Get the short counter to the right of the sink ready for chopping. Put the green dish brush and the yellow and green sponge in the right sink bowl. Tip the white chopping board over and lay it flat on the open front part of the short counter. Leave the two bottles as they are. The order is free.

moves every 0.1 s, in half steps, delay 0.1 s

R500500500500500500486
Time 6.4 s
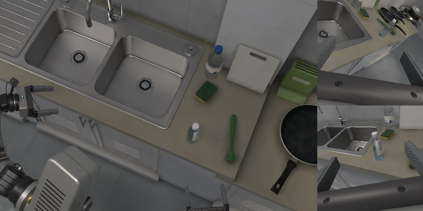C567 R542861330493521598600499507110e518904239 L408860411593529521530468410110e342910373

R507502518498504501500
R514506545497510503500
R522510570496516501500
R526512588494520502500
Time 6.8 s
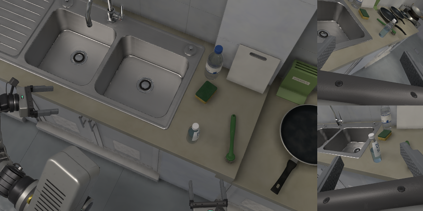C567 R544862337498523597600500502096e520902239 L408860411593529521530468410110e342910373

R527514595495522504500e548452530
R524514597495522504500e547462550
R523514599495522504500e539480574
R520512598494522502500e527500597
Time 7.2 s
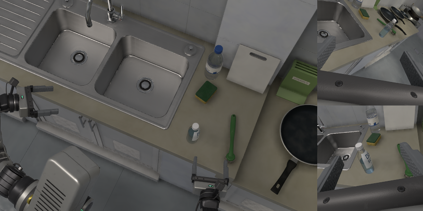C567 R550865358512527595599502487096e530893246 L408860411593529521530468410110e342910373

R515512599496522501500
R513512599496522501500
R508514600497522503500
R507514601497520503500
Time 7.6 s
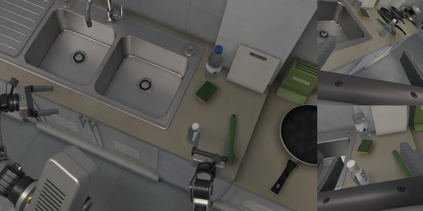C567 R553869382529531591595503469096e533895275 L408860411593529521530468410110e342910373

R504514601496520501500
R500512599496522501500
R495512600496522501500
R495512600496520501500
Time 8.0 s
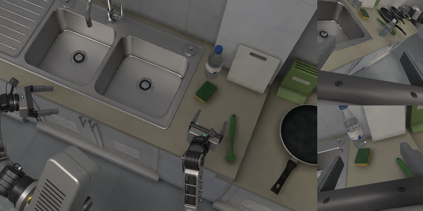C567 R554871401540534585590503456096e529895293 L408860411593529521530468410110e342910373

R491512599497518500500e487446578
R489512593497518500500e508412559
R494510589497518500500e497402562
R491510589497518500500e471410574
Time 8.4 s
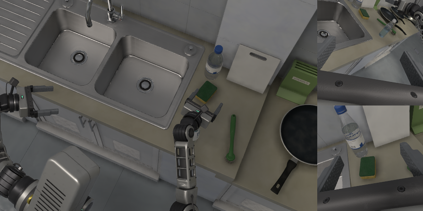C567 R552874422552536578583501444096e526884311 L408860411593529521530468410110e342910373

R492510580497516500500e451428578
R490506563499512498500e445452565
R491504542500508500500e453472547
R495502519e477484525
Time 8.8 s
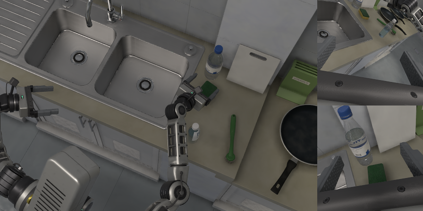C567 R551876438560537571577500436096e517868326 L408860411593529521530468410110e342910373

hold
R500500500
hold
R500502500 L500502500
R500510500e498512501 L500510500e500510500
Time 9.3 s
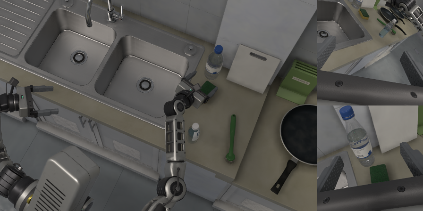C567 R550876439560537571576500435096e514866329 L408860411593529521530468410110e342910373

R500524500e498526501 L500524500e498524501
R500538500e500536500 L500536500e498536501
R500546500e500542500 L500546500e502544496
R500550500e500546500 L500552500e504550492
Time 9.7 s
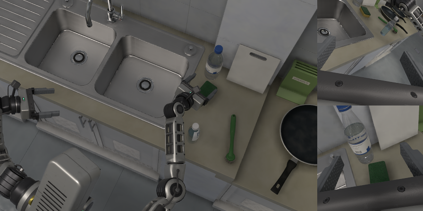C567 R550883439560537571576500435096e514871329 L408866411593529521530468410110e342915373

R498548501e500544500 L500546500e502546496
R500542500e500540500 L500540500e500540500
R500538500e500540500 L500538500e500538500
R500536500e500538500 L500538500e498538501
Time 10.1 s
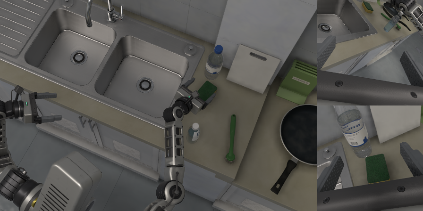C567 R550893439560537571576500435096e514881329 L408877411593529521530468410110e342925372

R500540500e500540500 L500540500e500540500
R500538500e500538500 L500538500e500538503
R500542500e500540500 L500540500e500540500
R500538500e500540500 L500538500e498538501
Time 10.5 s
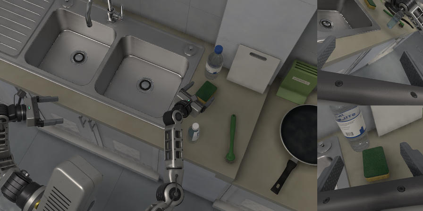C567 R550901439560537571576500435096e514890329 L408885411593529521530468410110e342934372

R500540500e500540500 L500540500e500540500
R500538500e500540500 L500540500e501540502
R500538500e500540500 L500538500e500538503
R500532500e498536501 L500530500e496532508
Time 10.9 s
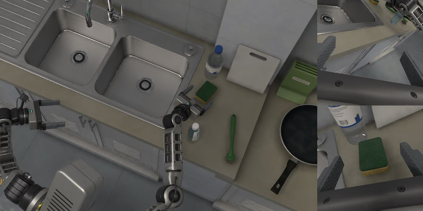C567 R550910439560537571576500435096e514898329 L408894411593529521530468410110e342942372

R500518500e498524501 L500518500e495522509
R500506500
L500502500
hold
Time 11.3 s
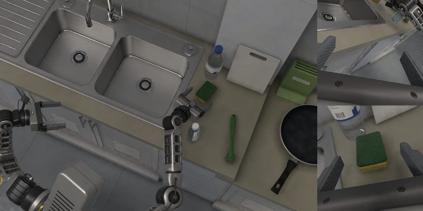C567 R550914439560537571576500435096e514904329 L408897411593529521530468410110e342947374

hold
hold
R505524509498500501500e491494508
R511546519495498504500e477486519
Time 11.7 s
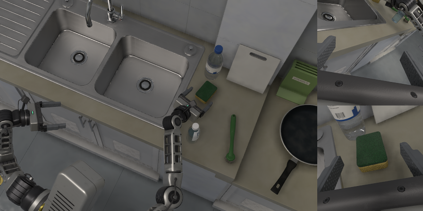C567 R550914439560537571576500435096e514904329 L408897411593529521530468410110e342947373

R518544524e462484529
R519530523e449484535
R512514514
R504504505
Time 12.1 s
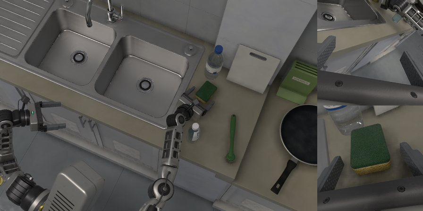C567 R554923444559540570577500436096e506901335 L408898411593529521530468410110e342947373

hold
hold
R500500500500500500460
R500500500500500500460
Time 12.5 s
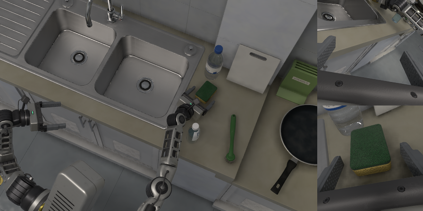C567 R554923444559540570577500436096e504900336 L408898411593529521530468410110e342947373

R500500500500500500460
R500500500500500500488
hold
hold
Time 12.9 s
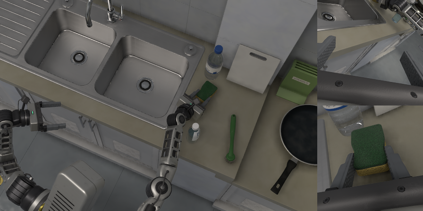C567 R554923445559540571577500436048e504900336 L408898411593529521530468410110e342947373

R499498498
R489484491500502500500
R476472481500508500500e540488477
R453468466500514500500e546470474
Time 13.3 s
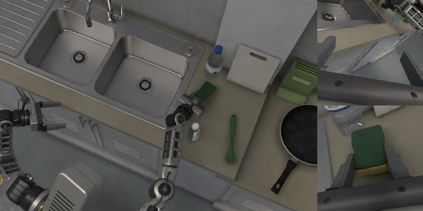C567 R552920443560540570576500435048e507900334 L408898411593529521530468410110e342947373

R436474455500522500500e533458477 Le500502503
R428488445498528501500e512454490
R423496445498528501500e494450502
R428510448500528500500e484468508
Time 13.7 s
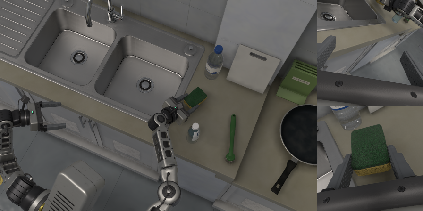C567 R538916433571540559564500423057e513892330 L408898411594529521530468410110e342947373

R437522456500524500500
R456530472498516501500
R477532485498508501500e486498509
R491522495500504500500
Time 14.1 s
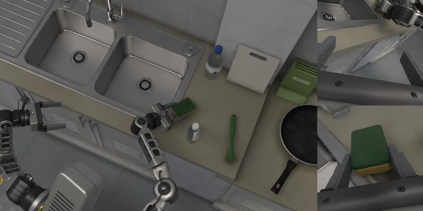C567 R527921425578540548552500415059e510889332 L408898411593529521530468410110e342947373

hold
hold
R500502500498500501500
hold
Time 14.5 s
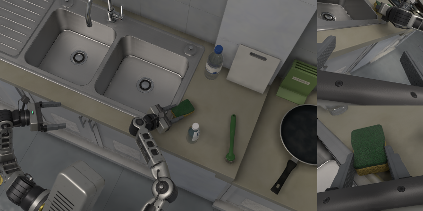C567 R526922424579540547551500414048e509888332 L408898411593529521530468410110e342947373

R500502500500500500527 L500500500500500500486
hold
hold
hold
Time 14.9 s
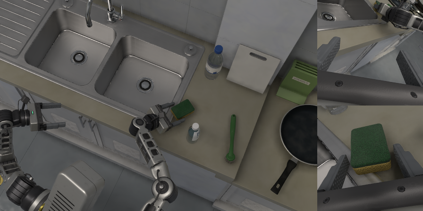C567 R526923424579540547551500414075e509889332 L408898411593529521530468410096e342947373

R497496500
R489482496498500501500
R478466492500498506500
R476440496497496513500
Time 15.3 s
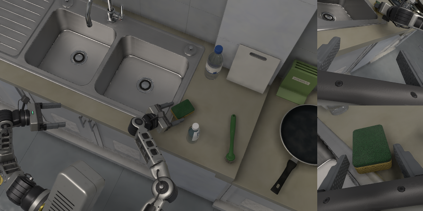C567 R524920424578541547551500414075e509888332 L408898411593529521530468410096e342947373

R480420504497494521500
R486408514498492528500 L500500500
R494406524496490532500
R503404529497488534500
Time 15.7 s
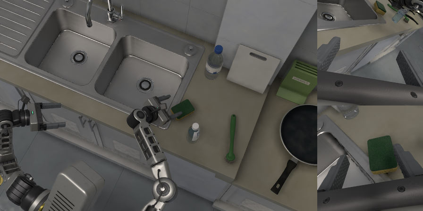C567 R521903426568555549555508417075e509879331 L408898411593529521530468410096e342947373

R513406528497486534500 L506500500
R530416520500480528500 L530500501500500503500
R547428510505474525500 L558500504499498508500
R568444497510470518500 L583500506499496511500
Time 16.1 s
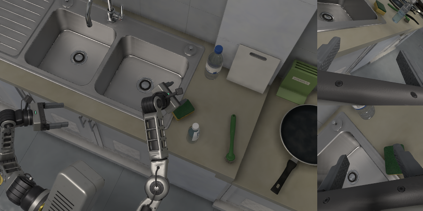C567 R525883431546569556562520424075e502871332 L413898411593530521530468410096e342947374

R576460488515468511500 L597502507499496511500
R584478479516468507500 L604502509500498513500e521444563
R585488473517468501500 L604500509500498513500e544446568
R586496469519468497500 L604500509500496513500e567454567
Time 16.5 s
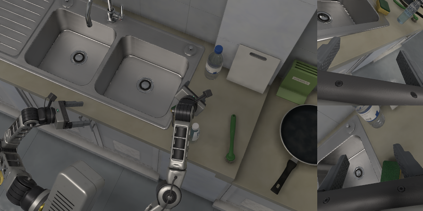C567 R542875427525565572576533444075e512870326 L434898413589540522535471411096e343936386

R585504465520468496500 L604502509500496513500e587464560
R586510459522470495500 L606502508499496514500e603470552
R584514451522472492500 L606502508500496516500e610470541
R579522442521476488500 L606504508503496516500e611470530
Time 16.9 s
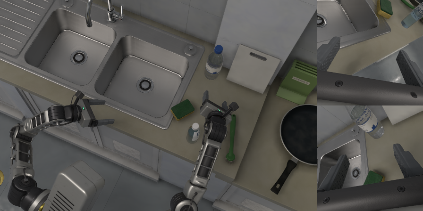C567 R561876419508552585587538468075e525877316 L457899415584549525541474412096e361927399

R573528434520482483500 L604504509503496516500
R560536426517490480500 L604504509501498517500
R547544419516498479500 L604506509500498518500
R530550417514506476500 L603508510503496519500
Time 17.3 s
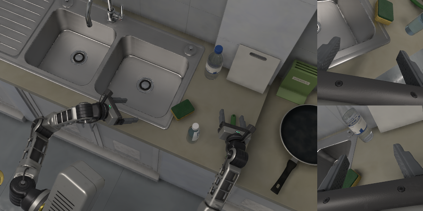C567 R575883404505539592594529483075e537890300 L480900417576559527545481413096e384920404

R516554416511514475500 L600508510504496520500
R503558417509518477500 L600510510502496522500
R497564416508520475500 L601512509502496522500
R497568424508520475500 L599516509504498520500
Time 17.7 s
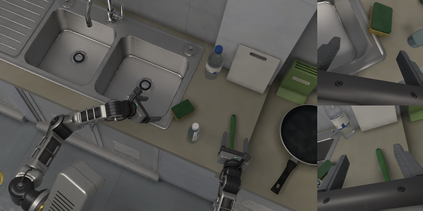C567 R579895385522529593596513473075e543903273 L502902419565570530550490414096e406909401

R496568433508518478500 L594518510504498520500
R497564456506512485500 L577524511503498516500
R500556479504506492500 L557524509503498510500
R500536494502502496500 L533520509
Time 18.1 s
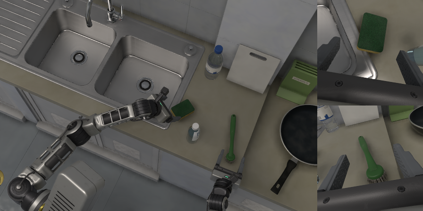C567 R578910372536520591593501463075e541907254 L520907422555577532552499415096e425896391

L516508500501500502500
R500500500
hold
R500502500
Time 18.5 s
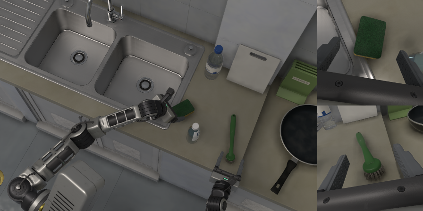C567 R578913372537519591593500462075e540909252 L523908422553578533552500415096e429894387

R501514504 L509520505
R499528508498502501500 L521544509499502498500
R500536513 L527560511
R500536516497500500500 L526560512502502499500
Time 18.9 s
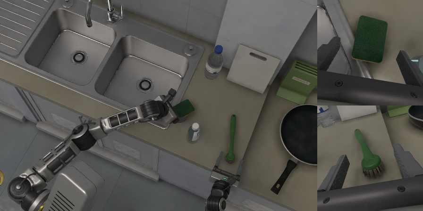C567 R578917373537520591592500462075e540911253 L526915424554578532552500414096e431895386

R503532516 L523552512
R504524515 L517542511
R503514510 L511522504
L504508502
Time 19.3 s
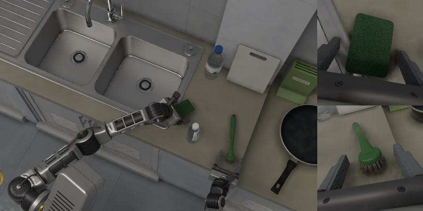C567 R579923376537521590592500462075e540915257 L530925426554578532551500414096e435897381

hold
hold
R500500500500500500460 L500502500500500500460
R500500500500500500460 L500502500500500500460
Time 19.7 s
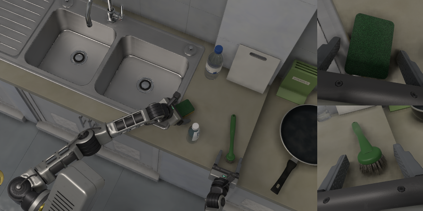C567 R579923377537521590592500462075e540915257 L530925426554577533551501414096e435897381

R500500500500500500460 L500502500497500500460
R500500500500500500460 L510502484496504498480
R502500499500500500490 L515502474
R502500499500500500490
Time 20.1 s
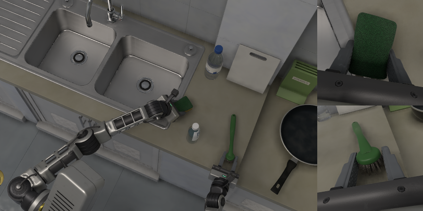C567 R579923377537521590592499462039e540915257 L528925430553577535553503415051e435896382

R502500499501500502490
hold
R500500500500500500500 L518500469
L517482470492504496500
L514460470
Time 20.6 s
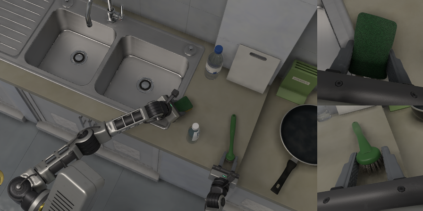C567 R579923377537521590592500462038e540915257 L528925430552577536553504415050e435896381

L491438492496500498500
L457436526496492501500
R503486503500502500500 L434454537497488503500
R504468507 L418486545495486504500e444528558
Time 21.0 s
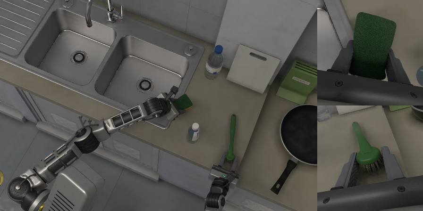C567 R579923377537521591593500462038e540915257 L526914429552578534554500416048e433891383

R502454522500504500500 L410510557492486506500
R505454535500508500500 L412512560494486508500
R509458545500510500500e505502556 L416510565492488512500
R510466552500512500500e503500563 L423506570489488515500
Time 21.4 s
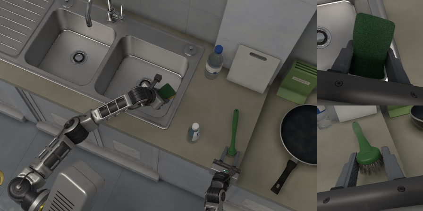C567 R580915381540521589591500459038e541914263 L507913440545581536563500422048e421896394

R510476549500510500500 L433512569487490513500
R506484542500508500500 L442526564489492512500
R505490527500506500500 L456548553491494511500
R503494513 L472576532495496507500
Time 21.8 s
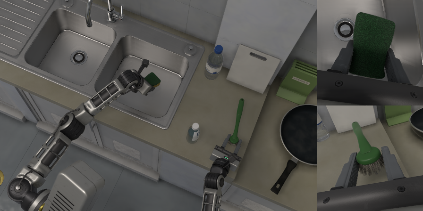C567 R582909392547522586588500452038e541914276 L492917455534588532569499427048e419891395

L487596516498498504500
L494606508
R499500498 L502602499
L500604500
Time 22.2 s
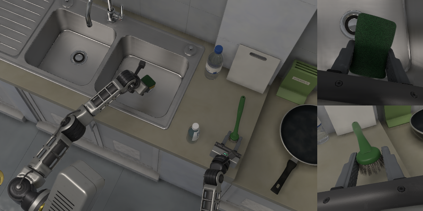C567 R582908393548521585587500451038e540914278 L488936460530591530570500428048e418898396

R500500500 L500598500
L500590500
L500570500
L500548500
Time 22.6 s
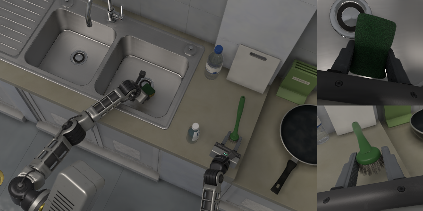C567 R582909393548521585587500451038e540914278 L488958460530591530570500429048e418909395

L500528500
hold
hold
hold
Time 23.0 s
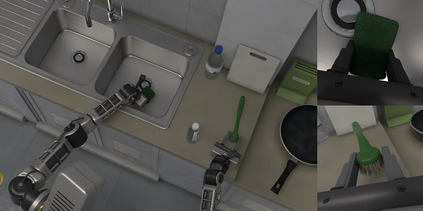C567 R582908393548521585587500451038e540914278 L488965459531590530570500428048e419911393

L500500500500500500532
hold
hold
hold
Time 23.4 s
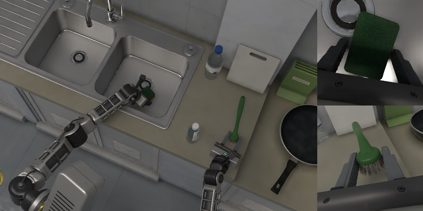C567 R582908393548521585587500451038e540914278 L488965459531590530570500428080e419911393

L500488500
L500466500
L500440500
L500416497
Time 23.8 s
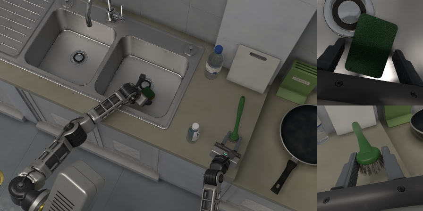C567 R582908393548521585587500451038e540914278 L488962460531590530570500428080e418910394

L499400498
L497396497e500458506
L496398495503504495500e485476513
L495404488507508486500
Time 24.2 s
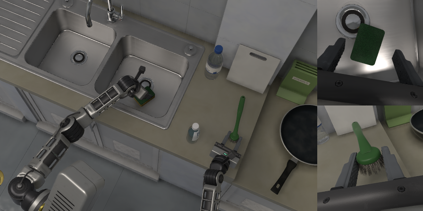C567 R582908393548521585587500451038e540914278 L488941459531590530570500429080e416902397

L493422485509512477500
L497444481512514471500
L497462481514516470500
L496466480514516470500
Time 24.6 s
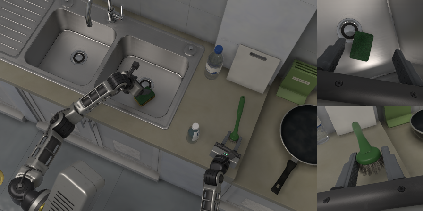C567 R582908393548521585587500451038e541914278 L487924456547582533564495423080e405906402

L495466481514516470500
L496464477514516470500
L495460475516516469500
L494458477516516469500
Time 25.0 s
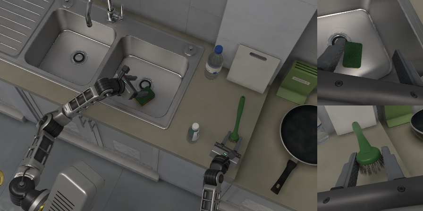C567 R582908393548521585587500451038e541914278 L486916452567565535552491415080e392915404

L492458475514516470500
L492460475514516470500
L492460475514516470500
L492462475514516470500
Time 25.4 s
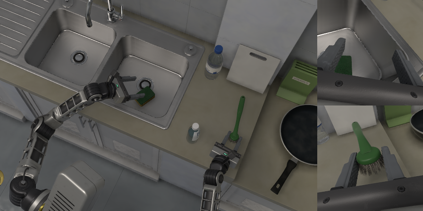C567 R582908393548521585587500451038e540914278 L484907446584543532539491409080e383922403

L492462475514516470500
L491464476516516469500
L491466474516516469500e485534482
L491470474514516470500
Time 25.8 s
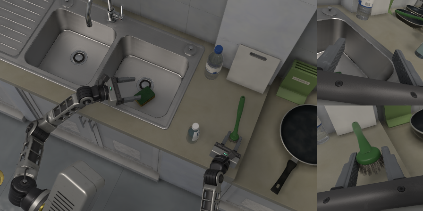C567 R582908393548521585587500451038e540914278 L482898441595519525526494404080e376928401

L492476478512516474500
L492482484510512478500
L494488490507506484500
L498496494
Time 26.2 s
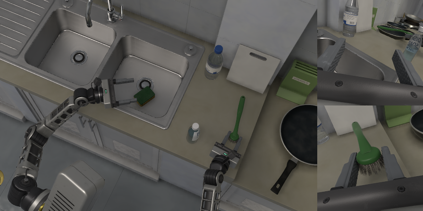C567 R582909393548521585587500451038e540914278 L480893436599498515515499401080e374934397

hold
L502500499500502500500
hold
L500500500
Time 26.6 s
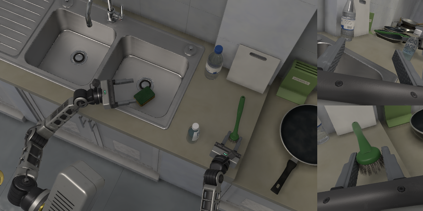C567 R582909393548521585587500451038e540914278 L480892435599494514514500401080e374935396

hold
R500496500 L500496500
R500486500e500488500 L500486500e500486500
R500470500e500472500 L500472500e500470500
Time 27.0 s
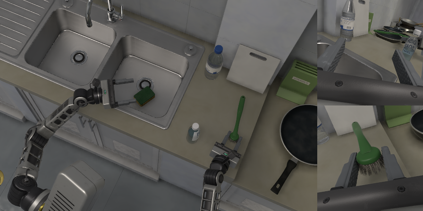C567 R582908393548522585587500451038e540914278 L480891435599494513513500401080e375935396

R500456500e500460500 L500458500e500458500
R500448500e501454502 L500448500e500452503
R500450500e501454502 L500450500e500454503
R500458500e500458500 L500458500e500460500
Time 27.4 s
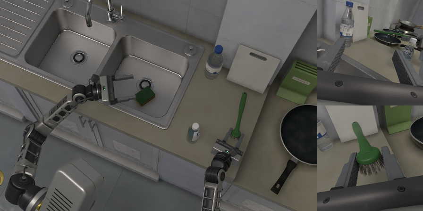C567 R582898393548521585587500451038e541906278 L480881435599494513513500401080e375927397

R502460499e500460500 L500460500e500460500
R502460499e500462500 L500460500e500460500
R500462500e500462500 L500460500e500462500
R500464500e500462500 L500464500e500464500
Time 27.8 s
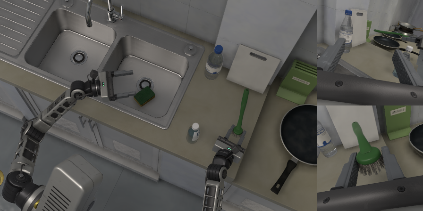C567 R582889393548521585587500451038e541897278 L480873435599495513513500401080e375918397

R500462500e500464500 L500464500e500464500
R500466500e499466498 L499466498e499466498
R498478501e499470498 L500476500e498470494
L500492500
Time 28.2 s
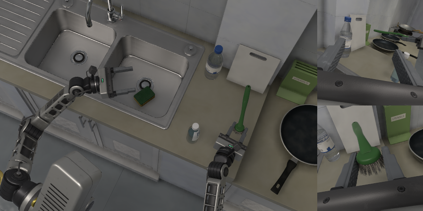C567 R582881393548521585587500451038e541889278 L480865435599494513513500401080e375910397

R500500500
hold
hold
hold
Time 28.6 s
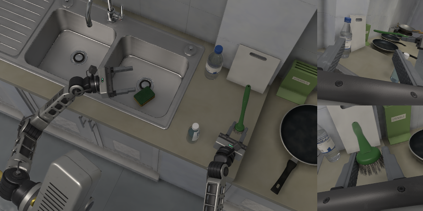C567 R582881393548521585587500451038e540887278 L480865435599494513513500401080e374908396

R500498500
R504490505500502500500
R510474515500504500500e496498524
R516458526500504500500e493500548
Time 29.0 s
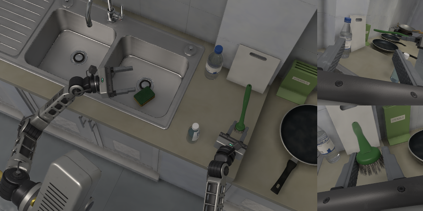C567 R583878395549521585587500450038e540887281 L480865435599494513513500401080e374908396

R520450533500506500500e487500563
R524448538500508500500e480498576
R522456542498508501500e471500584
R518474543498506501500e466504584
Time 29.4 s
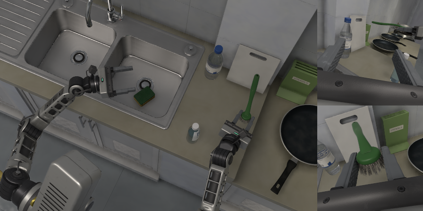C567 R588869402552522582584500446038e538886292 L480865435599494513513500401080e374908396

R509494545498504501500e461508577
R502508546e457510570
R492520543500500500500e459512557
R486524536500498500500e470512538
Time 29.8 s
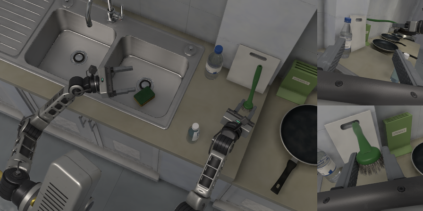C567 R589868411554524581583500445038e529887309 L480865435599494513513500401080e374908396

R488518523e479510525
R493508511
hold
hold
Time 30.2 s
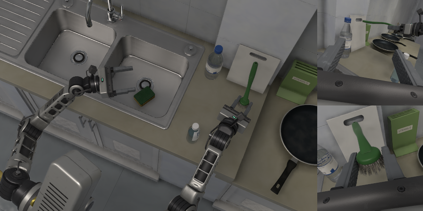C567 R587872416553524581584500445038e524889315 L480865435599494513513500401080e374908396

R505498512
R508500522
R509498526e499464517
R509500526e500460513
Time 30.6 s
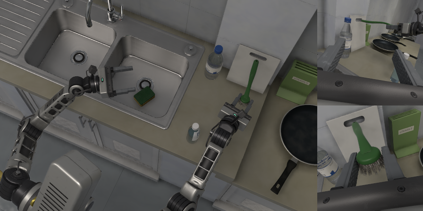C567 R588872419553524581584500445038e524887317 L480865435599494513513500401080e374908396

R509498524
R508500522
R508500519
R506500513
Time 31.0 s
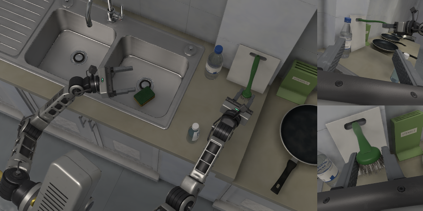C567 R590872424553524581584500445038e522878321 L480865435599494513513500401080e374908396

hold
R500498503
hold
hold
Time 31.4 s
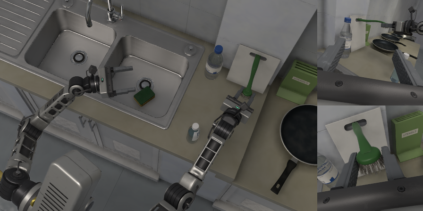C567 R590872426553524581584500445038e521874323 L480865435599494513513500401080e374908396

R502504499
R500508497
R500510497
R499508498
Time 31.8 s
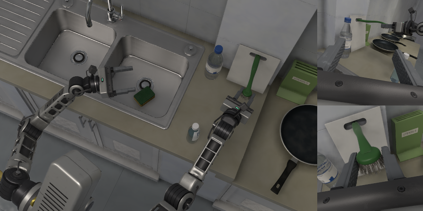C567 R590873425553524581584500445038e521875323 L480865435599494513513500401080e374908396

R497502497
R496498493
R495498488
R494498487e516518482
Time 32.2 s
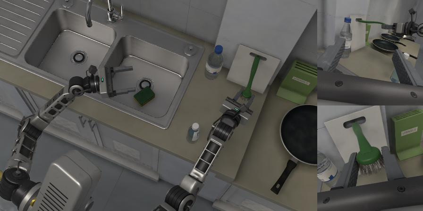C567 R590874424553524581584500445038e522878322 L480865435599494513513500401080e374908396

R494498484
R492498481500498500500
R490496479
R492496478
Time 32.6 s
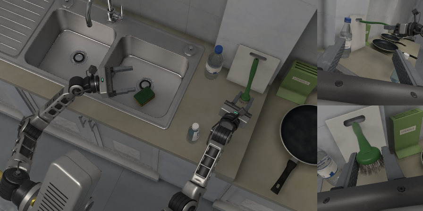C567 R588873420552524582584500446038e525882317 L480865435599494513513500401080e374908396

R494498477500498500500
R494498477
R492498475500498500500
R492498475502498499500
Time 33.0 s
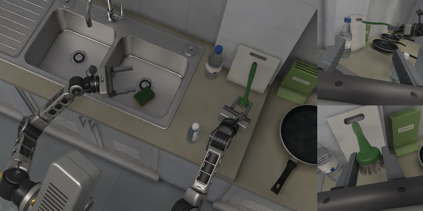C567 R587872415552524582585500447038e528887312 L480865435599494513513500401080e374908396

R494500474503496497500
R494502474505496496500
R492504475506498498500
R491506476506498498500
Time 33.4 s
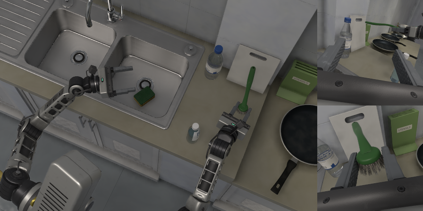C567 R585873409550521584586500449038e530892305 L480865435599494513513500401080e374908396

R494508477505498496500
R495510478505498496500
R496508483504498499500
R496506485503498500500
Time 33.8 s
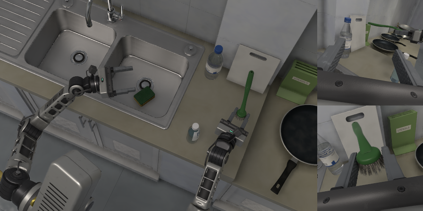C567 R584875404550517585586500450038e531897299 L480865435599494513513500401080e374908396

R498504491
hold
hold
hold
R500494506495500494500
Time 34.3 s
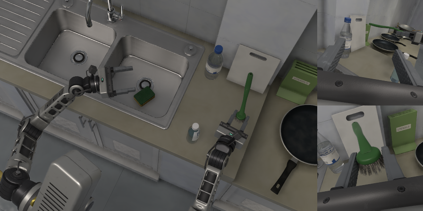C567 R583875403549516586587500450038e531899297 L480865435599494513513500401080e374908396

R502488512490500488500
R501484517487500482500
R501482520485500479500
R501478523481500477500
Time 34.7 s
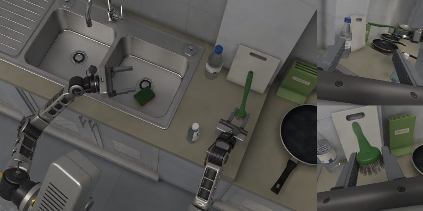C567 R583873405550518585586490451038e531896299 L480865435599494513513500401080e374908396

R502476524478500474500
R502474527478500471500
R503474529477502470500
R503474531477502472500
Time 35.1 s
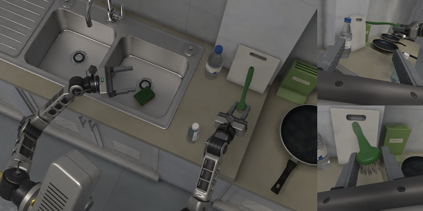C567 R584868411554521582582466454038e531888305 L480865435599494513513500401080e374908396

R503478531478500474500
R505484535482500476500
R511490538486500480500
R515500542e477450541
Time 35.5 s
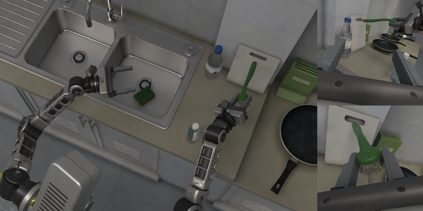C567 R585864418559522578572443461038e529879313 L480865435599494513513500401080e374908396

R518508543e469446541
R517510533500500500500
R511506522
R506506510
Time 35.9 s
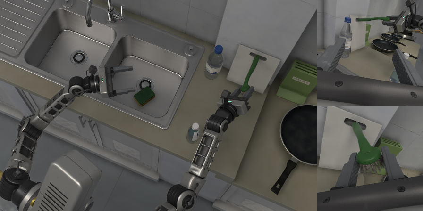C567 R588865427560522577570438464038e522869322 L480865435599494513513500401080e374908396

R501508504
R501514502
R503514503
R503514503
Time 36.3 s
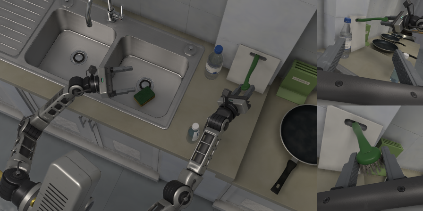C567 R589865428560522577570438463038e520867324 L480864435599494513513500401080e374908396

R501512504498502501500
hold
R503512503
hold
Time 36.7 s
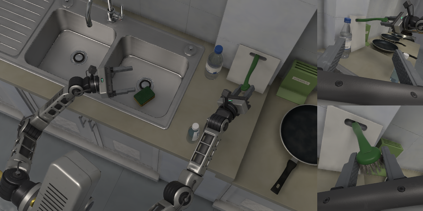C567 R589866428560521577570438463038e520868324 L480864435599494513513500401080e374908396

hold
R502510499
R499512496500502503500
R498508488501500502500
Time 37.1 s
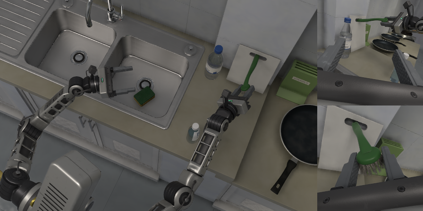C567 R589866428560521577570438463038e521868324 L480865435599494513513500401080e374908396

R496508485503500500500
R496508483504500502500
R495508481504498502500
R494508477504498502500
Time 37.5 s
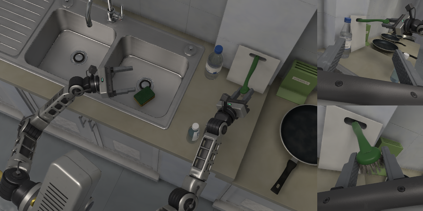C567 R588868425560518578570440460038e525874319 L480865435599494513513500401080e374908396

R494512477507500502500
R492512475509500508500e520526465
R492510475510500512500
R492508475513500515500
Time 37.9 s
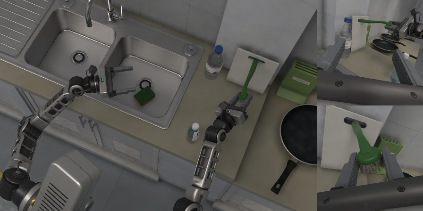C567 R587870420559514579571444457038e530881311 L480865435599494513513500401080e374908396

R495508475515500518500
R497510474517498520500
R495508475517498520500
R496506477514498520500
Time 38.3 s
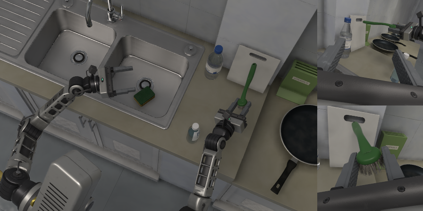C567 R585872414557514581578459452038e532887305 L480865435599494513513500401080e374908396

R496506477514498520500
R498506476515498521500
R499508477514496522500
R499510477512496521500
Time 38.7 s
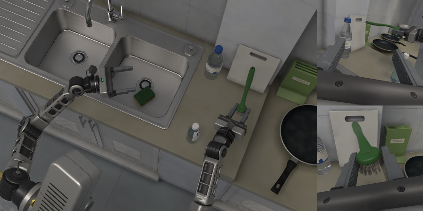C567 R584873409553513583584478450038e533891299 L480865435599494513513500401080e374908396

R498512478512496521500
R497510481513496518500
R497508484509498514500
R498506491505498509500
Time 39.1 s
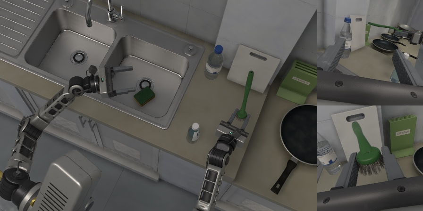C567 R584876404549513586587496451038e534895294 L480865435599494513513500401080e374908396

hold
R500500500500500500500
hold
R500498503499500498500
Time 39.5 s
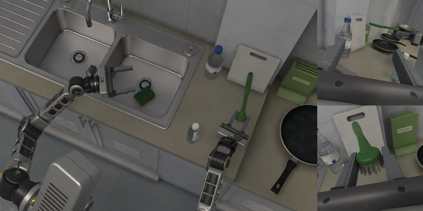C567 R584876403548513587588500452038e535895292 L480865435599494513513500401080e374908396

R500496506495500494500
R498490510491502489500
R497486515488502486500
R497484518486502483500
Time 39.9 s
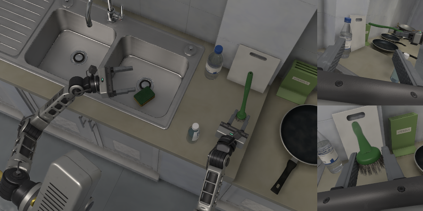C567 R584875404549515586587495452038e535894294 L480865435599494513513500401080e374908396

R498480520483502480500
R496478524481502477500
R495476525479502475500
R496476527478502474500
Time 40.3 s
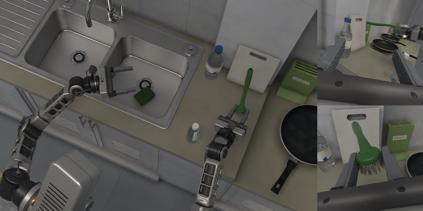C567 R583871409552518583585476452038e534889299 L480865435599494513513500401080e374908396

R498476528478502474500
R498476528478502474500
R498476528481502474500
R499478530482502476500
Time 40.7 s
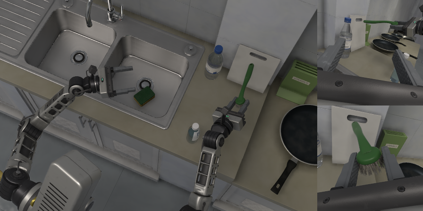C567 R582866415557521579577452457038e532881307 L480865435599494513513500401080e374908396

R505488535485500482500
R511496538488500486500
R512504539e472462542
R514508538e469458541
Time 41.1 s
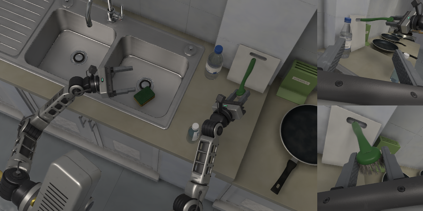C567 R584863422561522576568437463038e528874316 L480865435599494513513500401080e374908396

R516506528e467468541
R511506519e467478533
R505510512500500500500
R502516506
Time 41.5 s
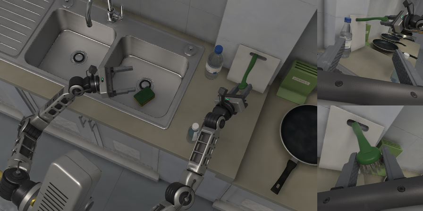C567 R586865429561522576568436464038e521867324 L480865435599494513513500401080e374908396

R504524507498502501500
R504530507
R503532510
R503534510
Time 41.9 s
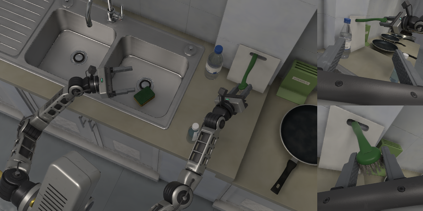C567 R586866429561521576567436463038e520867324 L480864434599494513513500401080e374908396

R499528511
R496526508
R494522502495498504500
R492518496e517502480
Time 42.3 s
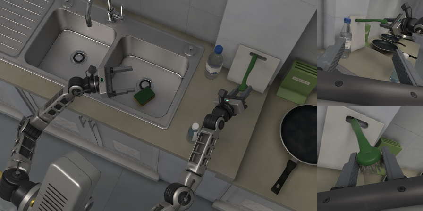C567 R587868428563520575567436462038e521869323 L480864435599494513513500401080e374908396

R488512486e526508468
R489512478496498501500
R490514479
R492512481
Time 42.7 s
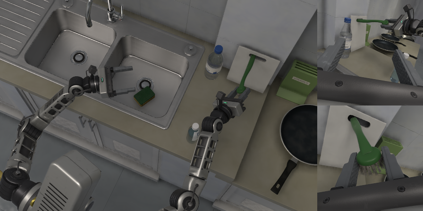C567 R585869426562519576567436462038e526872318 L480864435599494513513500401080e374908396

R495512488495500504500
hold
R499512498494500502500
hold
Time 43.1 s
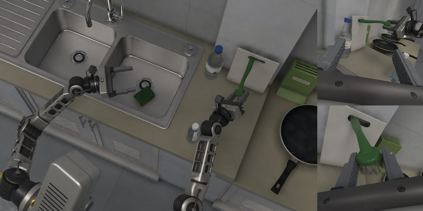C567 R584869424562519577567436462038e528874315 L480865435599494513513500401080e374908396

hold
R499510496
R498510491494498502500
R497510484
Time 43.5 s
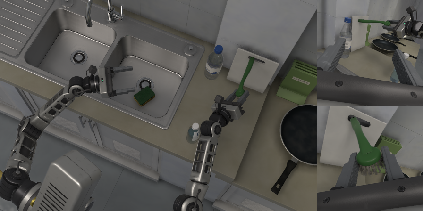C567 R584869424562519576567436462038e529874314 L480865435599494513513500401080e374908396

R497510481494496502500
R498510478494496502500
R498512478497496503500
R496518477502498506500
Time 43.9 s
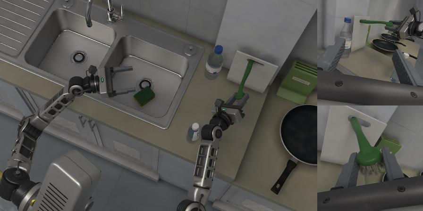C567 R583869420560518578567436463038e532875309 L480865435599494513513500401080e374908396

R495522475508498509500
R495518475510500515500
R495512475512500521500
R495506475512500524500
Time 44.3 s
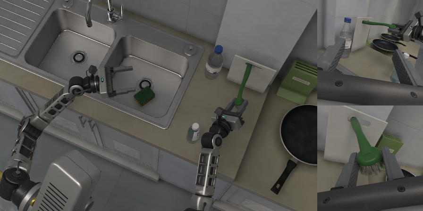C567 R582872415558516580571443460038e535880303 L480865435599494513513500401080e374908396

R495504475514500522500
R495502478516500523500
R495504478518498524500
R496502477518498524500
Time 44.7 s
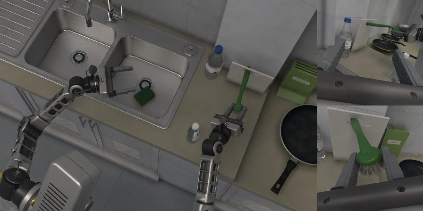C567 R581874410555518582580461455038e536884297 L480865435599494513513500401080e374908396

R496504477518500521500
R497506481518500519500
R497506484516498516500
R498502491509498511500
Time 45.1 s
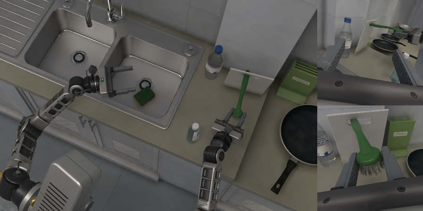C567 R580875405551518584586480452038e537888292 L480865435599494513513500401080e374908396

R497498497505500503500
hold
hold
R499502498509498498500
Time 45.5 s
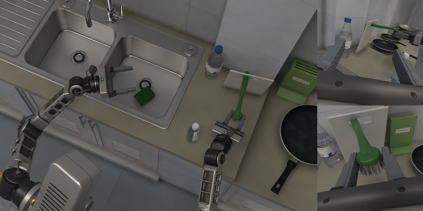C567 R580876404550518585587486452038e538889290 L480865435599494513513500401080e374908396

R496508495513498497500
R495514491515498496500
R491518489515498496500
R487520487514498498500
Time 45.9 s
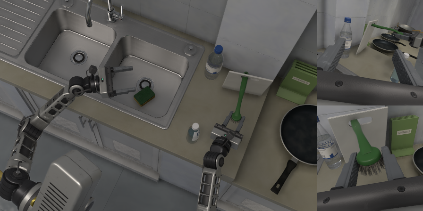C567 R579878403549512587587488453038e537893288 L480865435599494513513500401080e374908396

R483518486513498500500e486542486
R481516487510496499500e479548491
R483512486507496499500e475550495
R484510484507498499500e478542492
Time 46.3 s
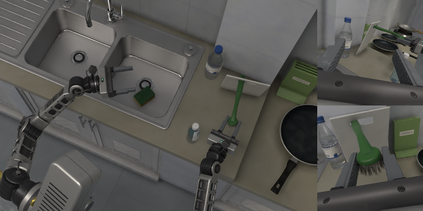C567 R576882400547503588588492453038e534902285 L480865435599494513513500401080e374908396

R483508483507498499500e483532489
R484504484506496500500e488522486
R484502484504496502500e493516485
R488504476504498505500e489520481
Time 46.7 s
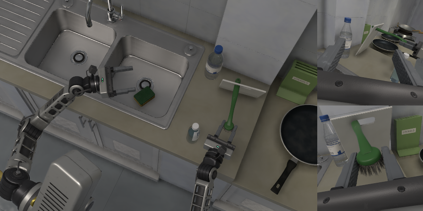C567 R573885396545501589589493455038e530909282 L480865435599494513513500401080e374908396

R487508469505498503500e485526476
R487512466504496502500e483528473
R487512466504496502500e481528474
R490512469503498503500e482524476
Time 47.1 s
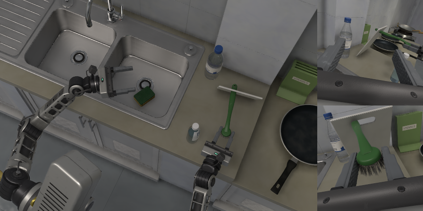C567 R570887389543502590590497457038e527915275 L480865435599494513513500401080e374908396

R493512472503498503500e488516476
R493510480504496502500e494508477
R496508485504498502500
R498502491
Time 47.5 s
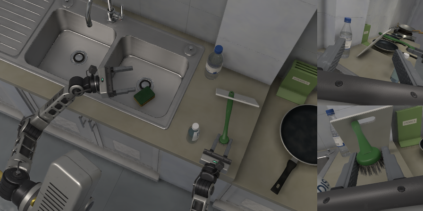C567 R568890384541502591591499459038e525917271 L480865435599494513513500401080e374908396

hold
R500498500503500500500
hold
L502500499501500502480
R497492500 L508498494500500506500
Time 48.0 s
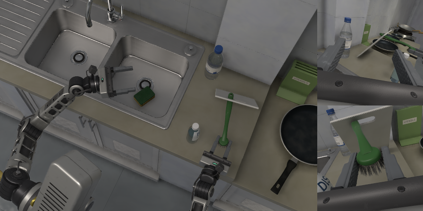C567 R568890383541502591591500459038e525917270 L480865435599495513513500401080e374908396

R496484498503498500500 L517498489498498510500
R492474499503496500500 L526498481497498515500
R490470501504496499500 L532498476495498519500
R487468500503494497500 L535498476495498522500
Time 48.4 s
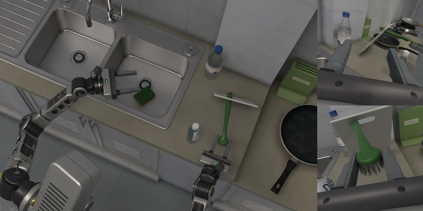C567 R567887383540503592592500460038e526916270 L484864432599504514514500401060e376905398

R484468500502492499500 L535498476496498524500
R480466501503490500500 L535498476498496523500
R478472502503488500500 L536500475497496521500
R474478501504488499500 L536500475495496522500
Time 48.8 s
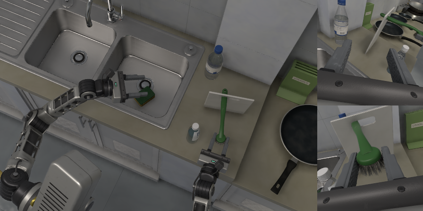C567 R562880383532504595595500468038e530910268 L493864426596523516517499401060e386896402

R471482496504488499500 L536498475495498522500
R466488494506488500500 L536500475495498522500
R467490491506488500500 L536502475496498524500
R465492490504488499500 L536502475496498524500
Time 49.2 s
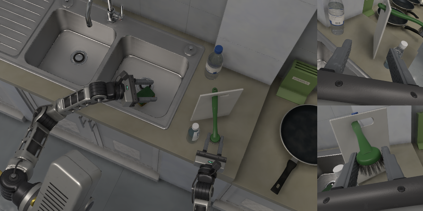C567 R555878382523504597597500477038e532907264 L502865421590540517519499402060e396887403

R465492490504490499500 L539502475497498521500
R468494490504490499500 L542504475497496521500
R474496491506492500500 L543506477495496522500
R478496492506494500500 L543508477497498521500
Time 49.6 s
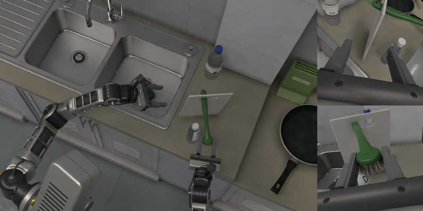C567 R549878380517504599599499483038e533905261 L510865416583553518521500402060e405880402

R483496496506496500500 L544512481497498518500
L539514488497498513500
L532514494499500508500
L517510499
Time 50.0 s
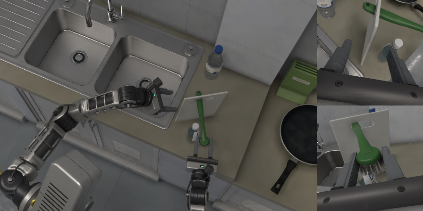C567 R546878379514503599599500486038e533905259 L519868413575563517522500403060e416873397

L504502499500500500500
R499496498503500500500
hold
R500498500
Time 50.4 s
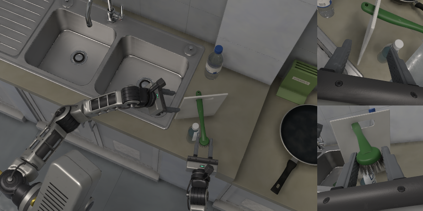C567 R546877379514504599599500486038e533905259 L520869413575564517522500402060e418872396

L501500502500500500485
L512512505502504499500
L523524509506508498500
L529532512506510498500
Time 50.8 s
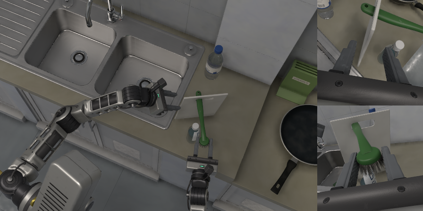C567 R546877379514504599599500486038e533905259 L522871413575564516520501402045e418872396

L533534511504510499500
L536534509
L538532508502502499500
L532524504
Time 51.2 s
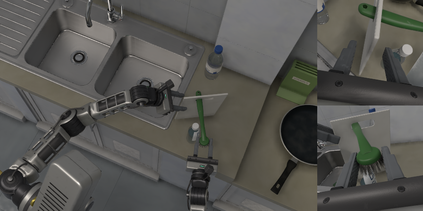C567 R546878379514504599599500486038e533905259 L529878416577563514515503401045e423873393

L524520504
L513510503
L504502502
hold
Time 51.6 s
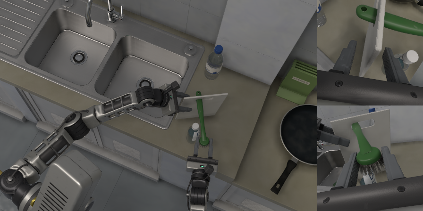C567 R546878379514504599599500486038e533905259 L534882417577562514515504401045e427873389

hold
L499500498500500500460
L499500498500500500460
L500500500500500500464
hold
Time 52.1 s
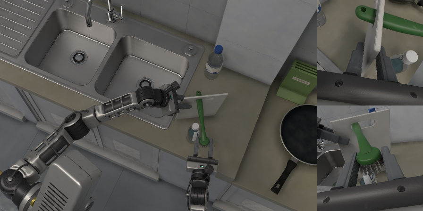C567 R546878379514504599599500486038e533905259 L534882416577562514515504401006e427873389

hold
hold
R500494482498498501500
R503488463494498502500
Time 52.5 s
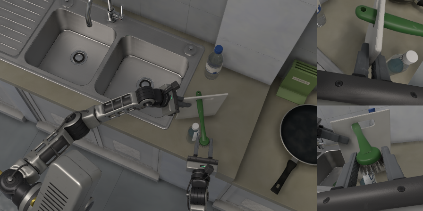C567 R546877378514505599599500486038e533903258 L534882417577562514514504401007e427873389

R506482448487498503500
R510476440481496503500
R514472439476494502500
R518466443473492502500 L500496500
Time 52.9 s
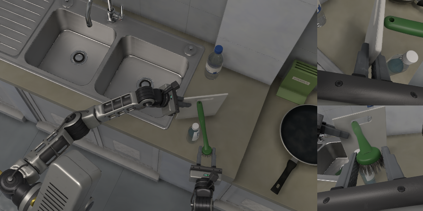C567 R548873367512516598599500488038e536893248 L534882417577562514515504401007e427873389

R522464445474490503500 L500478500506502500500
R520464446478490502500 L503462500511506501500
R515468453483492501500 L507462499520512502500
R512476464486494502500 L507480502527516501500
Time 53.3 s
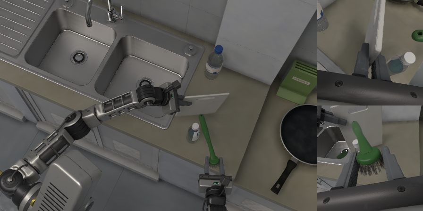C567 R552865355505534594600500495038e536879240 L534877417577563515511509401007e428870389

R507488481493496501500 L508496504531518500500
L510504502531518500500
L510512502533518501500
R500500500500500500500 L508514504533520501500
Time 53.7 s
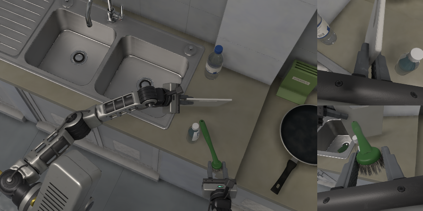C567 R554863352502538592600500498038e536876240 L536877417577561519498532405007e428868388

L505514506531520503500
L505514509531518503500
L503514510533518501500
L500514513531520503500
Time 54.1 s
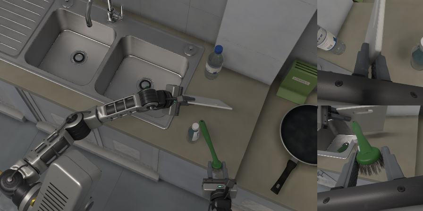C567 R554863352502539592600500498038e536877240 L538882419579558522481556419007e428871389

L497514515531520503500
L497516515531518503500
L497516515531518503500
L499514514531520503500
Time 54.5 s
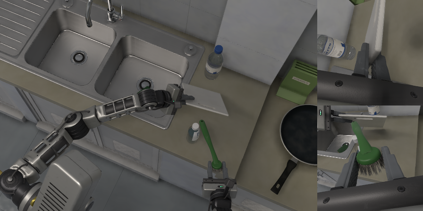C567 R554863352502539592600500498038e536877240 L537885422580555523468572438007e426873390

L500514513531520503500
L503514510533520501500
L508514504531520503500
L511514501532518504500
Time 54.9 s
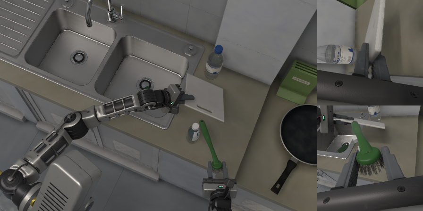C567 R554863352502539592600500498038e536877240 L538889424582552523459582459007e425875390

L515512496532518504500
L516512494532520504500
L519514492532520504500
L522514486531520503500
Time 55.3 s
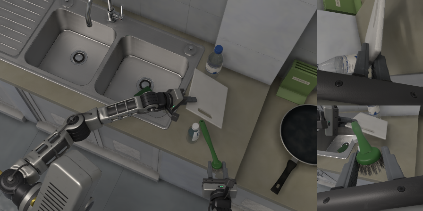C567 R554863352502539592600500498038e536877240 L541892424583551523451586486007e427875389

L524518485531518503500
L522524486531518506500
L521536488529518504500
L518544490525514502500
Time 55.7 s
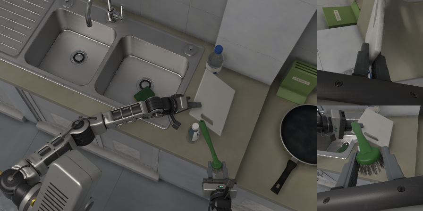C567 R554863352502539592600500498038e536877240 L546898420584549522447584513007e432876384

L512546493517508501500
L505534496508504501500
L502516499
L498506501
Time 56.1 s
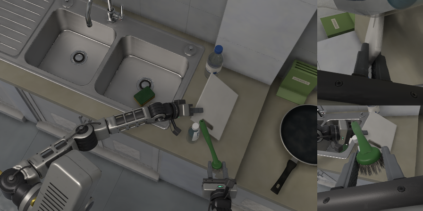C567 R554863352502539592600500498038e536877240 L548906419585548522448582524007e434879380

hold
hold
L494522505504500507537
L486540509506500513500
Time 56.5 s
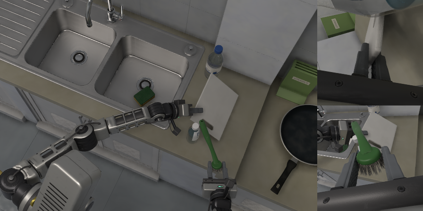C567 R554863352502539592600500498038e536877240 L548906419585547522448582524007e434880381

L481560511508500519500
L478576511511500525500
L479584510510500531500
L493532501508500516500
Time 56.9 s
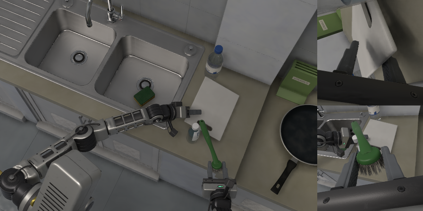C567 R554864352502539592600500498038e536877240 L545918421581554523442576527044e433883381

L487516506
L482508510
L479502510501500504500
L479502510
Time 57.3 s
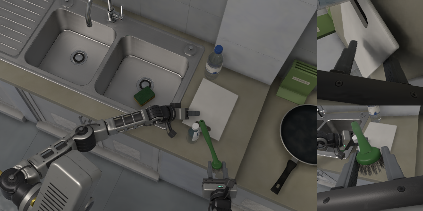C567 R554863352502539592600500498038e536877240 L542920422578557525438573529044e433884381

L479502510
L479502510e477514519
L479502510
L481502511
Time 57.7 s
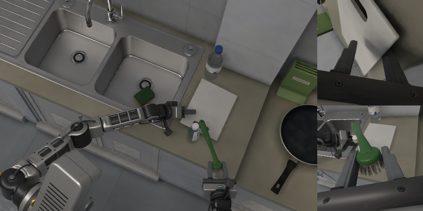C567 R554863352502539592600500498038e536877240 L538921424578557525438572530043e428886385

L484500508
L487500506
L493500504
hold
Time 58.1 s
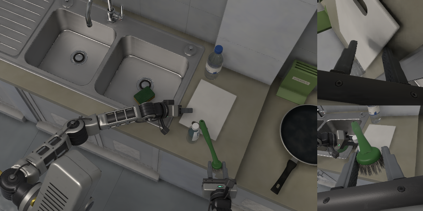C567 R554863352502539592600500498038e536877240 L535921425578558525437572529044e424887388

hold
L493500504
L487500506
L487500506
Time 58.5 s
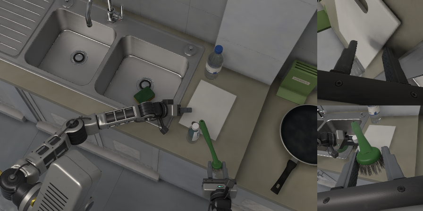C567 R554863352502539592600500498038e536877240 L534921426578558525437572529044e423887389

L493500504
L496500501
hold
hold
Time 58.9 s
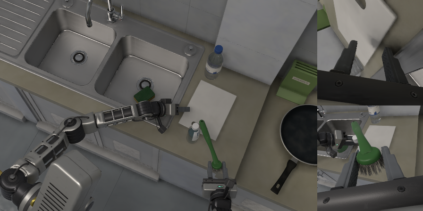C567 R554863352502539592600500498038e536877240 L532921426578558525437572529044e421888391

hold
L510502497
L519502492
L524502488
L522502486
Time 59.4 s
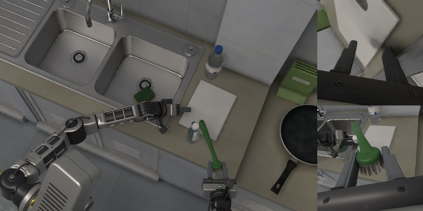C567 R554863352502539592600500498038e536877240 L534921426578558525437572529044e423887389

L521502485
L517502486
L512502490
L508502494
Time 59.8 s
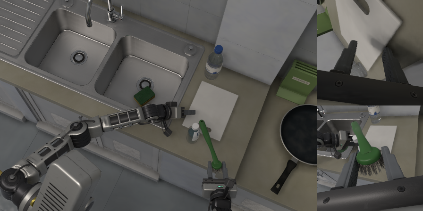C567 R554863352502539592600500498038e536877240 L539921423578558525437572530044e428886386

L505502496
hold
hold
hold
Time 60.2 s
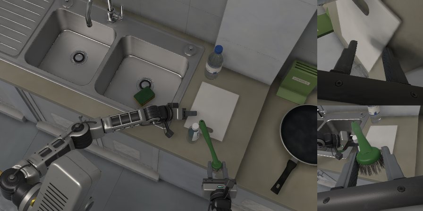C567 R554863352502539592600500498038e536877240 L540921422578558525437572530044e429886385

L487484503500500500507
L472464508
L455440509
L447426505497498500500
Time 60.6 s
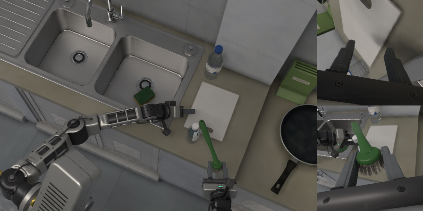C567 R554863352502539592600500498038e536877240 L534913423578558525437572530051e421884391

L440418503491494502500
L438416500484492506500
L442420499476488509500
R500500503 L448428497473484512500e480462514
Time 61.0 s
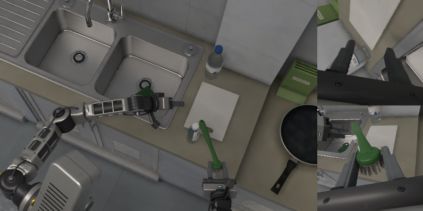C567 R554863352502539592600500498038e536877240 L523898423575562524434572520051e412879398

R501504507503494500500 L454434494471482512500e494462508
R500506516504488499500 L456442498469480513500e495460504
R499510524506484500500 L462448495471480512500e504460502
R494514531507480499500 L466450494471482512500
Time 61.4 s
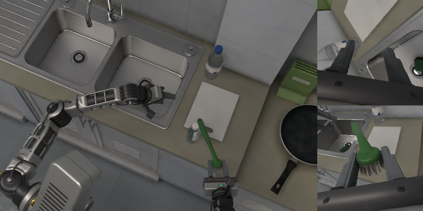C567 R554864354497537593600500504038e537879242 L512884422566573519427568494051e410871401

R488516539507476499500 L468454493471482512500
R482516544507474499500 L470456492471482512500
R475514547510474499500 L473462489471482512500
R467516551510474499500 L476464486471482512500
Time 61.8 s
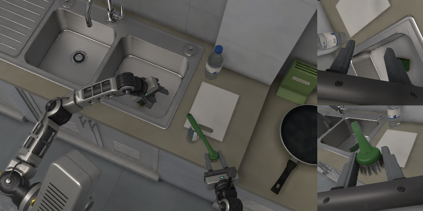C567 R551868363479532593598499522038e539887254 L505874421557581510424557470051e411862400

R458516553510474499500 L480468485471482512500
R454514554510474499500 L483472486471482512500
R448516556510474499500 L485474482471482512500
R442516559510474499500 L487476482471482512500
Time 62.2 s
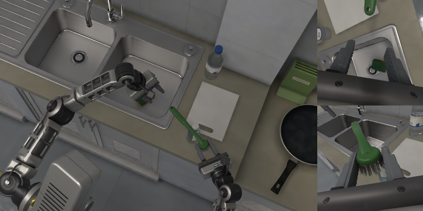C567 R541871375461525589591496541038e539894267 L501867417549587499425541448051e414855397

R439514559508476501500 L489480481471482512500
R441512554507478499500 L490484479471482512500
R443510548507480499500 L490486479472482510500
R451510541506484500500 L492490481475482511500
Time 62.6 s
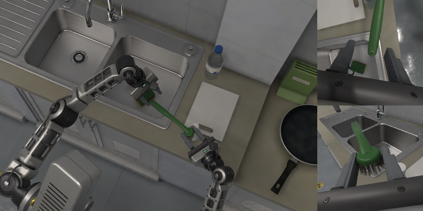C567 R527874388444519581581492558038e535899285 L498863412542589483432519429051e420848392

R462508532506488500500 L494500487479486510500
R472506523503492500500 L495508491482490507500
R486502512 L496508495490494503500
R495498504500498500500
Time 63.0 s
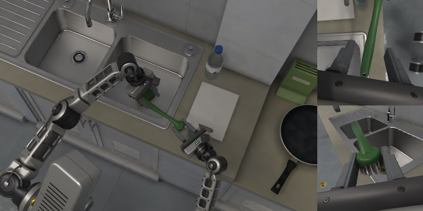C567 R521876394439517577577491563038e533900291 L497863410539589475437506422051e421847390

hold
R502500499
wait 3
R502500499
hold
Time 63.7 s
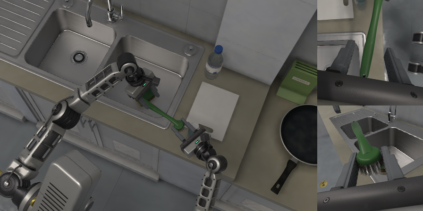C567 R521876394438518577577491563038e533899291 L497863410539589475437506422051e421848391

hold
hold
L506520495499498498490
L511540488496498495500
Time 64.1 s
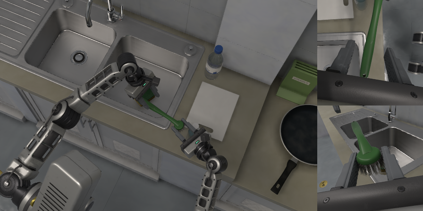C567 R521876393438518577577491563038e533900291 L497864410539589475438506422051e421848391

L514550486496498495500
L517548486496498495500
L517542489497498497500
L512534493
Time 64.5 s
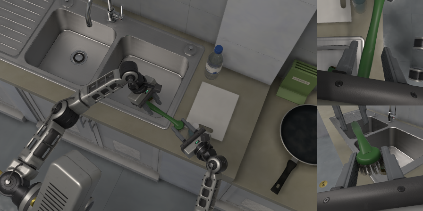C567 R521876393439518577577491563038e533899291 L501874407542587474439506421041e418857395

L506518495
hold
hold
L500498500500500500460
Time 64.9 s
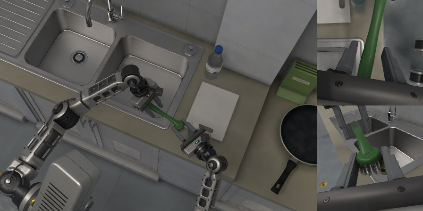C567 R521876393439518577577491563038e533899291 L502878406543587474439506421041e418861396

hold
hold
hold
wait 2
R500500500500502500540
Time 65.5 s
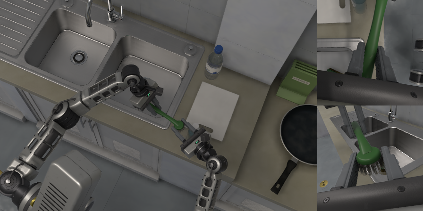C567 R521876393438517577576491564038e533899291 L502878406543587474440506420019e418861395

R500500500500502500540
R501500502500500500540
R500500500500500500500
hold
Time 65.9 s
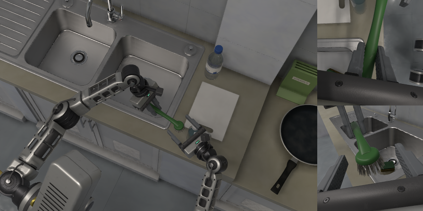C567 R521876393438517577577491564080e533899291 L502878406542587474439506421019e418861395

hold
hold
hold
R506498492
R518494475499500498500
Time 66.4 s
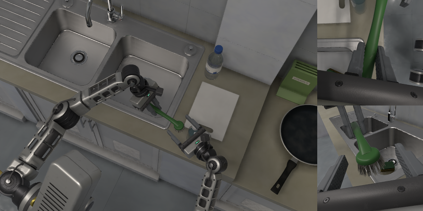C567 R521876393439517577577491563080e533900291 L502878406543587474439506421019e418861395

R526488460496500495500 L492504509500498500500
R529484450492500494500 L478510524500492500500
R529482447487502490500 L467520541497484500500
R525480445484502487500 L464532554497474500500
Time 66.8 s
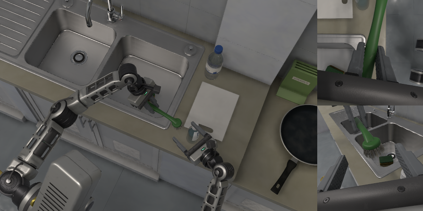C567 R527873384440523576577491563080e536897285 L499879410544587476443506418019e416862397

R518482453484502487500 L466542559498468501500
R512484464487500490500 L470546561498464501500
R508492478491500492500 L474546559498464501500e463538512
R502496490 L477546556498464501500
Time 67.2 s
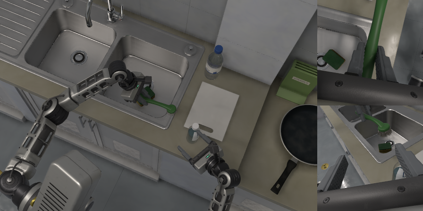C567 R530869375443536574577491563080e539890279 L492888423548587486465504406019e407868402

R502500499 L478546555500462500500
L475546555500462500500
L474546556497464500500
L475546555497464500500
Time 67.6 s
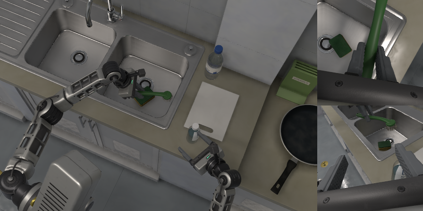C567 R531869374444538574577491563080e540889278 L487899435550587499492503400019e400875404

L474548556498464501500
L474546556500464503500
L472546554498462501500
L474546553500464500500
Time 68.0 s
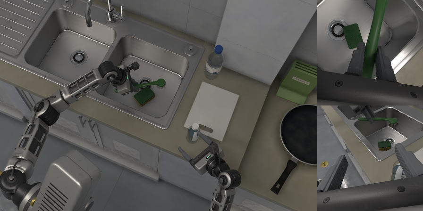C567 R531869374444537574577491563080e540889279 L480910448547587513524501403019e395880405

L472548554500464500500
L472548554500464500500
L472556554498464501500
L474566553498464501500
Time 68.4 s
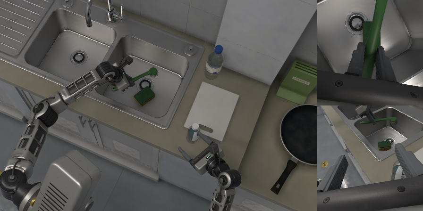C567 R531869374444537574577491563080e540889279 L475920459543588523546501411019e393883405

L478578545500468500500
L483592530500480500500
L492602515500490500500
L497606505
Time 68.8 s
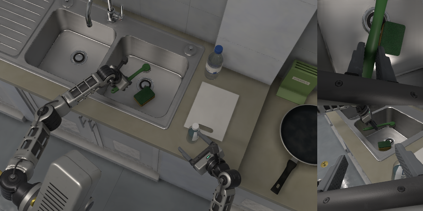C567 R531869374444537574577491563080e540889279 L470938467537588530563500422019e396888403

L500600500
L502588499
L502568499
L500548500
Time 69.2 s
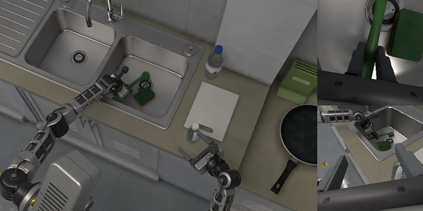C567 R531869374444537574577491563080e540889279 L470959467536588530563500423019e403895398

L500528500
hold
hold
hold
hold
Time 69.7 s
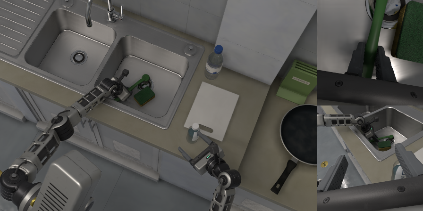C567 R531869374444537574577491563080e540889278 L470964467537588531563500423019e408896396

hold
R498500501
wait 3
L500500500500500500523
hold
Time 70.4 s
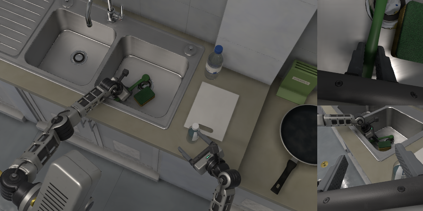C567 R530869374444537574577491563080e540889279 L470964467537588531563500423019e408896396

L500500500
hold
hold
hold
L500488500
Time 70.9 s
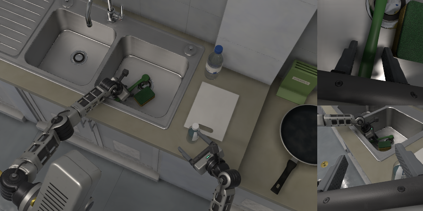C567 R530869374444537574577491563080e540889279 L470964467537588531563500423042e408896396

L500466500
L497440500
L499416498
L499402498
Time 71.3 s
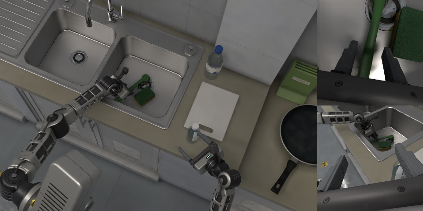C567 R530869374444537574577491563080e540889279 L470957467537588531563500423042e402895399

L496396498
L493394495
L491394492500500497500
L487396487505500493500e456478513
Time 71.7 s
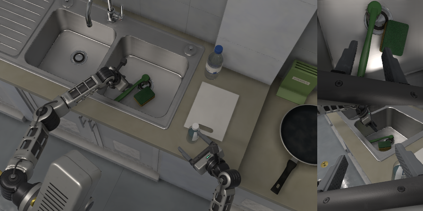C567 R530869374444537574577491563080e540890279 L469932466537588531563500423042e392886404

L476398481508500488500e435490510
L467406473514500483500
L462416470518500477500
L466432471516500479500
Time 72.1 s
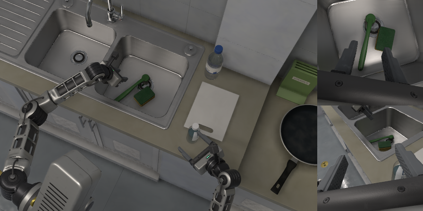C567 R530869374444537574577491563080e540889279 L463910462546580539564501423042e375885406

L472450476513502484500
L484472484508502488500
L495488494
hold
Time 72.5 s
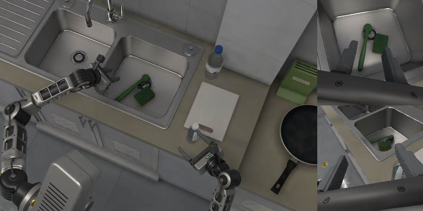C567 R530869374444537574577491563080e540889279 L458901457554571545563500423042e366885405

hold
hold
hold
hold
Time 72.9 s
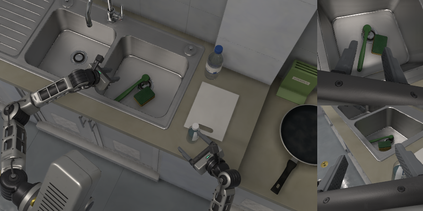C567 R530869374444537574577491563080e540889279 L458900457555571545563500423042e366885405

hold
hold
hold
hold
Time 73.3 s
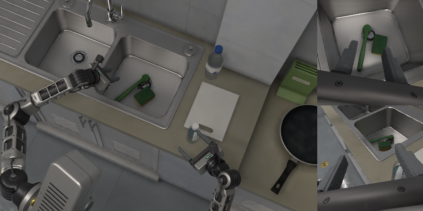C567 R530869374444537574577491563080e540889279 L458900457555571545563500423042e366885405

done
